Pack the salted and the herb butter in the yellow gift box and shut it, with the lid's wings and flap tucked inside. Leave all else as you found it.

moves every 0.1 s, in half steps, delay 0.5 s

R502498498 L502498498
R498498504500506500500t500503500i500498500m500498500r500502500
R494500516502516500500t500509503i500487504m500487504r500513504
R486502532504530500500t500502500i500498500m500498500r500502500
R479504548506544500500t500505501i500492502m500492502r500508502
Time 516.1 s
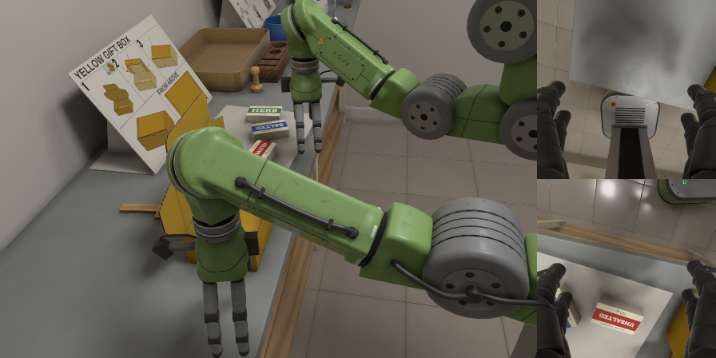C536 R508633478500600500501500400126t518426647i518574647m482574647r482426647e564598433 L472633358500600500500500600126t518574647i518426647m482426647r482574647e543588333

R469504564506560502500t500514503i500478504m500478504r500522504e461504542
R463506578508572502500t500501500i500499500m500499500r500501500e453496551 Le498498500
R461506586510578504500t500508501i500488501m500488501r500512501
R461506588512580506500t500491496i500514495m500514495r500486495e453496557
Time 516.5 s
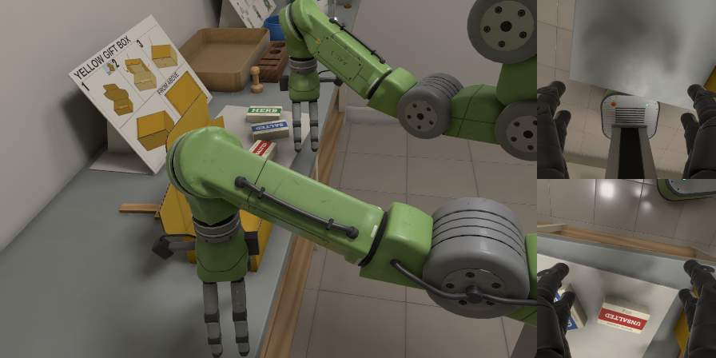C536 R506633482500600501489501401118t518432648i518566649m482566649r482434649e561598436 L472632358500600500500500600126t518574647i518426647m482426647r482574647e543588333

R459506588512580506500t500493497
R459506586512580508500
R459506586512580510500
R459506586512580512500t500499500
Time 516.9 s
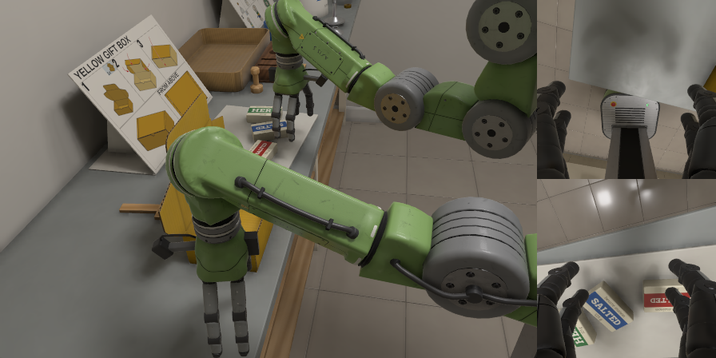C536 R498635498502600505444505418104t518438649i518558650m482558650r482442650e551599446 L472633358500600500500500600126t518574647i518426647m482426647r482574647e543588333

R463504578512574512500
R469502568512562510500i500501500m500501500r500499500
R477502552510548508500
R484500534508534508500
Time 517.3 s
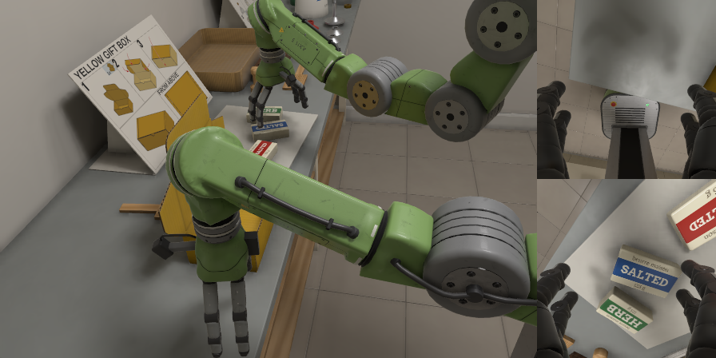C536 R489637517503599510407507463121t518431646i518568647m482568647r482432647e540597459 L472632358500600500500500600126t518574647i518426647m482426647r482574647e543587333

R492500518506518506500
R500498506504506504500
hold
hold
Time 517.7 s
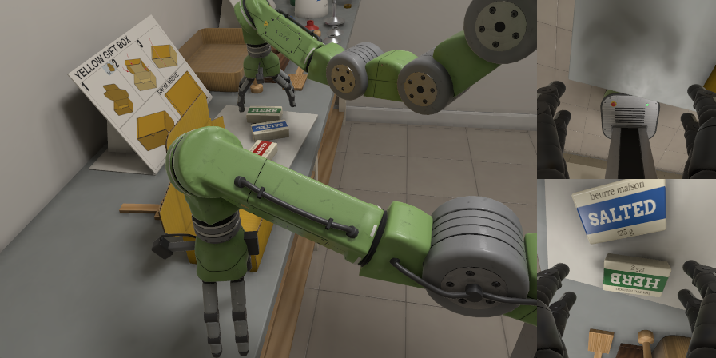C536 R482638533504599515400503509123t518430646i518570646m482569646r482431646e533591469 L472632358500600500500500600126t518574647i518426647m482426647r482574647e543587333

hold
R502498498
R500502498t500504500i500496500m500496500r500504500
R500518500t500510500i500490500m500490500r500510500
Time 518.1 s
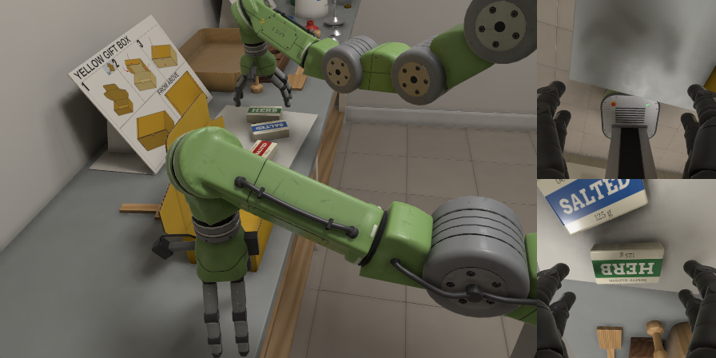C536 R481639535503598517402500517123t518430646i518570646m482570646r482430646e532591470 L472632358500600500500500600126t518574647i518426647m482426647r482574647e543587333

R500536502t500512500i500488500m500488500r500512500
R500546500t500509500i500488500m500488500r500512500
R500542500t500506500i500488500m500488500r500512500
R502530498t500504500i500495500m500495500r500505500
R504516498t500505500i500499500m500499500r500499500
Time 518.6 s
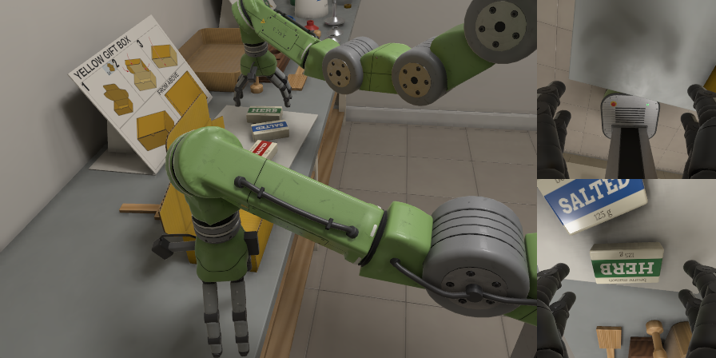C536 R481639535503598517401500517118t518433647i518567647m482567647r482433647e532591470 L472632358500600500500500600126t518574647i518426647m482426647r482574647e543587333

R504510496t500498501i500494501m500493501r500508501
Rt500504501i500482500m500482500r500518500
Rt500511501i500472499m500472499r500527499
R504494498t500514500i500472498m500472498r500529498
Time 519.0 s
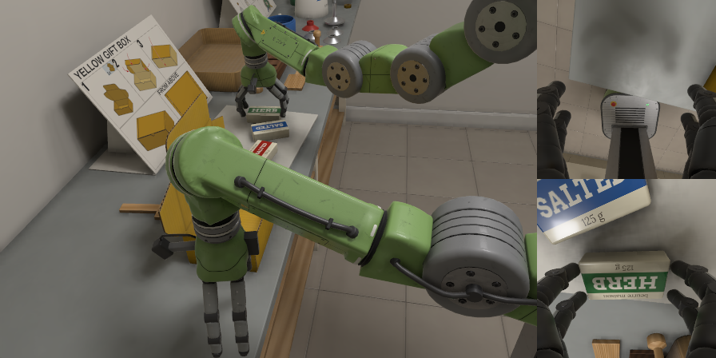C536 R481648536503598517401500517094t518444647i518554647m482554646r482445646e532593470 L472632358500600500500500600126t518574647i518426647m482426647r482574647e543587333

R504472498i500474498m500474498
R504442498
R502414496500496500500t500513501
R502404488498488500500
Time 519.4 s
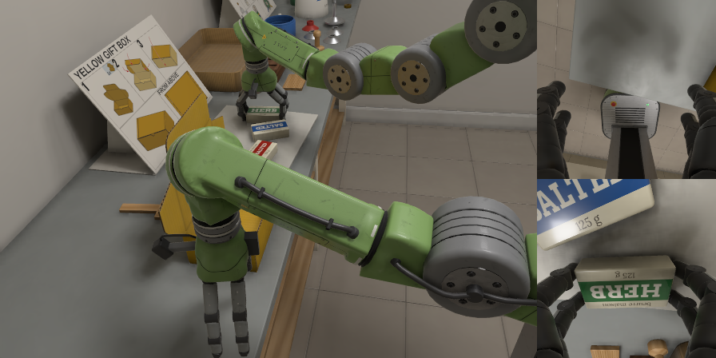C536 R480650536503598517401500517091t518445647i518552646m482552647r482446646e533594470 L472632358500600500500500600126t518574647i518426647m482426647r482574647e543587333

R502414466496470498500
R503436442494454498500
R505460416494442498500
R503476400496436498500
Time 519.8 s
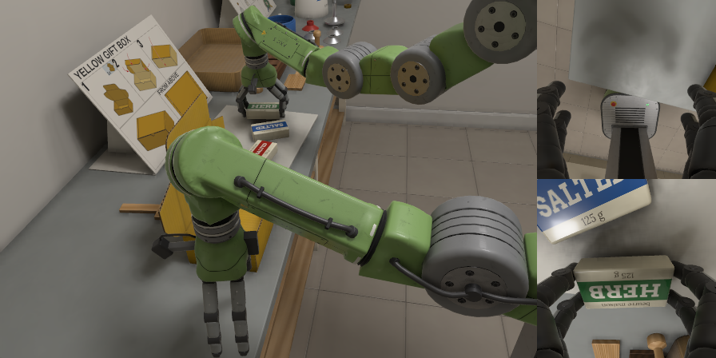C536 R481645536503598517401500517089t518445647i518551647m482551647r482446646e533593470 L472633358500600500500500600126t518574647i518426647m482426647r482574647e543587333

R503488390496432498500
R503494388496432498500
R505500388496434500500
R503502390498434500500
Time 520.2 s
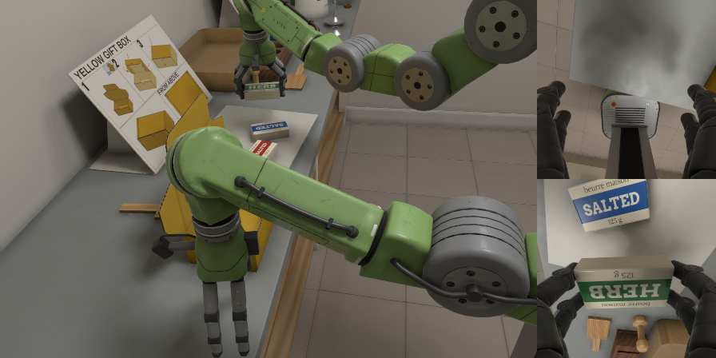C536 R481628528499599515400500492090t518445647i518551647m482551647r482446646e535591465 L472633358500600500500500600126t518574647i518426647m482426647r482574647e543587333

R503502390498432500500
R503500390500434502500
R501500396500438502500
R497500402500444502500
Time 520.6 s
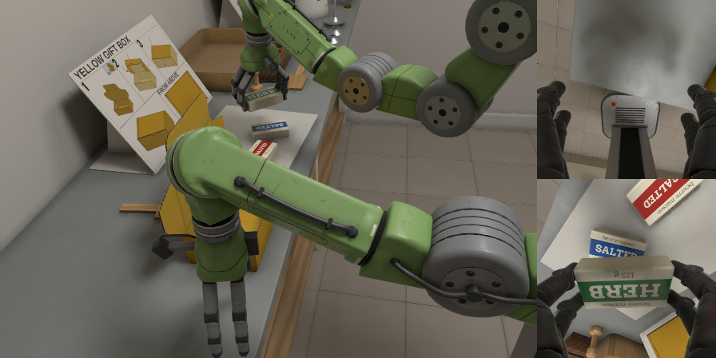C536 R481626505492599512416500446090t518445647i518551647m482551647r482446646e541596451 L472632358500600500500500600126t518574647i518426647m482426647r482574647e543587333

R493500402500456502500
R489500398500470502500
R483500394500486500500
R479500392500496500500
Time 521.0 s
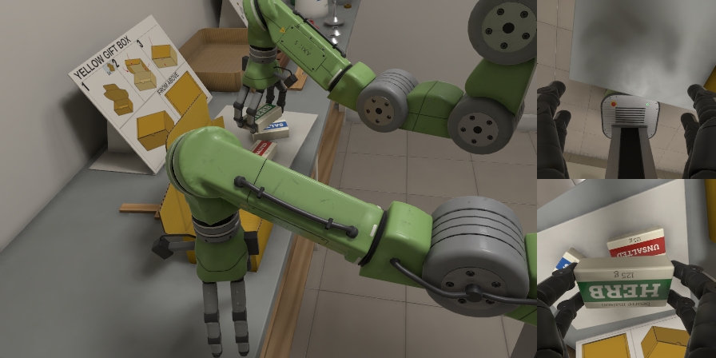C536 R481626482486599508449500414090t518445647i518551647m482551647r482446646e548600439 L472632358500600500500500600126t518574647i518426647m482426647r482574647e543587333

R475498392
R473498394
R469498396
R469496402
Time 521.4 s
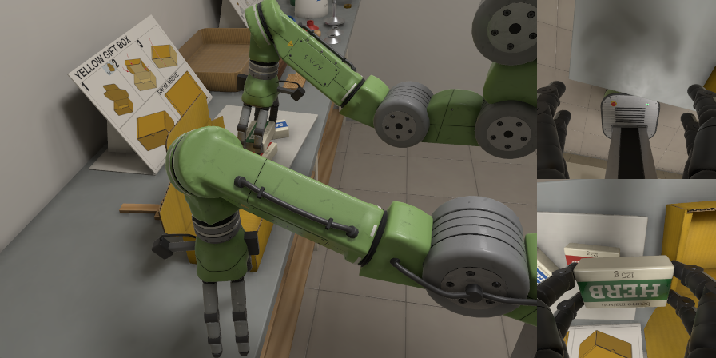C536 R479627462483598504475500403090t518445647i518551647m482551647r482446646e551602430 L472632358500600500500500600126t518574647i518426647m482426647r482574647e543587333

R475496418
R483496440
R492498468
hold
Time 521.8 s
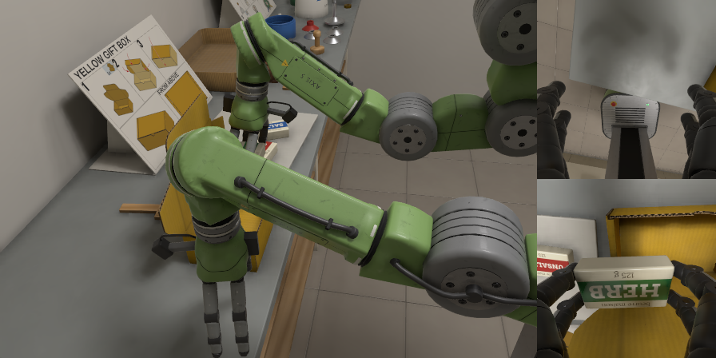C536 R473627440483598505476501403090t518445647i518551647m482551647r482446646e549603423 L472632358500600500500500600126t518574647i518426647m482426647r482574647e543587333

hold
hold
hold
hold
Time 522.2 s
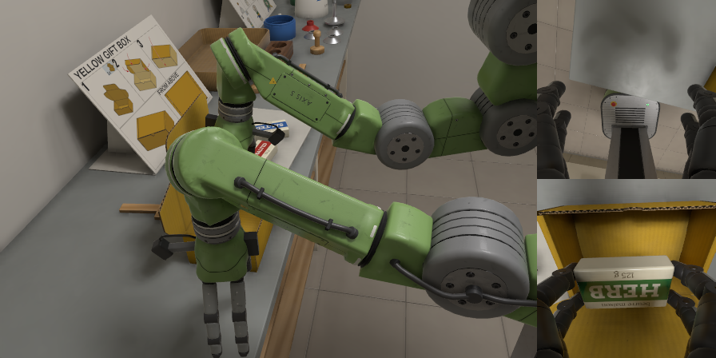C536 R467627424483599505476501403090t518445647i518551647m482551647r482446646e545603419 L472633358500600500500500600126t518574647i518426647m482426647r482574647e543587333

R504496498
hold
hold
hold
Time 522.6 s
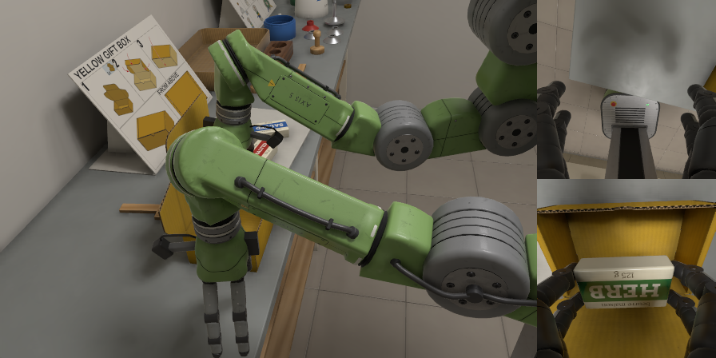C536 R467627424483598504476500403090t518445647i518551647m482551647r482446646e545603419 L472632358500600500500500600126t518574647i518426647m482426647r482574647e543587333

R500522498e504510500
R498550496e508524498 Le498500500
R500574496500502500500
R502580498
R502572500e518536500
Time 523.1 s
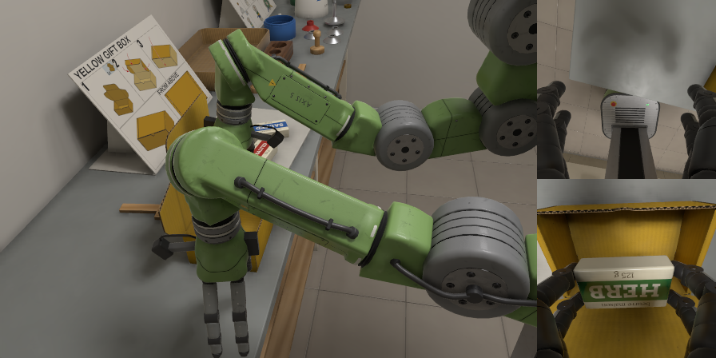C536 R467627424483598504476500403090t518445647i518551647m482551647r482446646e545603419 L472632358500600500500500600126t518574647i518426647m482426647r482574647e543587333

R502560500
R504542498
R504528498
hold
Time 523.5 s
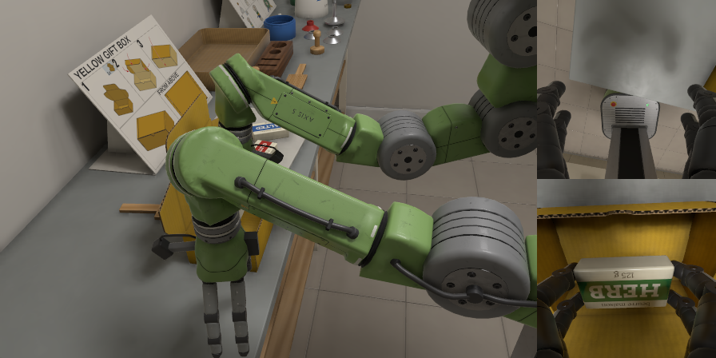C536 R467641423484599504475500403090t518445647i518551647m482551647r482446646e548610418 L472632358500600500500500600126t518574647i518426647m482426647r482574647e543587333

R502502500
hold
hold
R502498500t500509501i500481499m500481499r500522500
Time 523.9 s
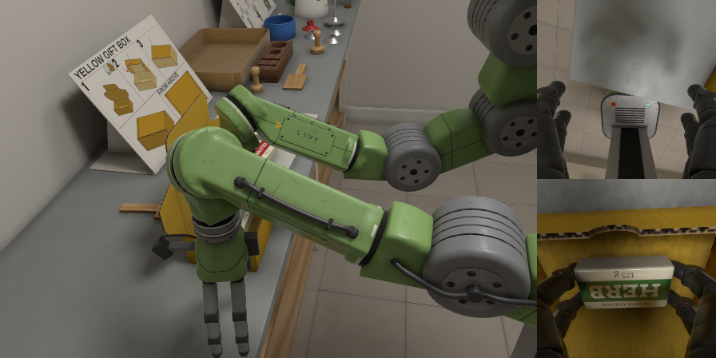C536 R467651423483599504475500403090t518445647i518551647m482551647r482446646e550615418 L472632358500600500500500600126t518574647i518426647m482426647r482574647e543587333

R500500500t500503500i500494500m500493500r500507500
Rt500499500i500501500m500501500r500499500
R502500498t500499500i500501500m500501500r500499500
Rt500498500i500502500m500502500r500499500
R502494498t500498500i500502500m500502500r500498500
R502472498t500495500i500508500m500507500r500495500
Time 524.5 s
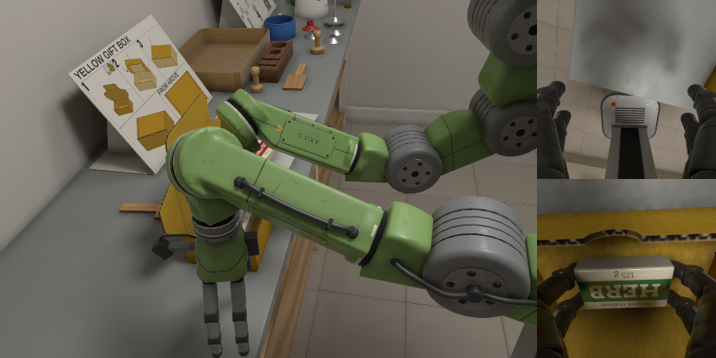C536 R467652424483598504475500403090t518444647i518551647m482551647r482445646e550615418 L472632358500600500500500600126t518574647i518426647m482426647r482574647e543587333

R502444500i500509500m500508500r500493500
R504420500500504500500i500507500r500496500
R504408504498512500500t500500499r500499500
R510418518494530498500r500501500
R520436538492548498500
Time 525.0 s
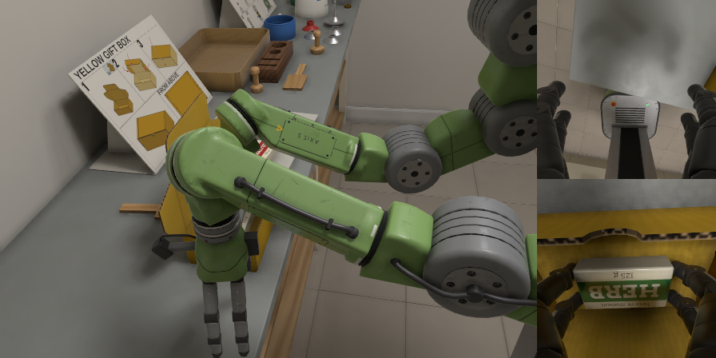C536 R467652423483598504475500403095t518442647i518553646m482553647r482443646e550615418 L472633358500600500500500600126t518574647i518426647m482426647r482574647e543587333

R533458560490564498500
R541474576488572498500
R545488585488574496500
R545494587488574496500
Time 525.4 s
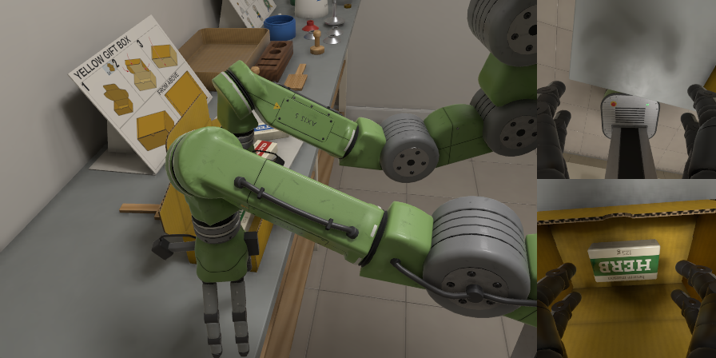C536 R467637424483598504471499404107t518438647i518561647m482561647r482437646e548608419 L472632358500600500500500600126t518574647i518426647m482426647r482574647e543587333

R545500585490574496500
R545502583492576496500
R543504585492576496500
R539504588494574496500
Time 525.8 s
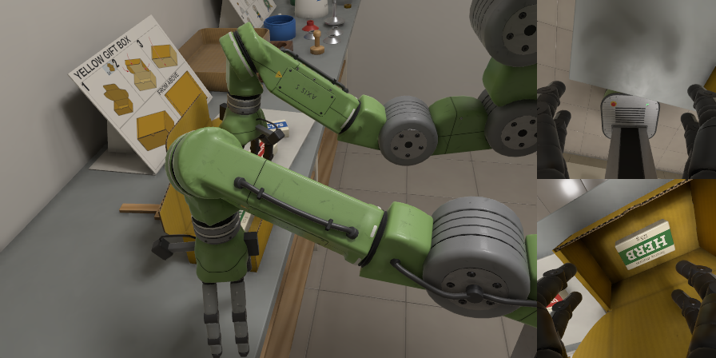C536 R474626438486599503429492430107t518439646i518561647m482561647r482438646e550602424 L472632358500600500500500600126t518574647i518426647m482426647r482574647e543587333

R533506590494574496500
R527510590494574496500
R519512592496574496500e485494542
R511514592496574496500e481490544
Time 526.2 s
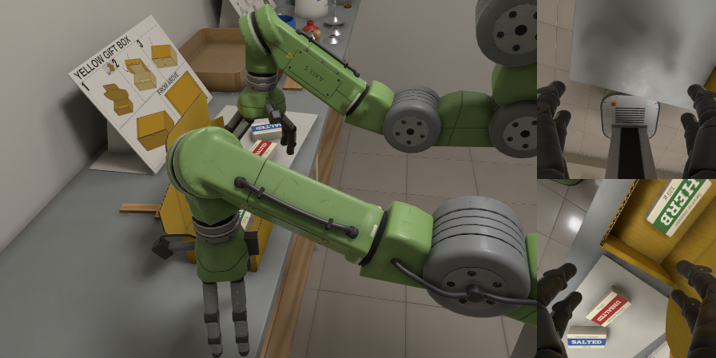C536 R484627456490599502403490479107t518439646i518561647m482561647r482438646e554599430 L472632358500600500500500600126t518574647i518426647m482426647r482574647e543587333

R501518592498574496500e475490550
R491522590498574496500e467492552
R483524586500574498500
R479522582500572498500e463494554
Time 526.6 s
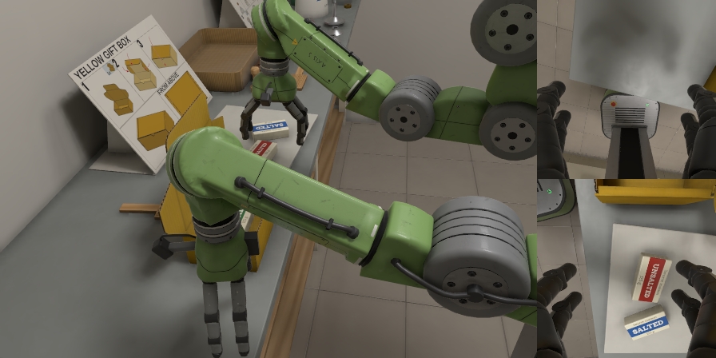C536 R490629475494600501406494534107t518439646i518561647m482561647r482438646e552598438 L472632358500600500500500600126t518574647i518426647m482426647r482574647e543587333

R481520572502562498500
R483516558502550498500
R488510540502536500500
R492504526504524502500
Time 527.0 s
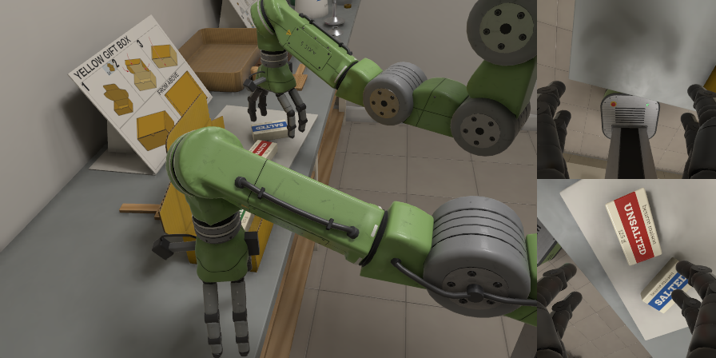C536 R490633493498600500432499574107t518439646i518561647m482561647r482438646e548596447 L472633358500600500500500600126t518574647i518426647m482426647r482574647e543587333

R498502512
R500498502502502502500
hold
hold
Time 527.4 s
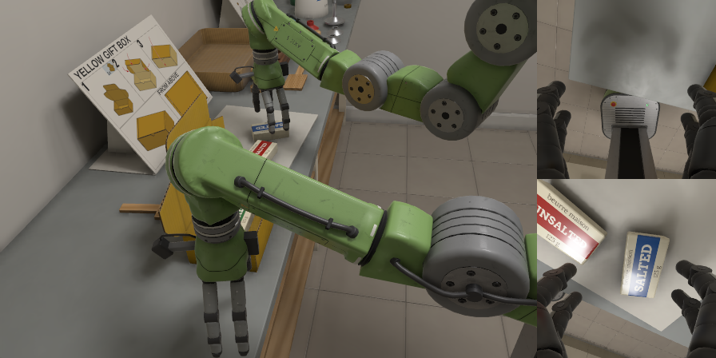C536 R486638510501600499476502597107t518439646i518561647m482561647r482438646e539594459 L472632358500600500500500600126t518574647i518426647m482426647r482574647e543587333

hold
hold
R502498496
hold
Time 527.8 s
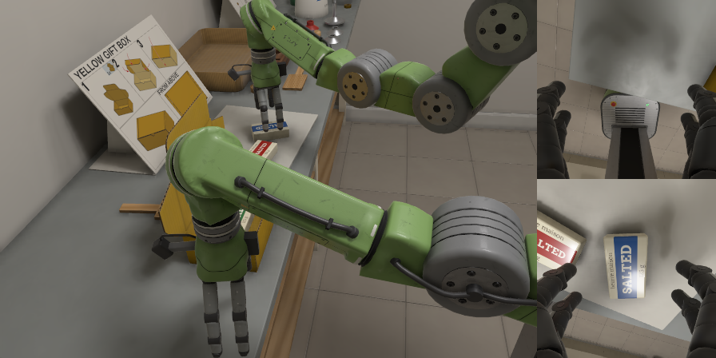C536 R485639513500600500484500599107t518439646i518561647m482561647r482438646e539594460 L472632358500600500500500600126t518574647i518426647m482426647r482574647e543587333

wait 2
R500516498t500506500i500494500m500494500r500507500 Lt500494500i500506500m500506500r500494500
R500534500t500511500i500489500m500489500r500512500 Lt500489500i500511500m500511500r500489500
R500544500t500511500i500488500m500488500r500513500 Lt500489500i500512500m500512500r500488500
R502542500t500508500i500488500m500488500r500513500 Lt500491500i500511500m500511500r500489500
R502532498t500505500i500488500m500488500r500513500 Lt500493500i500511500m500511500r500489500
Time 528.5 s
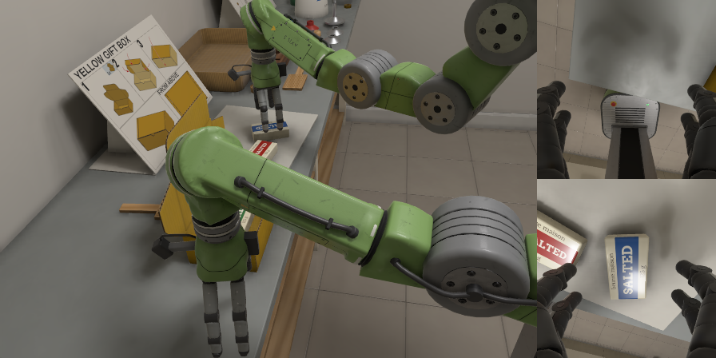C536 R485639512500600500483500599107t518439646i518561647m482561647r482438646e539595460 L472632358500600500500500600126t518574647i518426647m482426647r482574647e543587333

R504520498t500504500i500488500m500488500r500513500 Lt500494500i500511500m500511500r500489500
R502508496t500505500i500488500m500488500r500512500 Lt500495500i500511500m500511500r500489500
Rt500508500i500488500m500488500r500512500 Lt500494500i500511500m500511500r500489500
Rt500509500i500489500m500490500r500505500 Lt500493500i500504500m500504500r500496500
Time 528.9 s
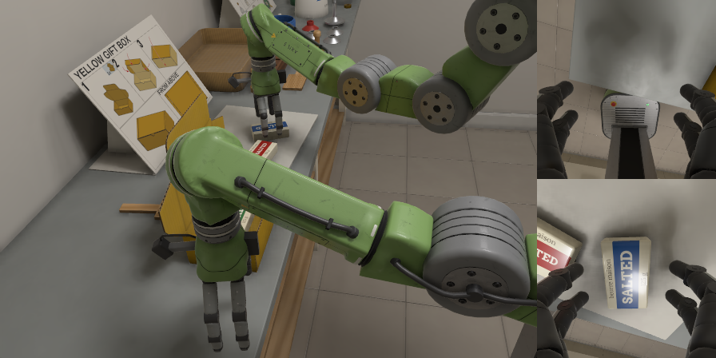C536 R484645513500600500483500599088t518448646i518552647m482552647r482448646e539598460 L472632358500600500500500600112t518564647i518436647m482436647r482564647e543587333

Rt500511500i500500499m500501500r500499500 Lt500492500i500504500m500504500r500496500
Rt500512500i500502500m500502500 Lt500491500i500503500m500503500r500497500
Rt500501500i500495499m500495499r500506499 Lt500499500i500508500m500508500r500492500
Rt500503499i500483497m500483497r500515498 Li500501500m500501500r500498500
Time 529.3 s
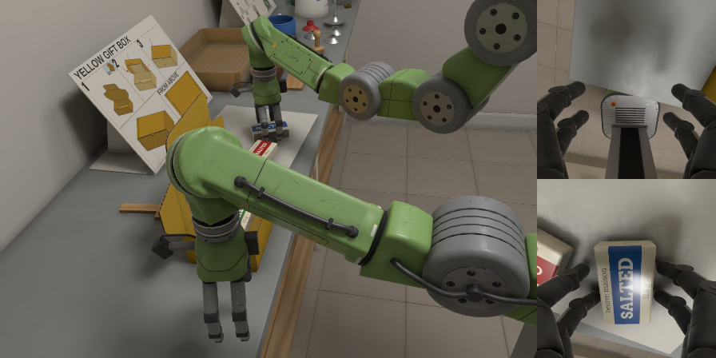C536 R484651513500600500483500599066t518455646i518537647m482537647r482465646e539601460 L472632358500600500500500600088t518555647i518451647m482451647r482549647e543587333

Rt500509498i500472493m500473493r500523495 Lt500498500
Rt500514497i500474493m500474493r500525494 Lt500493499i500507499m500507499r500493499
Ri500477493m500477493r500527493 Lt500498500i500499500m500499500r500502500
Lt500499500
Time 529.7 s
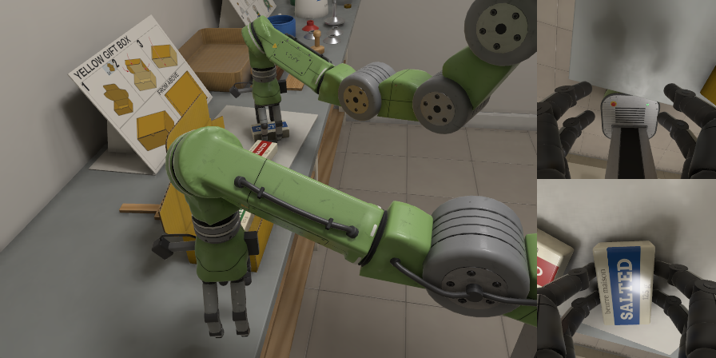C536 R484651512500600500483500599053t518466647i518536647m482536647r482465646e539601460 L472632358500600500500500600073t518545647i518456647m482456647r482544647e543587333

R502492498 Lt500501500
R502472498 Lr500502500
R502444498
R502420498500494500500
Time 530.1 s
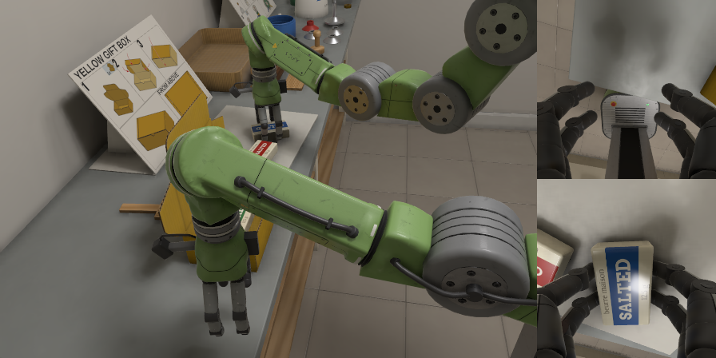C536 R484651513500600500483500599050t518464646i518531646m482531646r482465646e539601460 L472632358500600500500500600069t518544647i518459647m482459647r482541647e543587333

R504408494500486500500
R508416478500468500500
R513432458500450498500
R519456434500436498500
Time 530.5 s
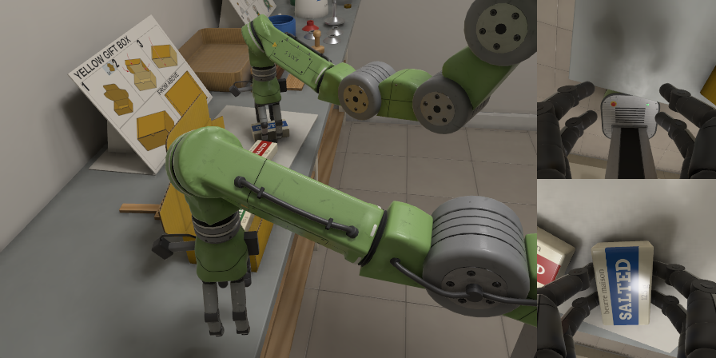C536 R484649513500600500483500599050t518464646i518531646m482531646r482465646e539600460 L472633358500600500500500600069t518543647i518458647m482458647r482543647e543587333

R525474416500428498500
R525492406498424498500
R523498404498422498500
R515502404498422498500
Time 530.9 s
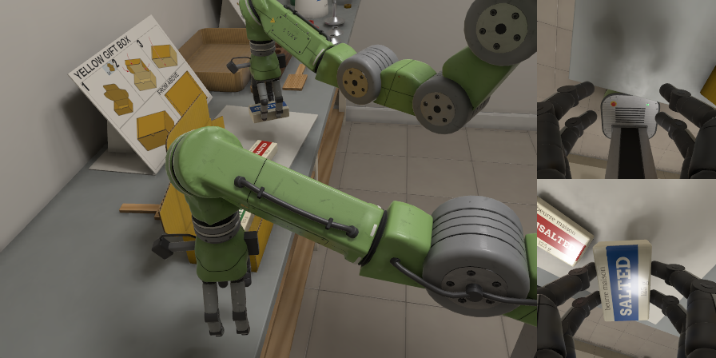C536 R485630510499600500467499594050t518464646i518531646m482531646r482465646e540589458 L472632358500600500500500600070t518543647i518457647m482457647r482543647e543587333

R505502404498424498500
R495502402498424498500
R487502402498424498500
R477502404498422498500
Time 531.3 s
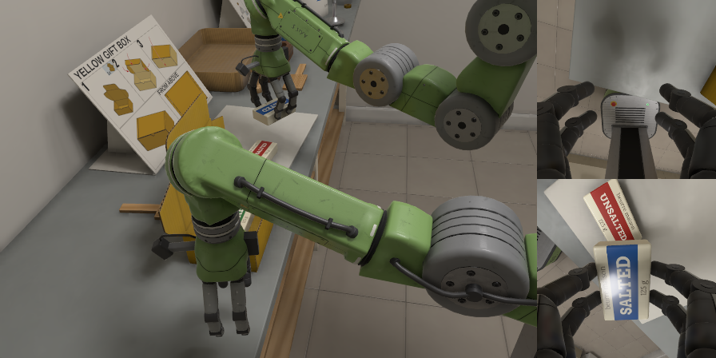C536 R490626493499600501425499566050t518464646i518531646m482531646r482465646e548589445 L472632358500600500500500600070t518543647i518457647m482457647r482543647e543587333

R471502406498422498500
R465500410500424498500
R461498410500426500500
R459498412498424500500
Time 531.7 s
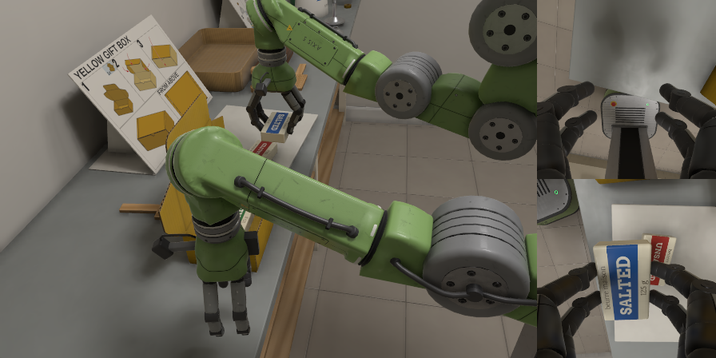C536 R490626473499600501401499516050t518464646i518531646m482531646r482465646e553590434 L472632358500600500500500600070t518543647i518457647m482457647r482543647e543587333

R459498412498424500500
R461498414498426500500
R463496418498430500500
R467496428500438502500
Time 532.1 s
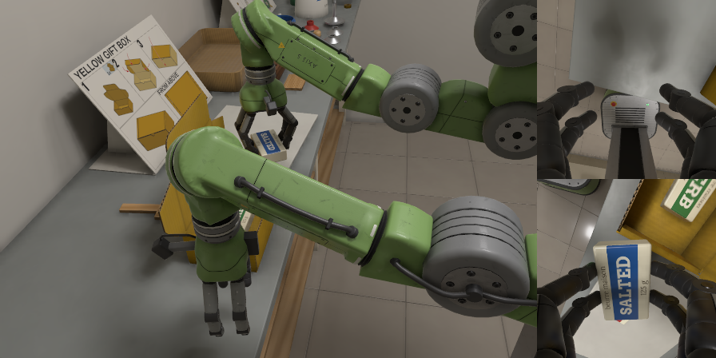C536 R484627456500600501406500467050t518464646i518531646m482531646r482465646e551591430 L472633358500600500500500600070t518543647i518457647m482457647r482543647e543587333

R473496440500450502500
R481498458498464502500
R488498472498476502500
R496498486500488502500
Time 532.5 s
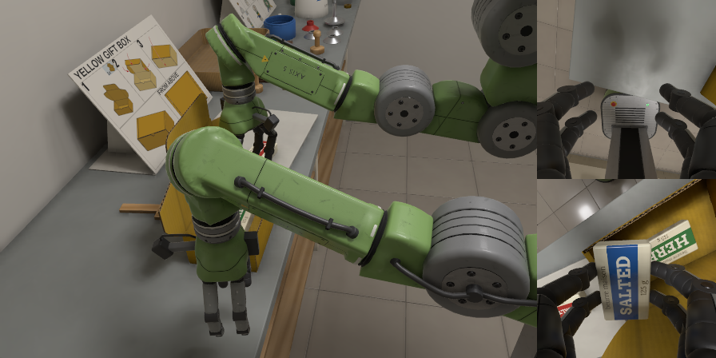C536 R474627436501600500442501418050t518464646i518531646m482531646r482465646e545588423 L472632358500600500500500600070t518543647i518457647m482457647r482543647e543587333

R500498496500496500500
hold
hold
hold
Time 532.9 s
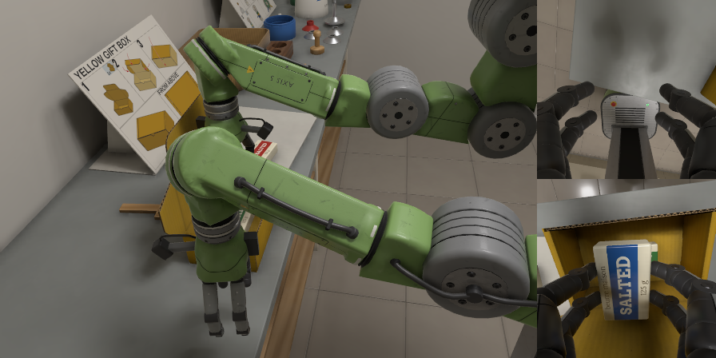C536 R468627425500600500473500404050t518464646i518531646m482531646r482465646e541587420 L472633358500600500500500600070t518543647i518457647m482457647r482543647e543587333

hold
L504498498
R504498500
hold
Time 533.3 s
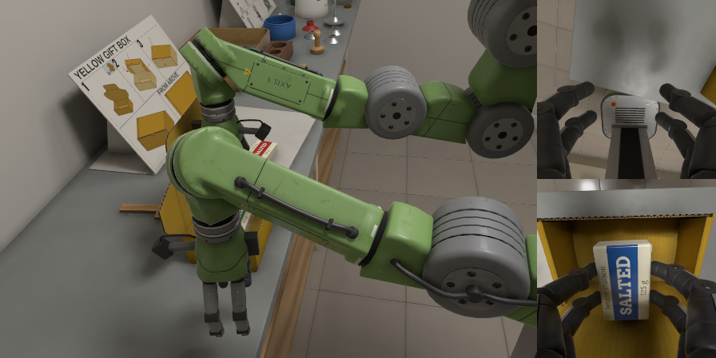C536 R467627424500600500476500403050t518464646i518531646m482531646r482465646e541587420 L472632358500600500500500600070t518543647i518457647m482457647r482543647e543587333

hold
hold
R502514498500502500500
R500534496
R500552496500502500500
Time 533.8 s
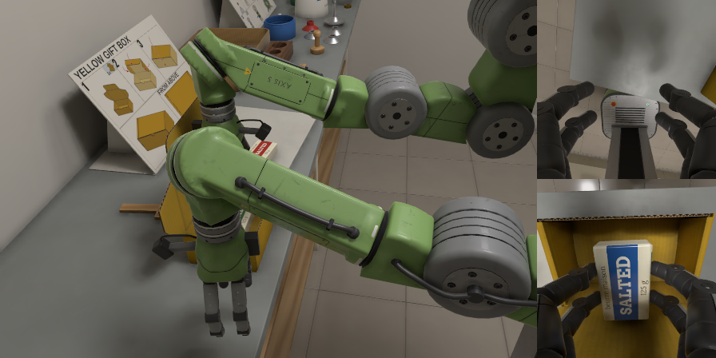C536 R467627424500600500476500403050t518464646i518531646m482531646r482465646e541587420 L472632358500600500500500600070t518543647i518457647m482457647r482543647e543587333

R502558498
R502550500
R502534500t500515496i500478494m500478494r500527492
R504524500
R504518498
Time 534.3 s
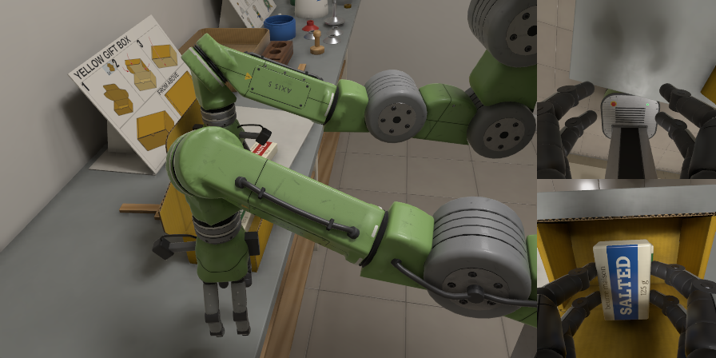C536 R467632423501600500475500403050t518464646i518531646m482531646r482465646e541592420 L472632358500600500500500600070t518543647i518457647m482457647r482543647e543587333

R502508498
hold
hold
R502500500t500511498i500483496m500483496r500520495 L512494490502498508500
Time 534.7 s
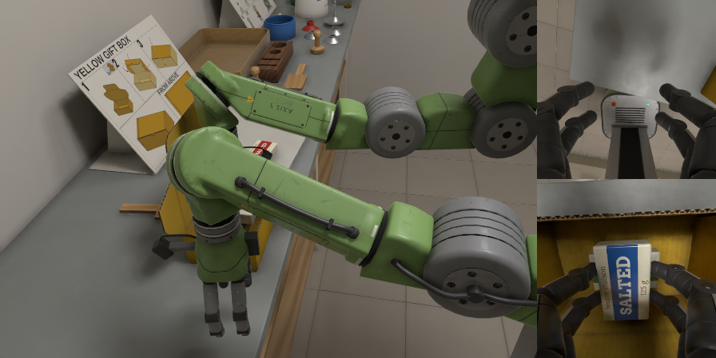C536 R467642424501600500475500403050t518464646i518531646m482531646r482465646e542598420 L472632358500600500500500600070t518543647i518457647m482457647r482543647e543587333

R502502500t500504499i500494499m500494499r500507499 L522490480504494518500
Rt500499500i500501500m500501500r500499500 L532484472508492526500
Rt500499500i500501500m500501500r500499500 L538480466508490530500
Rt500498500i500501500m500501500r500498500 L542478459508490530500
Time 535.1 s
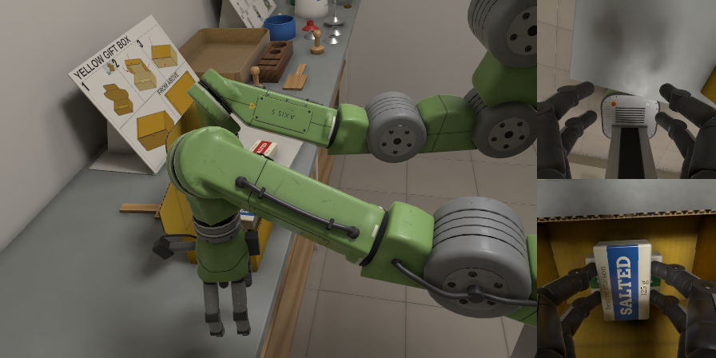C536 R467644423500600500475500403050t518465646i518531646m482531646r482465646e542599419 L472632358500600500500500600070t518543647i518457647m482457647r482543647e543587333

R502496500t500498500i500502500m500502500r500498500 L545478455506492524500
R502476500t500494500i500507500m500507500r500495500 L543478457504496514500
R502450498t500494500i500511500m500510500r500494500 L538480462
R508424496t500496500i500509500m500508500 L524488478
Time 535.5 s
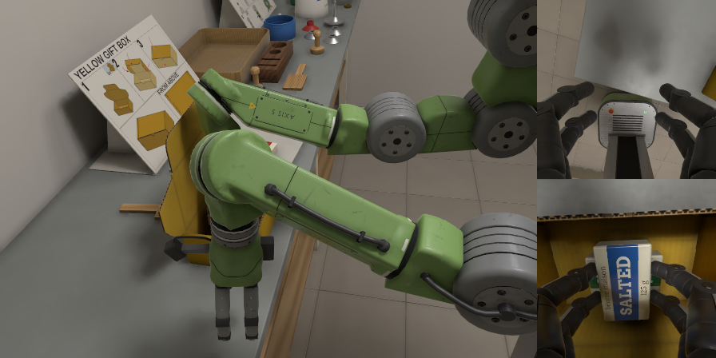C536 R467644423500600500475500403053t518463646i518532646m482533646r482464646e542599420 L476630353486599504496495600070t518543647i518457647m482457647r482543647e557596327

R518416492500500502500i500505500 L510496492
R536434486500498512500
R550460481500496524500e536500496 Le482522504
R558480479500496530500
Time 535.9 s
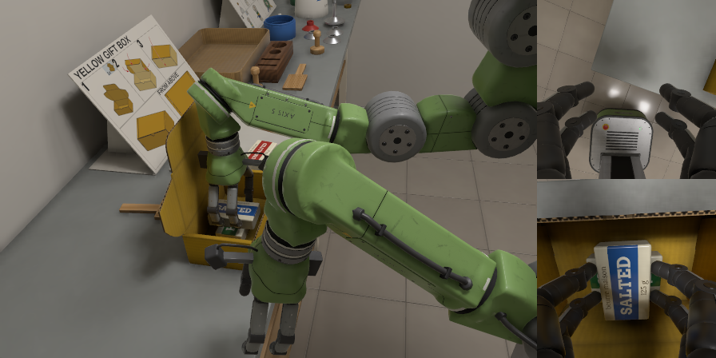C536 R467642424501600500475500403058t518460646i518535646m482536646r482462646e542598420 L484626346471595507492490599070t518543647i518457647m482457647r482543647e568602323

R558492479500494532500
R550498481502494526500
R534498488502496520500
R518500494500498510500
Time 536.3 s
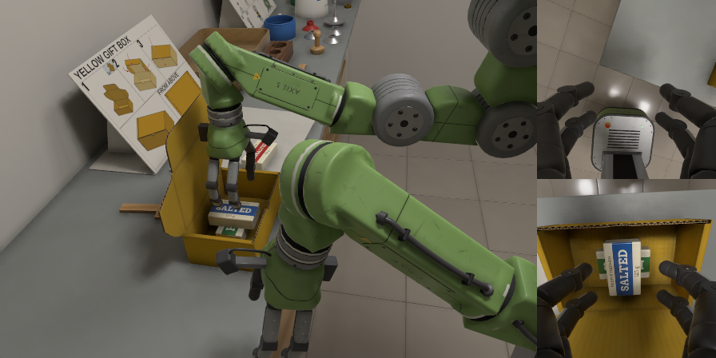C536 R471627422496600500475499403071t518456646i518543646m482543646r482457646e546591419 L487624343471595507492490599070t518543647i518457647m482457647r482543647e570603322

Re496530498
hold
hold
B500500499
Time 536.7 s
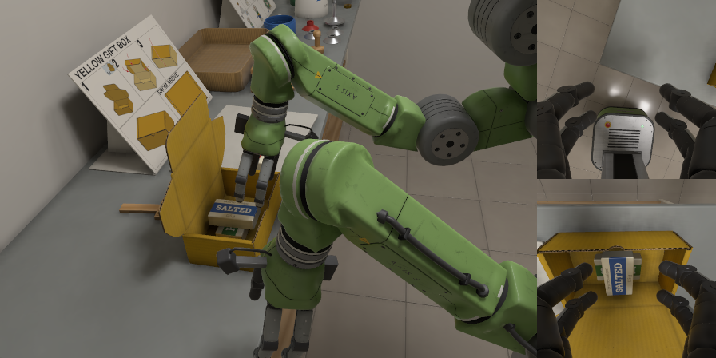C536 R481624418475597500480495402071t518456646i518543646m482543646r482457646e564602417 L487624343471595507492490599070t518543647i518457647m482457647r482543647e568606322

Re492518500 B504496489
Re492518500 B509490472
Re492518500 B515483455
B518478444
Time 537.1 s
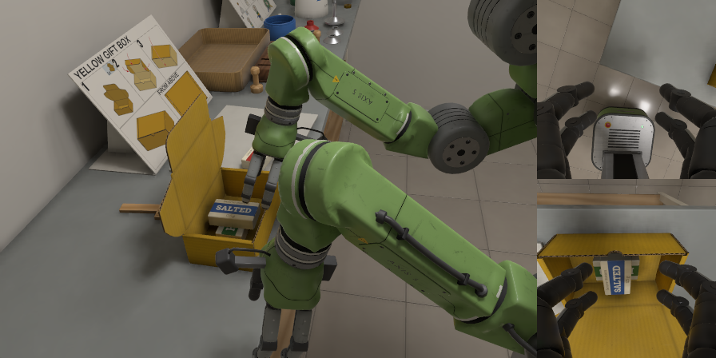C536 R483624417470595500481494402071t518456646i518543646m482543646r482457646e567605417 L487624343471595507492490599070t518543647i518457647m482457647r482543647e568606322

B520476440
Re492518500 B518478444
Re492518500 B514484457
R508494492 B508491475
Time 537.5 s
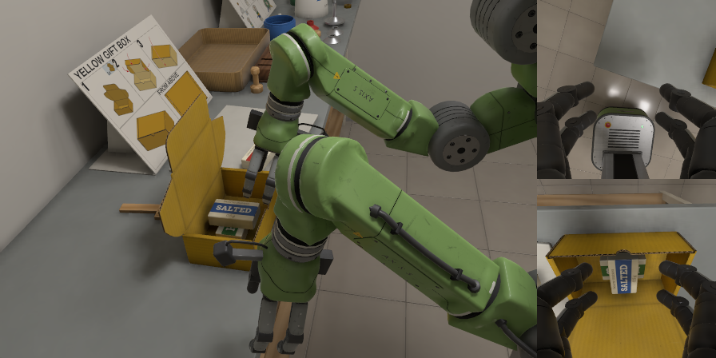C536 R484624425470595502475495403071t518456646i518543646m482543646r482457646e567605423 L484624350471595509497489599070t518543647i518457647m482457647r482543647e561606329

hold
hold
hold
hold
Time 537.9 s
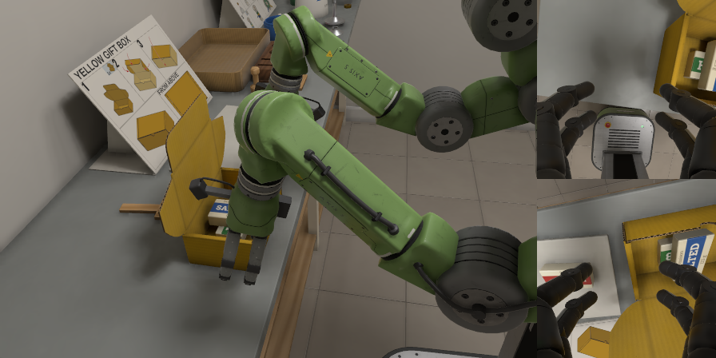C536 R486625456472596506460494409071t518456646i518543646m482543646r482457646e569605438 L474625382474596513514490599070t518543647i518457647m482457647r482543647e549606345

L498500504
hold
hold
hold
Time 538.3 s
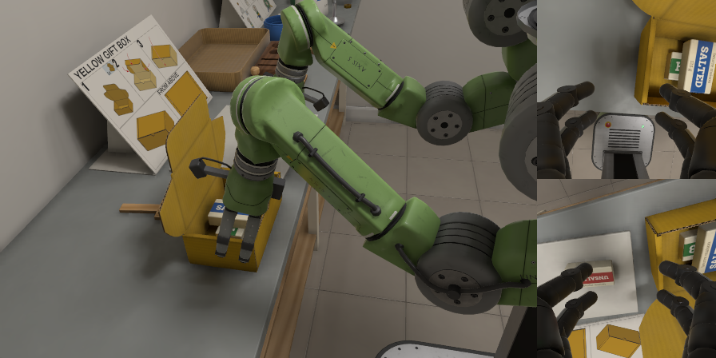C536 R489624458471595507457494410071t518456646i518543646m482543646r482457646e570605439 L474624386474595514516490598070t518543647i518457647m482457647r482543647e548606346

hold
hold
R498496510500492498500t500503500i500497500m500497500r500503500 L494494500506492500500t500497500i500503500m500503500r500497500
R496494522500482498500t500509500i500491500m500491500r500509500e482498510 L486486500512482500500t500491500i500508500m500508500r500492500e494500502
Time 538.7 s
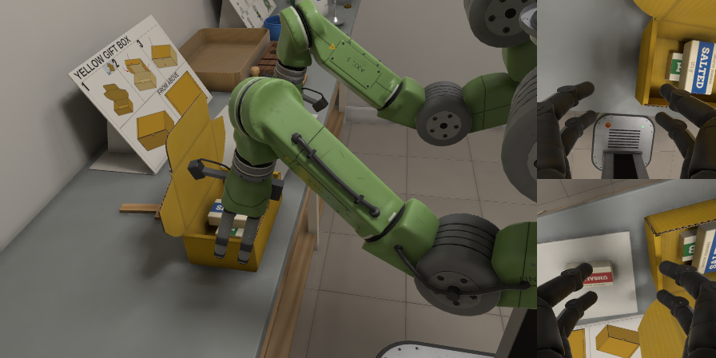C536 R488624459471596507457494410071t518456646i518543646m482543646r482457646e570605439 L473624386474596514516490598070t518543647i518457647m482457647r482543647e547605347

R492490536500470496500t500512500i500488500m500488500r500512500e470496518 L476476498520472500500t500488500i500512500m500512500r500488500
R489486548502458494500t500512500i500488500m500488500r500512500 L466466496528462498500t500488500i500512500m500512500r500488500
R485482564502446494500t500511500i500488500m500488500r500512500 L454458497534450492500t500488500i500512500m500512500r500488500e446508509
R483480574500436494500t500501500i500498500m500498500r500502500e453462547 L444450499538442486500t500497499i500504499m500504499r500496499e436494507
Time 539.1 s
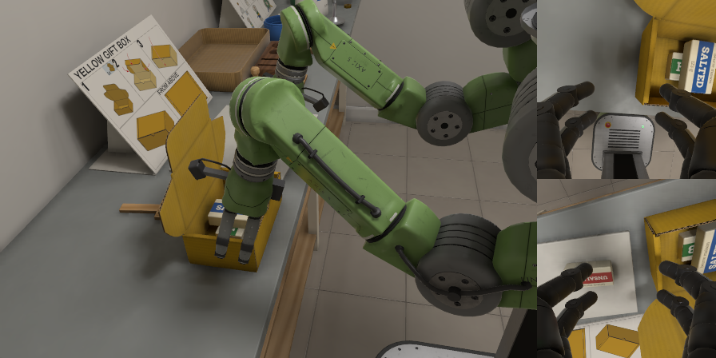C536 R488624459472596507458494409071t518456646i518543646m482543646r482457646e569604439 L474624386474595514516490598070t518543647i518457647m482457647r482543647e547606347

R479478580500430496500t500506499i500490498m500490498r500510498e466484532 L440448499536438478500t500492498i500512497m500512497r500488497e432470507
R473474578500426500500t500503500i500496500m500497500r500503500 L440448499532438468500t500497500i500504500m500504500r500496500
R461466560498426500500m500496500r500504500 L440450501528440460500t500495500i500507499m500507499r500493499
R450460533498426502500t500500501 L440454501521442454500t500501501i500499501m500499501r500501501
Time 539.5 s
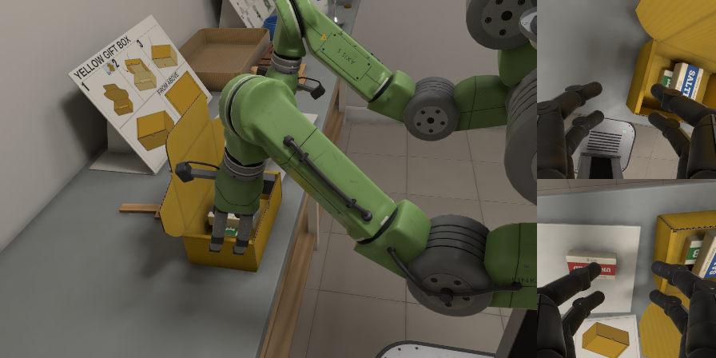C536 R486622467474597501482496402046t518469646i518531647m482531646r482469646e563600444 L467618386471593523493473596045t518530647i518469647m482469647r482531647e540607348

R446462489498428506500t500506498i500490497m500489497r500510497 L442462503513444450500t500501501
R447468453496428510500t500501500i500499500m500499500r500501500 L448474505507448450500
R453472433494430512500t500504499i500494499m500495499r500505499 L470496508503456456500
R461474430494434514500t500498502i500505502m500505502r500496502 L490516510502464462500
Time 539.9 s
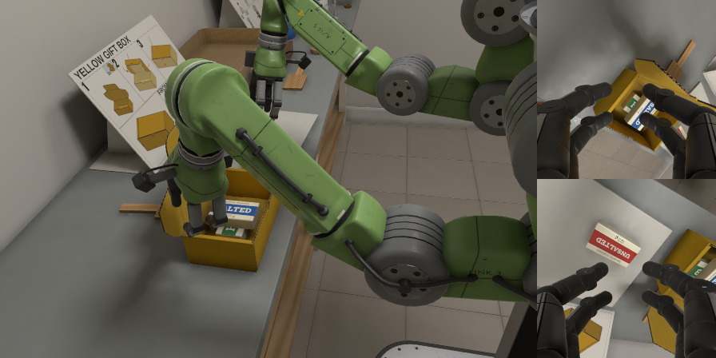C536 R481618484480597487533494406032t518475646i518523646m482524646r482476646e551588457 L454608386477591534446459573029t518523646i518478646m482478646r482522646e524597349

R469478440492442512500t500499501 L502524510500474472500
R475484452492454512500i500504501e468488496 L504518506500482482500
R482488464494466510500e474500498
R490492476496478506500e482502498 L502502500500498498500
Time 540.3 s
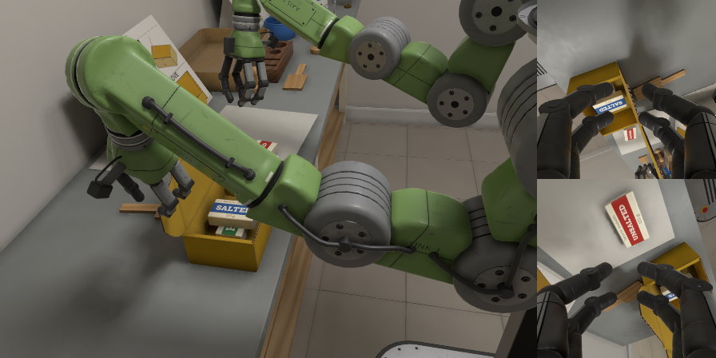C536 R469611480486596475576494436025t518478645i518519645m482519645r482481645e540576460 L443602388497593536411482541030t518523647i518478646m482478646r482523646e509580351

R496492486498490504500
hold
hold
hold
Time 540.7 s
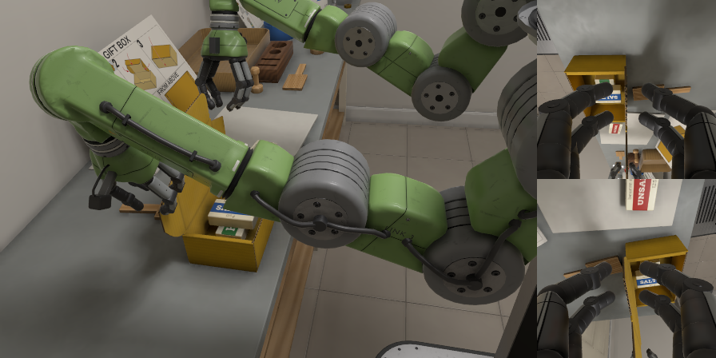C536 R462607468490593465595499470029t518477647i518522647m482523647r482478646e535572458 L443606390509593536403500525030t518523647i518477646m482477646r482523646e506578351

R500516494t500503500i500497500m500497500r500503500 L504516506t500496499i500502500m500502500r500498500e504498502
R498534488t500505500i500495500m500495500r500505500 L506534514t500494499i500504500m500504500r500496500e512504504
R500546484t500505500i500495500m500495500 L506544518500498500500t500495500
R500544484t500505500i500495500m500495500r500505500 L506544518t500496500i500504500m500504500r500496500
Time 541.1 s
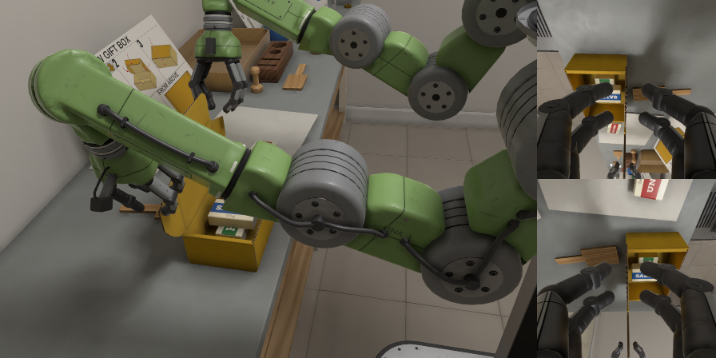C536 R461606466491593464597500477030t518477647i518523647m482523647r482478647e534572458 L442606390509593536403500525030t518523647i518477646m482477646r482523646e506578351

R500532486t500505500i500495500m500495500r500505500 L506532512t500496500i500504500m500504500r500496500
R500520490t500505500i500495500m500495500r500505500 L506520506t500495500i500504500m500504500r500496500
R502508494t500505500i500495500m500495500r500505500 L504508502t500496500i500504500m500504500r500496500
Rt500505500i500495500m500495500r500505500 L504502500500498500500t500496500i500504500m500504500r500496500
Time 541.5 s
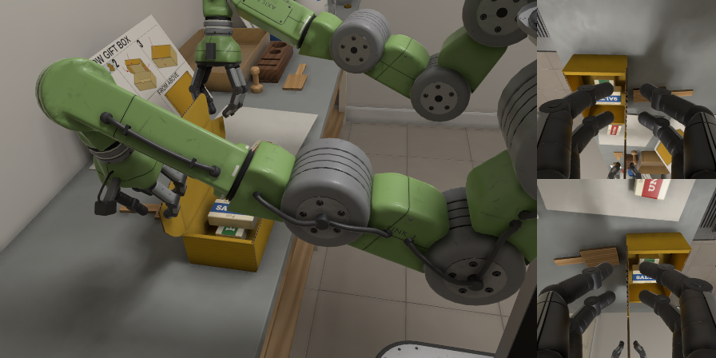C536 R461611464491593464597500477023t518481647i518520647m482520647r482481647e534578457 L443611392509593536403500525024t518519646i518480646m482480646r482520646e508580352

R508498498500512500500t500505500i500495500m500495500r500505500 L506498498500488500500t500496500i500504500m500504500r500496500
R512498496500524500500t500505500i500495500m500495500r500505500 L510498498500476500500t500496500i500504500m500504500r500496500
R516498494500532500500t500505500i500495500m500494500r500505500 L516498498500468500500t500496500i500504500m500504500r500496500
R516498494500536500500t500501500m500499500r500503500 L518498498500464500500t500498500i500504500m500504500r500496500
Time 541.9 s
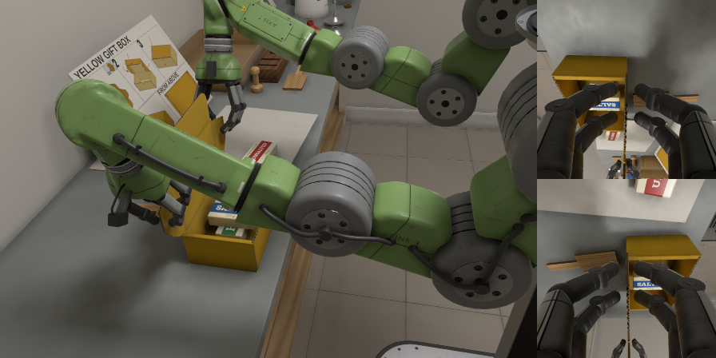C536 R460617462491593464597500477011t518487647i518514647m482514647r482486647e534582456 L444617394509593536403500524014t518514646i518484646m482484646r482516646e509584353

R516498492500538500500t500508495i500488494m500487493r500511494 L518498498500462500500t500501500i500504500m500504500r500496500
R514500490500538498500t500517490i500477486m500475485r500522487 L518498500502462500500i500505500m500499500r500496500
R514500490500538498500t500524486i500471481m500467479r500528481 L518500502502462500500i500505500m500500499r500496500
R514498488500540500500t500523487i500473483m500469481r500527483 L516500504500462500500t500492497i500505497m500507497r500495497
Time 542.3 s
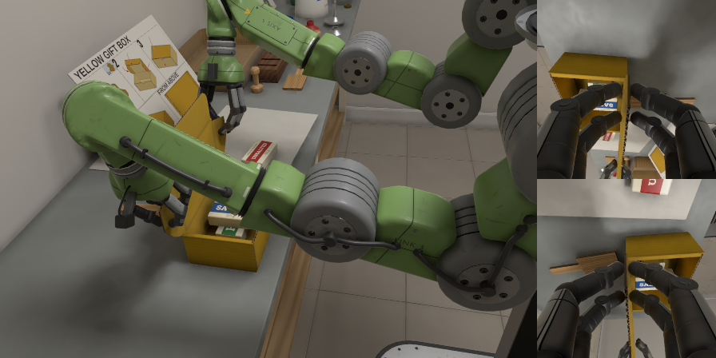C536 R461617461487593465594501466001t518492647i518509647m482510647r482492647e538587455 L445617394505593537401500512005t518510647i518489646m482489646r482512646e512588352

R514496488500540500500 L516500504500462498500t500484493i500516491m500520491r500484491
R512498488498538500500 L518500506500462498500t500476488i500525484m500531483r500475484
R512498486498538500500 L516498508500462500500t500476487i500527483m500532481r500473483
R512498486500540500500 L516498508500462500500
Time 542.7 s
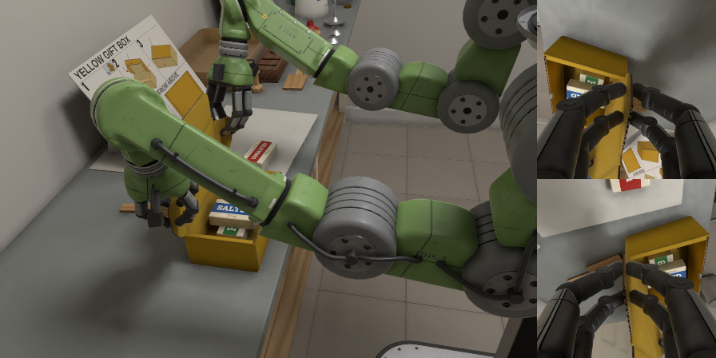C536 R464617460478593470581500441000t518492646i518505646m482508646r482495645e542594452 L448617394494593537401500485003t519512647i518493647m482489647r482507646e518595352

R510498484500538502500 L516498508502462500500t500478488m500530482
R510498482500538502500 L516500508502462502500
R510500482498538504500 L516500510502462502500
R510500482500538504500 L516500512502462504500
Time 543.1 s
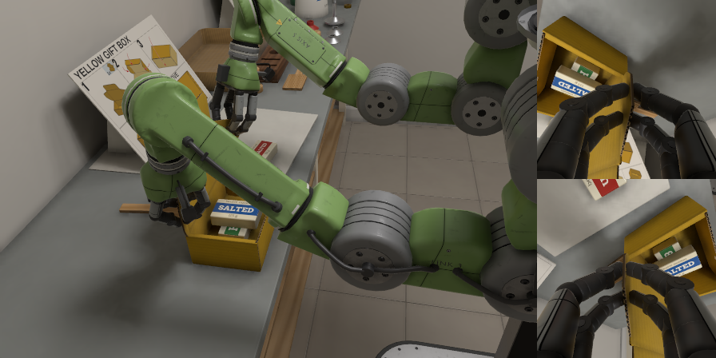C536 R466617458470593477561500421000t518493646i518505645m482508646r482495645e547601449 L450617395484593534409500458000t519509646i518496645m482492646r482505645e523600353

R508500482500538506500 L516500512502462504500
R508500482500538506500 L518502512504464506500
R510502480498538508500e520522480 L518502514504464508500e512512504
R510504480498536510500 L518504514504464508500
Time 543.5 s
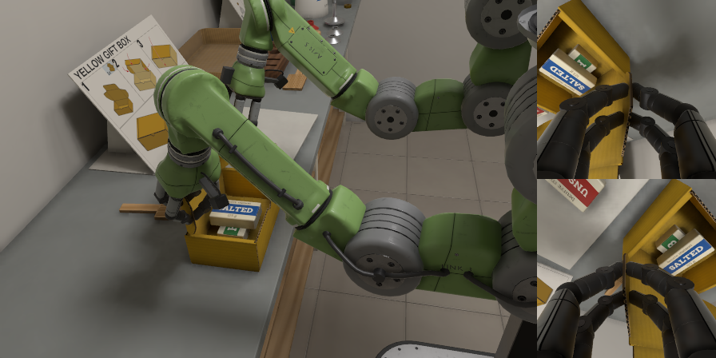C536 R468617455464592487536501407000t518493646i518505645m482507646r482495645e550607445 L453617396474592529425499434000t519509646i518496645m482492646r482505645e528605354

R510504480500534514500 L518504514506464510500
R510506480500534516500 L518506512508464514500
R514508480500532518500 L520510512510468518500
R516512482500530522500 L522514510510472522500
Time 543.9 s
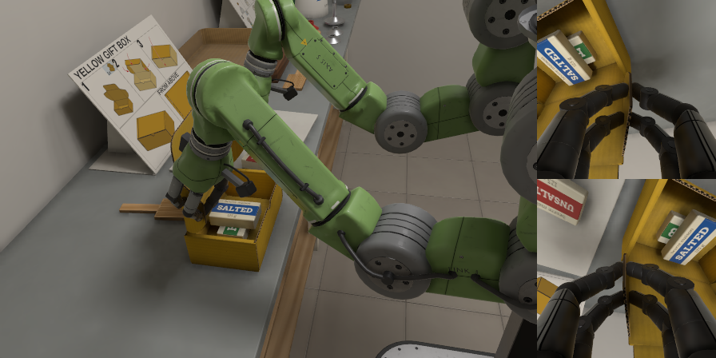C536 R469618453458591499508502400000t519493646i518505645m482507646r482495645e553612441 L456618398464591522446498416000t519509646i518496645m482493646r482505645e533609356

R518518484502522530500 L524518506510480526500
R522522486506512534500 L526524502510488532500
R524526492510500536500 L524528496508500536500
R522526496512490534500 L522528494504510536500
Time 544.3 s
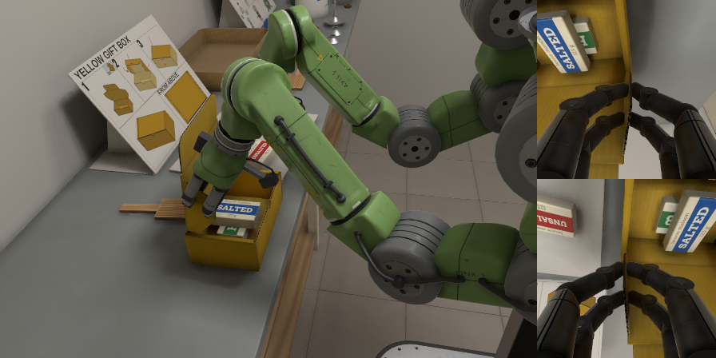C536 R471619449450586510481501402000t519493646i518505645m482507646r482494646e559619437 L459619401451586514471499404000t519509646i518496645m482493646r482506645e539615356

R518524500514484528500 L516526492500514532500
R514518502512484522500 L512520492498514524500
R508512500508490512500 L508514496498510514500
hold
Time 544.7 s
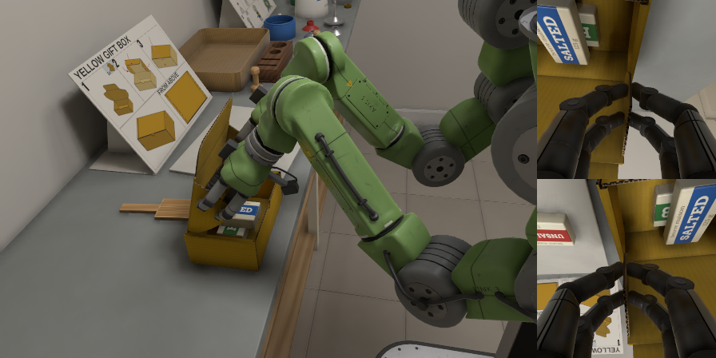C536 R474622447437576520468498405000t519493646i518505645m482507646r482494646e569627435 L463622401436575513484502401000t519509646i518496645m482493646r482506645e547622352

R500502498502498502500
hold
hold
Rt500517491i500480489m500478488r500521489
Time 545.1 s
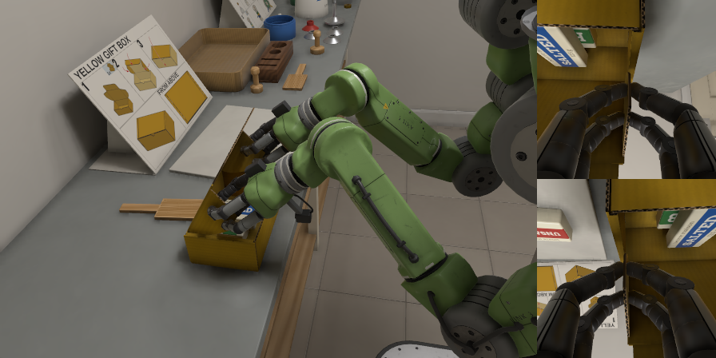C536 R478626447422559519476500403000t519493646i518505646m482507646r482494646e589634435 L466626400422559519476500403000t519508646i518495645m482493646r482506645e560630341

Rt500506498i500493497m500492497r500508497
Rt500499500i500501500m500501500r500499500
Rt500499500r500499500 Lm500528483
Rt500498500i500501500m500502500r500499500 L500504498498502500500
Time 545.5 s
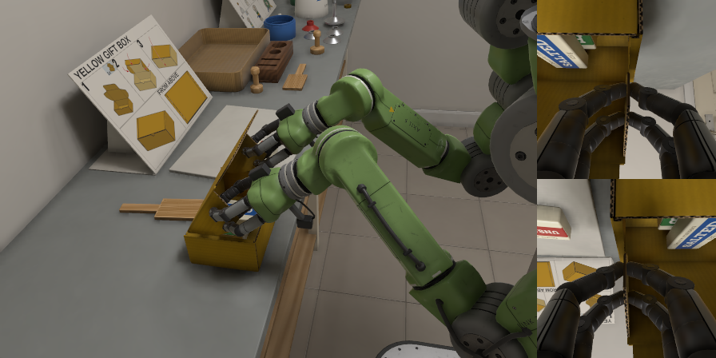C536 R478626447420557519478501402000t519493646i518506646m482507646r482494646e592634435 L466626399421557521475499403000t519507646i518495645m482493646r482506645e561631339

Rt500498500i500502500m500502500r500499500
Rt500495500i500507500m500506500r500495500
Rt500488499i500513500m500511500r500487499
Rt500489500i500513501m500512500r500486500
Rr500490500
hold
Ri500502500
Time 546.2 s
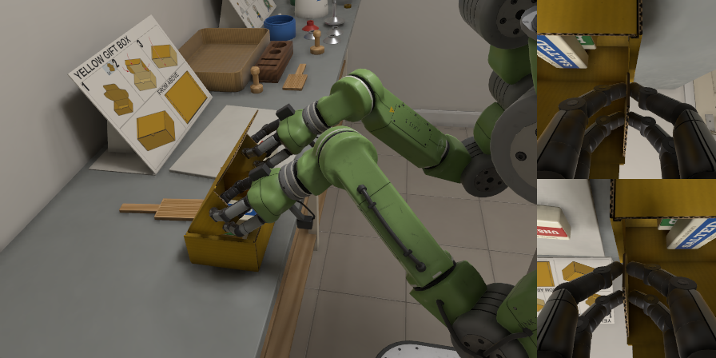C536 R478627447420557519478501402003t519489647i518508646m482510646r482491646e591634435 L466626399421557521474500403000t519507646i518495645m482493646r482506645e561631339

R504496498m500501500
R522484494504498498500i500501500
R540470490510494498500
R552458483518488496500
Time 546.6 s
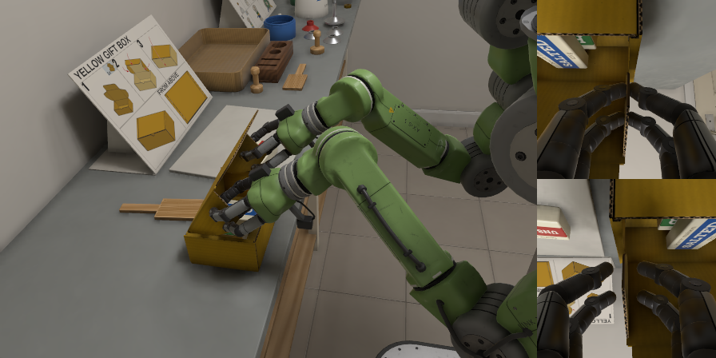C536 R478627447420557519478502402026t519478646i518521647m482521646r482478646e591634435 L466626399421557521474500403000t519507646i518495645m482493646r482506645e561631339

R552450479526482496500
R540444474538474492500
R528440468548466489500
R524436464556462489500e488472508
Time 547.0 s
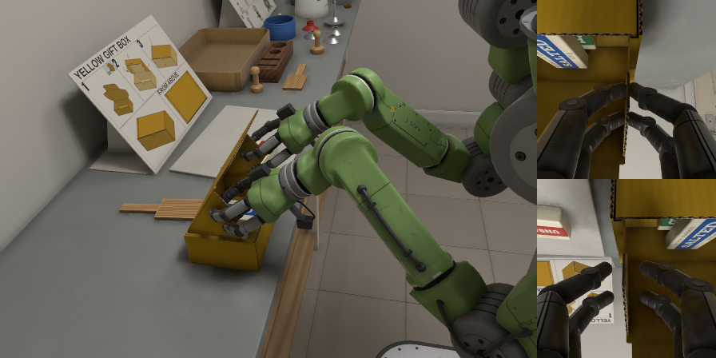C536 R480625447420557519479503402029t519477647i518522647m482523646r482477646e592634435 L466626399421557521474500403000t519507646i518495645m482493646r482506645e561631339

R524434464560460489500
R522434464562460487500
R516436464562458487500 L500504500
R496444464560458487500
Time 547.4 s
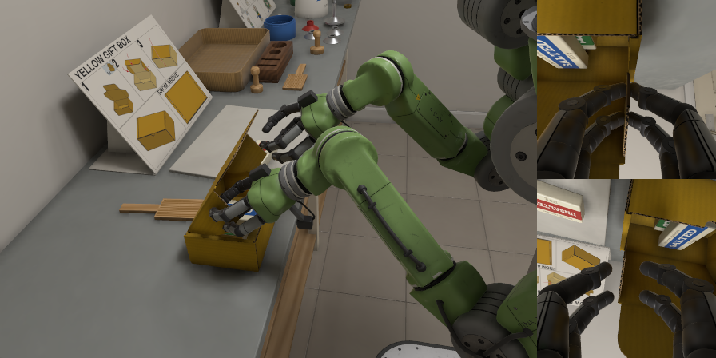C536 R490614442420557520495526404029t519477647i518523647m482523646r482477646e596630436 L466626399421557521474499403000t519507646i518495645m482493646r482506645e561631339

R474454466560460487500
R466462468556462489500
R468468472550466491500
R470486480538472494500
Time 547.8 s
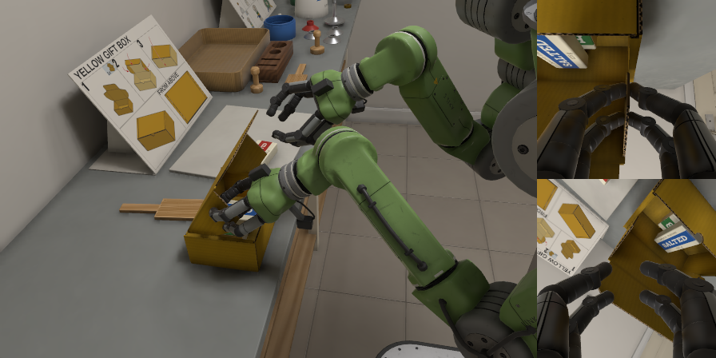C536 R495600434419555521525564427029t519477647i518523647m482523646r482477646e592623437 L466626399421557521474499403000t519507646i518495645m482493646r482506645e562629339

R468506490526482496500
R468528500512490500500e500508500 Lt499480489i501528482r501472483
R468542504e506516506
R472546506e510516504
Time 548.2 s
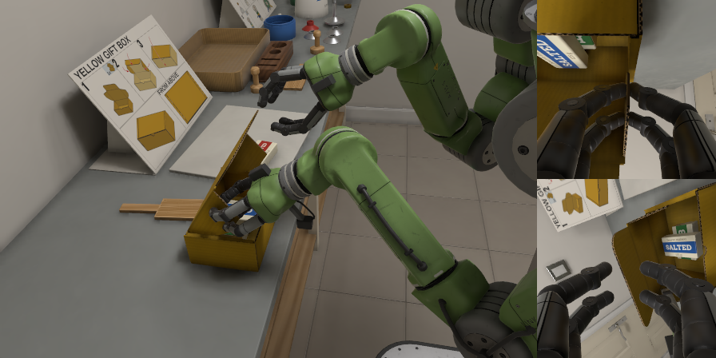C536 R490591427418554520547583469029t519477647i518523647m482523646r482477646e584616434 L466626399421557521474499403000t519507646i518495645m482493646r482506645e562629339

R476540506500500500500e506514502
R486524504e504508502
Re502504500
hold
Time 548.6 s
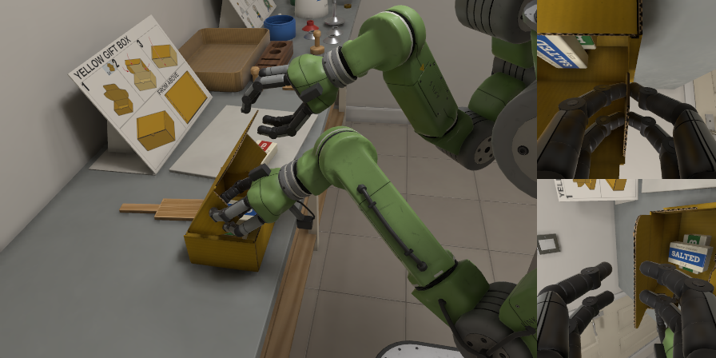C536 R483593426418553519552585488029t519477647i518523647m482523646r482477646e582617434 L466626399421557521474499403000t519507646i518495645m482493646r482506645e562630339

hold
Rt500505500i500495500m500495500r500504500 L500502500t500490495i500515492m501515493r500485493
Lt500499500i500501500m500501500r500499500
Rt500505500i500495500 L502502500t500501500i500499500m500499500r500501500
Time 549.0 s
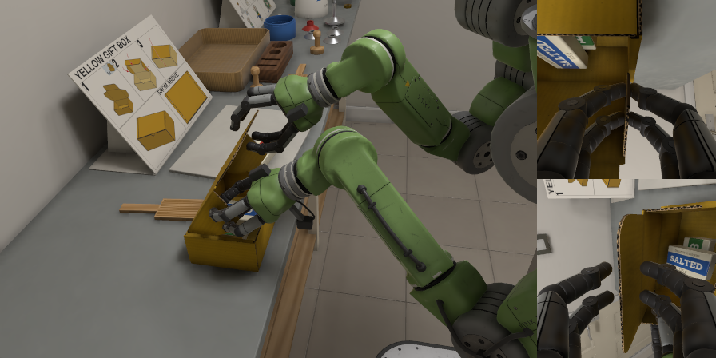C536 R478600427418553519552585489029t519477647i518523647m482523646r482477646e583619434 L466626399421557521474499403000t518507646i518495645m482493646r482506645e561631339

Rt500505500i500495500m500495500r500504500 Lt500502500i500499500m500499500r500501500
Rt500505500i500495500m500495500r500504500 L500502500t500502499i500499499m500499499r500501499
Rt500505500i500495500m500495500r500504500 Lt500502499i500498499m500498499r500502499
Rt500505500i500494500m500495500r500504500 Lt500508500i500490500m500491500r500509500
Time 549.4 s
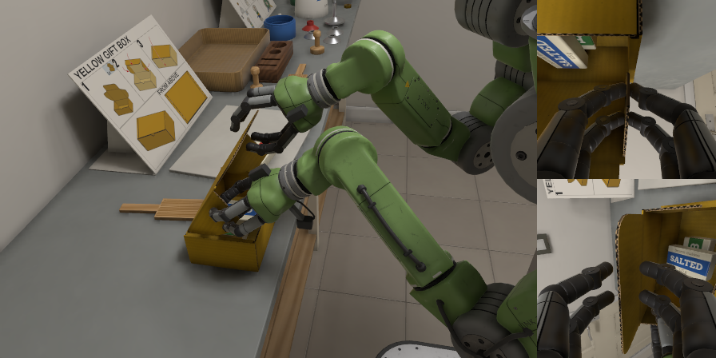C536 R478600427417553519552585488023t519481647i518520647m482520646r482479646e583619434 L466626399421557521474499403000t519508646i518494646m482492646r482507646e561631339

Rt500499500i500494500m500495500r500504500 Lt500514501i500485501m500486501r500517501
Rt500499500i500494500m500495500r500504501 Lt500517501i500481501m500482501r500519501
Ri500494500m500495500r500504501 Lt500518500i500480501m500481500r500519501
Ri500495500m500495500r500501500 Lt500518500i500480500m500480500r500518500
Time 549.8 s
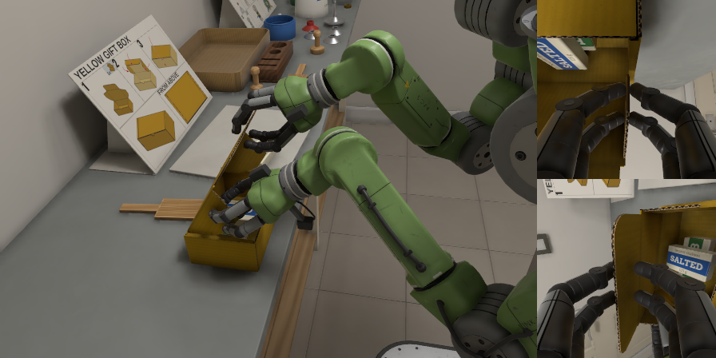C536 R478600427417553519552585488012t519486647i518514647m482514647r482484646e583619434 L466627399421557521474499403003t518511646i518492645m482491646r482509645e561631339

Rt500501499i500499499m500497500r500502499 L504496498t500518500i500480500m500480500r500519500
R502500500500500502500t500505498i500495497m500496498r500507497 L522482494t500518500i500481500m500480500r500519500
R502500500500500504500t500508497i500490495m500492496r500512495 L542470487t500518500i500481500m500481500r500519500
R504500498500500506500t500510497i500487494m500489494r500515494 L546466475490504500500t500517500i500481500m500481500r500519500
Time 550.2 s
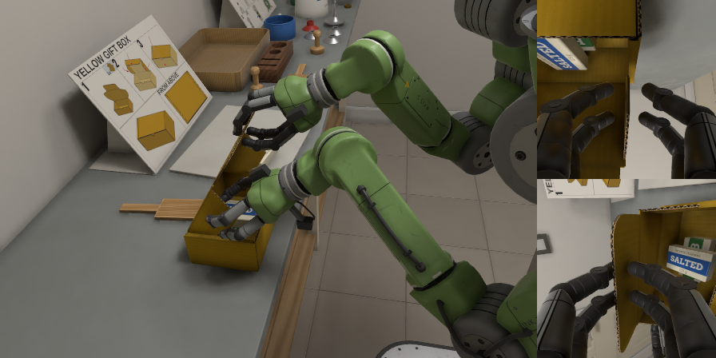C536 R478600427417553519552585488005t519486647i518508647m482509647r482487647e583619434 L466627399421557521474499404040t518529647i518473646m482473647r482528646e561631339

R504500498502500506500t500508497 L536468462476510498500t500515500i500482500m500483500r500518500
R504500498502500508500 L513480444458518497500t500511500
R504500498502500508500 L493492426440526495500t500507499
R504502500502500508500 L479498412424532495500
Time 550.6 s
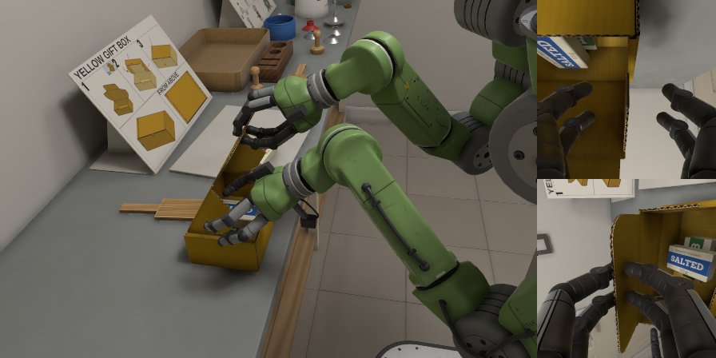C536 R478600427417552519551585488002t519488646i518506646m482506646r482488647e583619434 L469624399421557521474499404080t518549647i518453647m482452647r482547647e562630338

R504502500502500510500e510508504 L473500404414536493500t500501500e502464504
R504502498502500510500 L461500420414542489500
R504502498502500512500 L443504449418548485500t500499500
R504504500504500512500 L418508493426552479500
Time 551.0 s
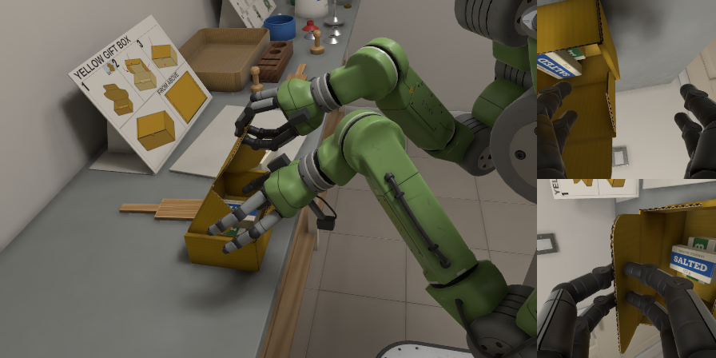C536 R479601427414548520547588489000t519489646i518505646m482505645r482489646e586621435 L474619387424564514461473412120t518568647i518432647m482433647r482568647e565626336

R502502500504500514500 L394510533432556471500
R502504502504500514500 L383512553436558467500
R502504500502500514500 L383512559438560467500
R504504500502500516500 L391510559440560469500
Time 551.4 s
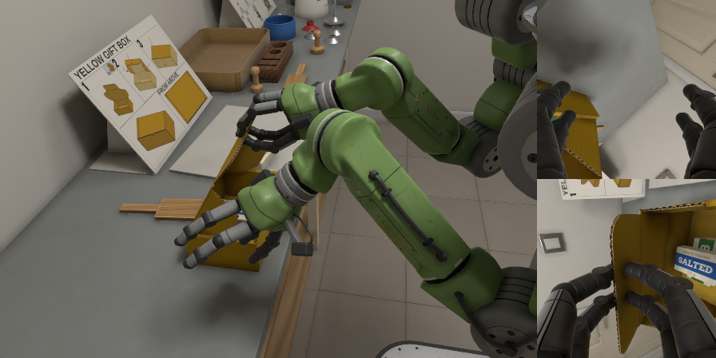C536 R479601427412543521541590490000t519489646i518505646m482505645r482489646e588623436 L467619371429570497440438450121t518569647i518432647m482432647r482568647e564621337

R506502500504500516500 L403508563442560469500
R506502500504500516500 L447506581446560465500
R506504498504500516500 L493502602450562461500
R508504498504500516500t500510496i500489495m500491496 L531500616451562459500
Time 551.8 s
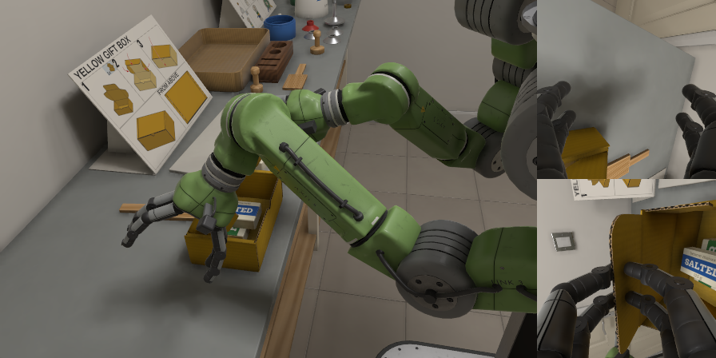C536 R479602427408534522533594492001t519488646i518505646m482505645r482489647e593625438 L445623378442581486418444512120t518568646i518432647m482432647r482568647e543611350

R508504498504500516500 L549500619453560459500
R506506498504500516500 L553500617458556461500
R504506498504500516500e514504506 L551502611460552460500e479430598
R504506498504498514500e508502506 L543500593466544466500e483448590
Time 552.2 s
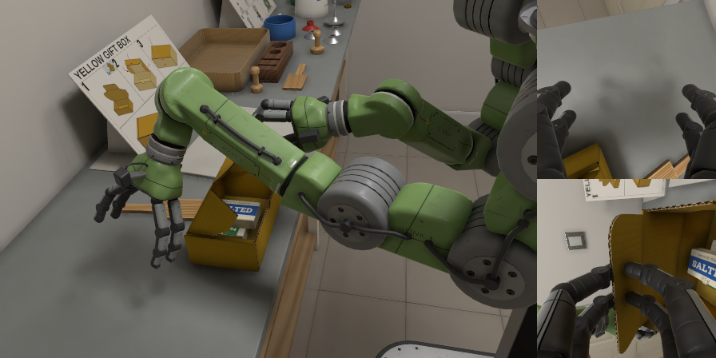C536 R480603427405523523522597495001t519488647i518505646m482505645r482489647e599627442 L430626395458586471428488568120t518568646i518432647m482432647r482568647e518591370

R506508498504498514500 L535500576474536472500
R508510498502500514500 L533502552482528480500
R508512496502500514500 L540510528490518488500
R510518494504500512500 L536514508496508494500
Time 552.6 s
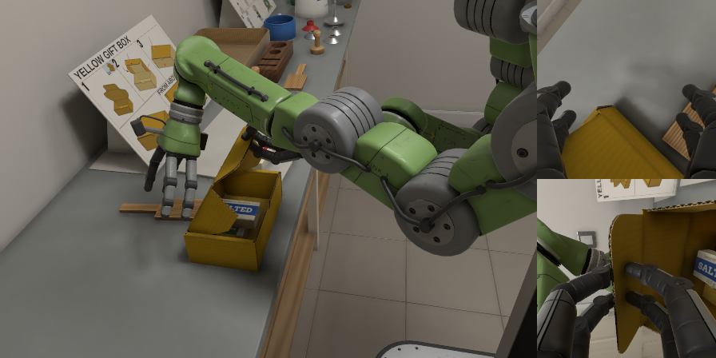C536 R481603426404513523513599497001t519488647i518505646m482505645r482489647e602628444 L439626417468585459459527587120t518568646i518432647m482432647r482568647e514578385

R510524492504498512500 L520508500
R506530494504498512500 L506502498
R502534498502500510500
R500538498502500508500 L502502496
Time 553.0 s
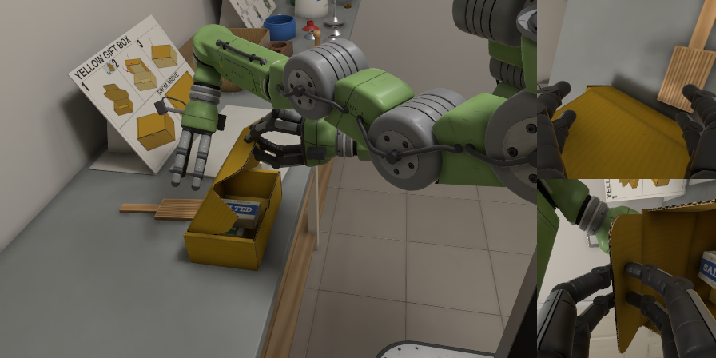C536 R482605427403505523504600498001t519488647i518505646m482505645r482489647e606629446 L447627431473582449488550586120t518568646i518432647m482432647r482568647e512567402

R494538500502500508500i500491496m500494497r500514493e504502500 Le504556494
R490536502502502506500 Lr500499500
R490534502502502504500 L504502498r500498500
R488530502502500504500 L504500498500500500500
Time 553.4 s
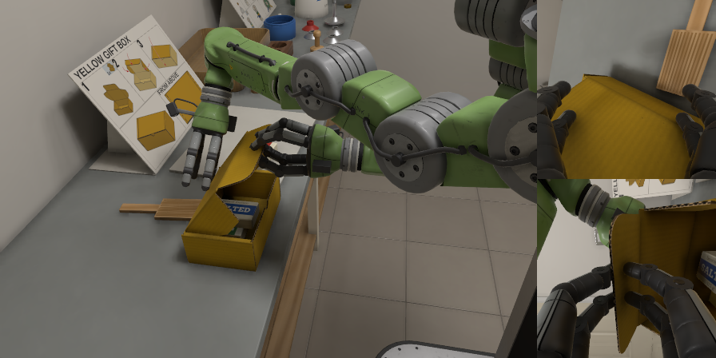C536 R484610426403495523495600501000t519489646i518503645m482503645r482489647e610630449 L451628432473582449490550586120t518568646i518432647m482432647r482568647e514568403

R488528502 Lr500498500
R490520502500500500500i500489495m500491496r500511496
Ri500488494m500489495
hold
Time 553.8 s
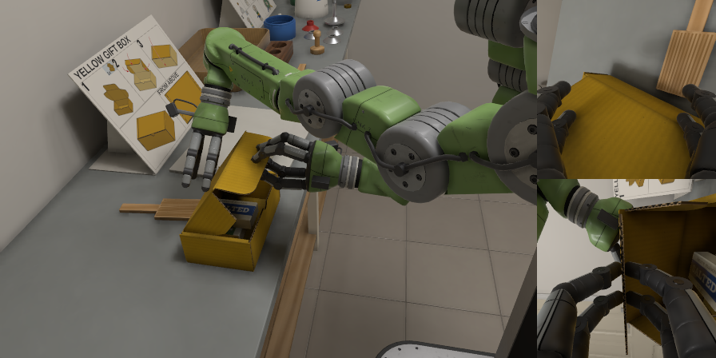C536 R483616426403490523490599502000t519490646i518504646m482504645r482490645e610630449 L451629432473582449490550586120t518568646i518432647m482432647r482569646e514575402

Lm500500499r500498501
hold
R498506500t500504498i500492496m500493497r500506498 Lr500497501
R498506500500502498500t500501500i500499500m500499500r500501500
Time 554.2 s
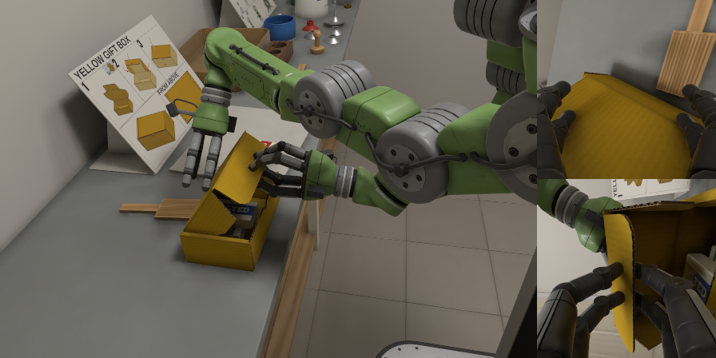C536 R481620426403487523487599503000t519490645i518506647m482507646r482490645e610632448 L451629432472582449489550586120t518568646i518432647m482432647r482569646e515575402

R498508500500504496500t500499500i500501500m500501500r500499500 L504502496502502498500
R496512500t500499500i500502500m500502500r500499500
R496516500498502492500t500498500i500502500m500502500r500498500 Lm500500501r500497501
R496516500496500488500t500498500i500503500m500503500r500498500 L506500498500500500500
R498516500496500482500t500493500i500511500m500511500r500493500 Lm500500501
R498516500496502476500t500486499i500517499m500516499r500486499 L506500496502500500500
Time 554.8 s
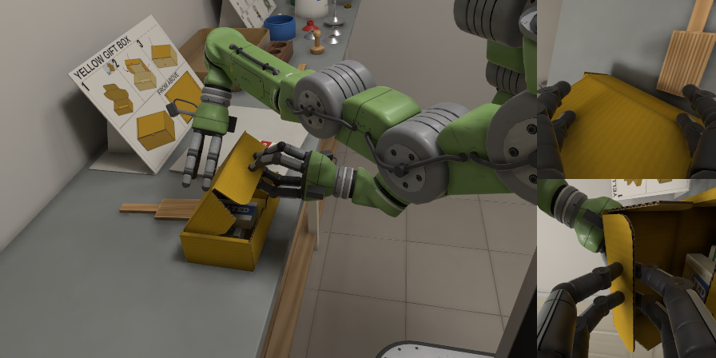C536 R481620426403487523487599503000t519490646i518506647m482507647r482490645e609632448 L451629432473582449489550586120t518568646i518432647m482432646r482569646e515575402

R500514500494502470500t500482499i500517499m500516500r500483499 L506502496502498500500r500497501
R502508500492502466500t500484499m500511500r500485500
R502502498490502466500t500494500r500489500 L506502496
R502500496488502464500t500503501e476498482 L506502496502498502500e502502498
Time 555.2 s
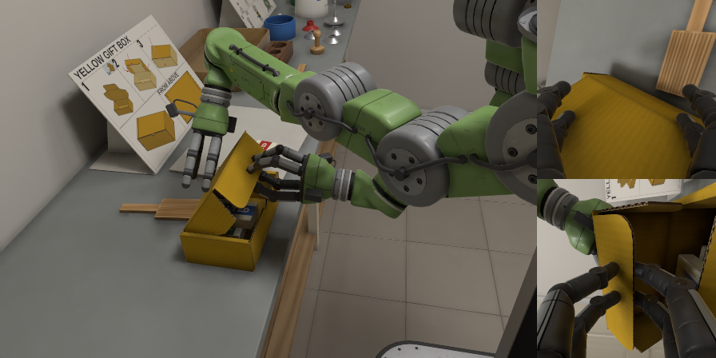C536 R480623426403493524493600501009t519484647i518509647m482510647r482484646e609632447 L451629432472582450490549586120t518568646i518432647m482432647r482568646e515575401

R504498496486502462500t500500501r500496501e482500486 L506504496502496502500e502506496
R504498494480502464500t500504500r500506501 L508504496504494502500
R506502492476504466500t500505500r500510501 L508504494504494502500m500501500
R508506490474504470500 L510504494506492504500
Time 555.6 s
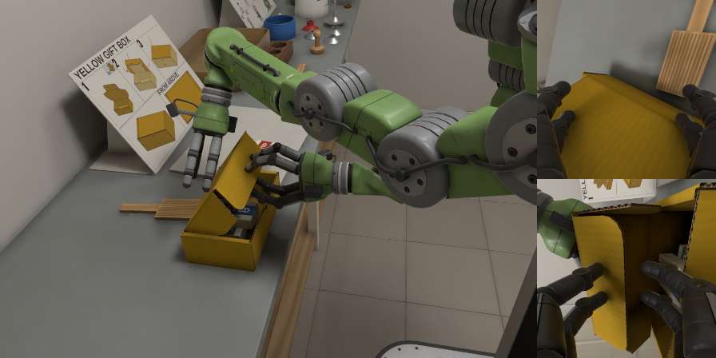C536 R480626427404511524511599497043t518467646i518526646m482525647r482467645e608630447 L451629432473582450489549587120t518568646i518432647m482431647r482568647e515576401

R510512492476500472500t500504500r500505501 L510504494506490504500
R512520492480496476500r500504501 L512506492508488506500
R514528494486494480500t500502499i500496499m500496499r500502500 L512506492510486506500
R514540496492490482500t500501500i500501500m500501500r500502501 L514508490512484506500m500501500r500498501
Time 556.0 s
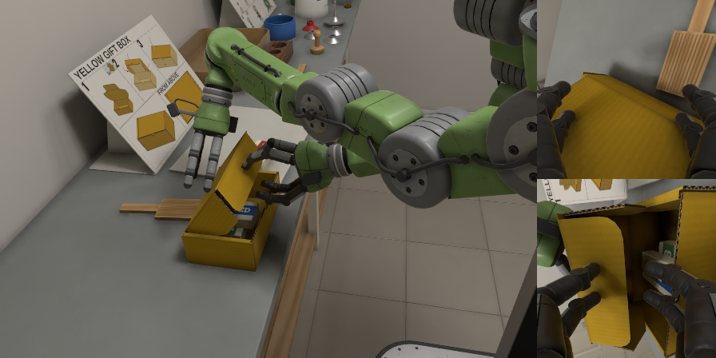C536 R481626426410536523534593486046t518466647i518528646m482528647r482462646e603629444 L452628431472582450487548587120t518568646i518432647m482431647r482567647e515576401

R514542498496488484500t500500501m500501500 L514508490514484506500
R514538496498492484500t500499501 L514510490514484506500
R516526494498496486500t500498501i500501500r500498501 L512510490516486504500
R518514494498498490500 L510512490520486502500
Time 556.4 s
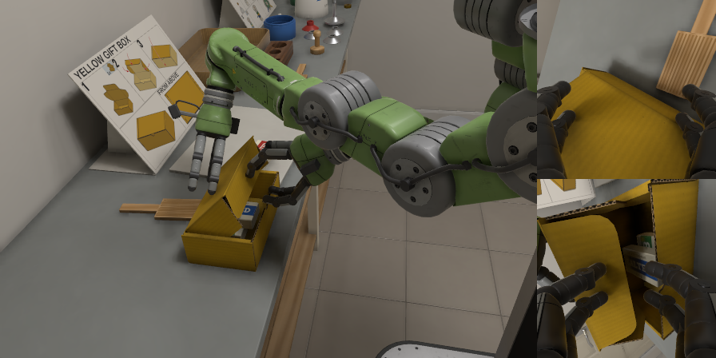C536 R484629424418556514551581471040t518472646i518528646m482528647r482471646e600628441 L453629430472584453480543588120t518568646i518432647m482432647r482568647e517580398

R522504494 L510514488522488502500
R528496490t500497500r500496500 L510516488522488500500r500498500
R532490488r500495500 L510518490524490500500
R536484490r500497500 L506516492526492498500m500502501
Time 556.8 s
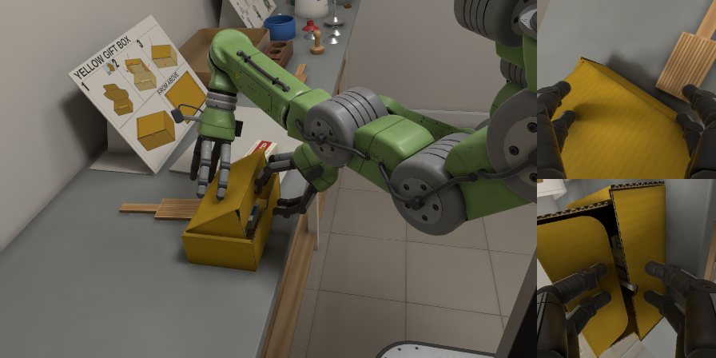C536 R487638424424565508561574472039t518473646i518528646m482528646r482474646e603627440 L455631429473587458469533589120t518568646i518432647m482432646r482568647e519585394

R536478490t500500501r500500501 L504514492524494498500r500499500
R532470490t500501500r500501500 L502512492520496498500m500503501r500501500
R524474492 L502510494514498498500
R512484494 Lm500503501r500501500
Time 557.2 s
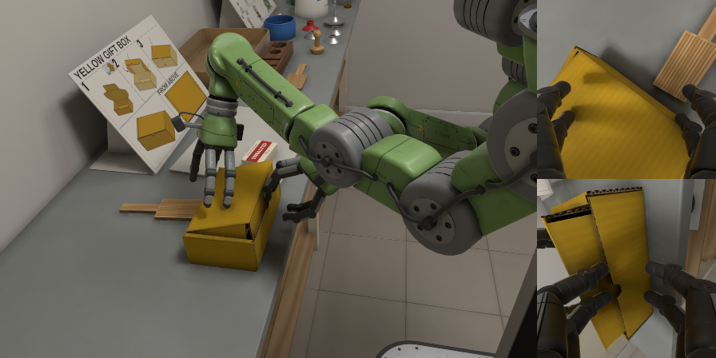C536 R492639423426567507563572471039t518473647i518528646m482528646r482473647e605626442 L456633428476591468463522590120t518568646i518432647m482431646r482567647e520590390

R504496498
hold
Lm500504501
hold
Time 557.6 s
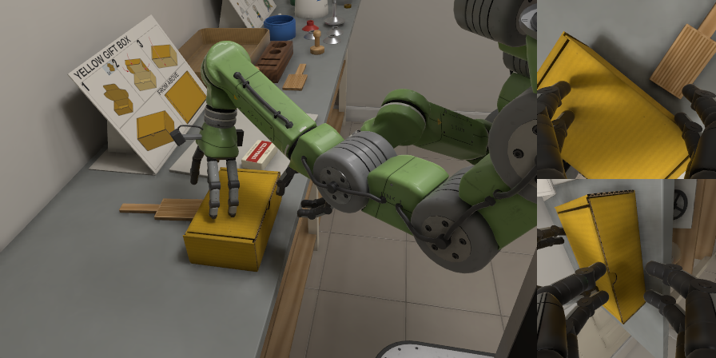C536 R499634421426567507563572471041t518471647i518528646m482528646r482471647e609624446 L457636427478596482460508591120t518568646i518432647m482431646r482567647e521596384

Lm500505502
R500498496
hold
hold
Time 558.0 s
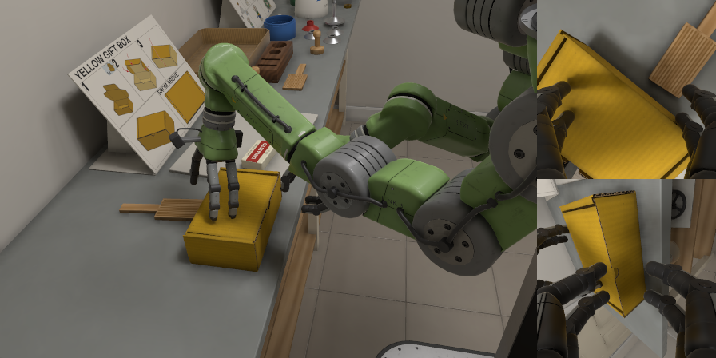C536 R500633421426567507563572471040t518472647i518528646m482528646r482472647e609624446 L457636427479596484460506591120t518568646i518432647m482431646r482568647e520597383

R502500498
Lm500505502
R502498498 L502500498m500506502
R504488498 L498484498
R506474500 L494462496
R510462506 L490438486m500501500
R514454516 L492426474m500497499
R516454526e504498486 L494424460m500496498e500446480
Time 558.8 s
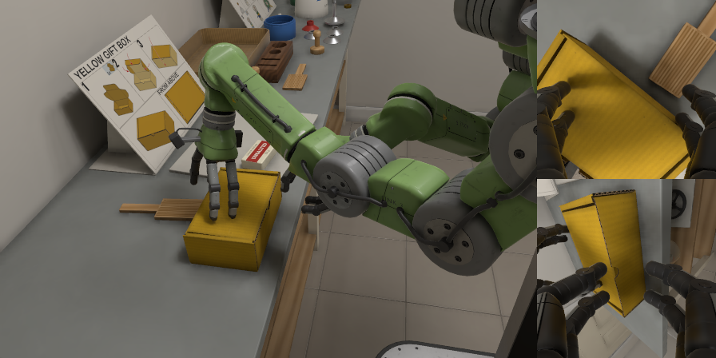C536 R500633421426567507563572471040t518472647i518528646m482528646r482472647e609624446 L457636427479596484460507591120t518568646i518432647m482431647r482568647e520597383

R516458534e502504480 L497430450
R512468532 L497442452
R510476524 L498456460m500499500
R506486512 L500476476
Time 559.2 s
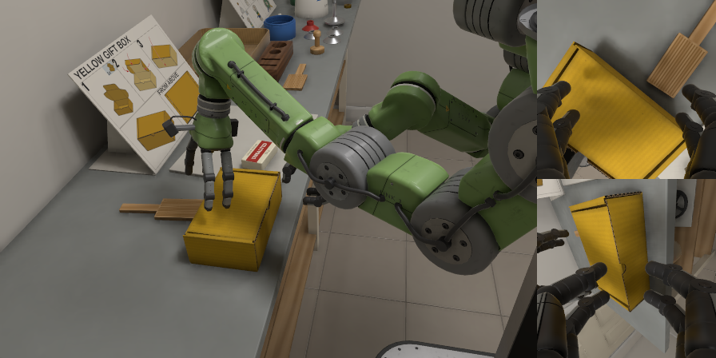C536 R502625422426567506563572471040t518472647i518528646m482528646r482472647e609622446 L455625425479597485459506591120t518568646i518432647m482435648r482568647e519590383

R502494504
hold
hold
hold
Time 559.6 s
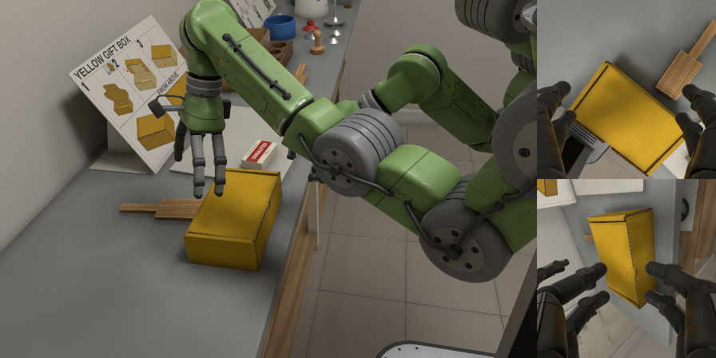C536 R505618429426567506563572471040t518472647i518528646m482528646r482472647e610622442 L454612416478596485460505591120t518568646i518432647m482432646r482568647e520582377

L502498498
hold
hold
hold
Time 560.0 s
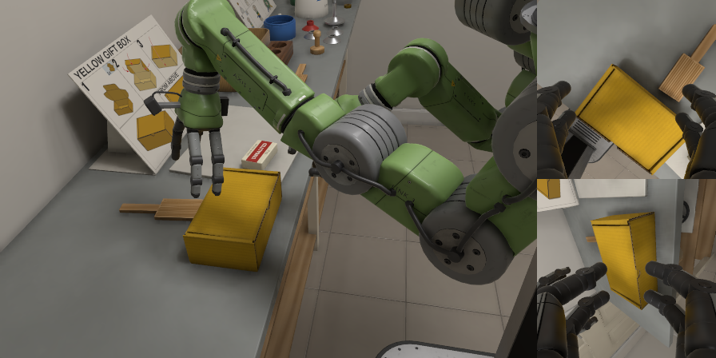C536 R505618430426567506563572471040t518472647i518528646m482528646r482472647e610622442 L454611415479597485459506591120t518568646i518432647m482432647r482568647e520581377

hold
hold
hold
hold
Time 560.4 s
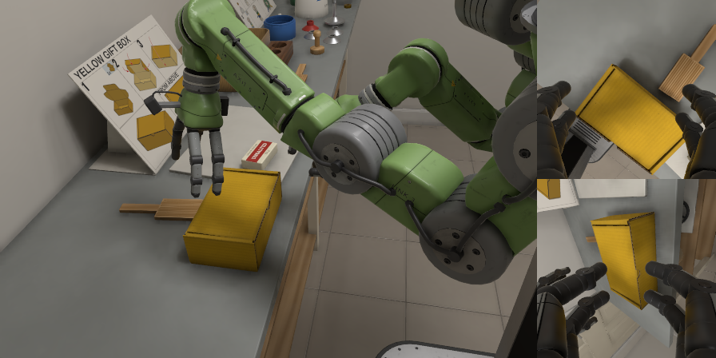C536 R505618430426567507563572471040t518472647i518528646m482528646r482472647e610622442 L454611415479596485459506591120t518568646i518432647m482432647r482568647e520581377

hold
hold
hold
hold
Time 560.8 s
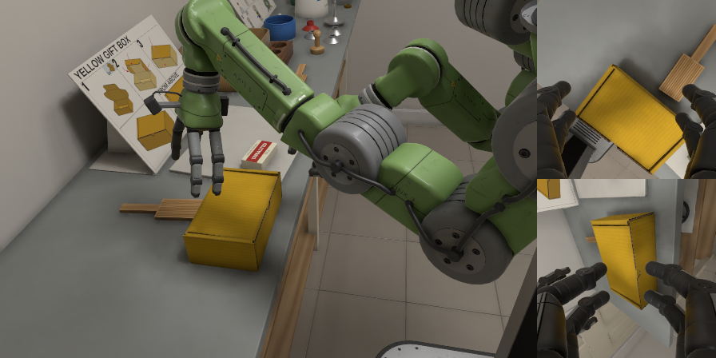C536 R505618430426567507563572471040t518472647i518528646m482528646r482472647e610622442 L454611415479596485459506591120t518568646i518432647m482432647r482568647e520581377

done
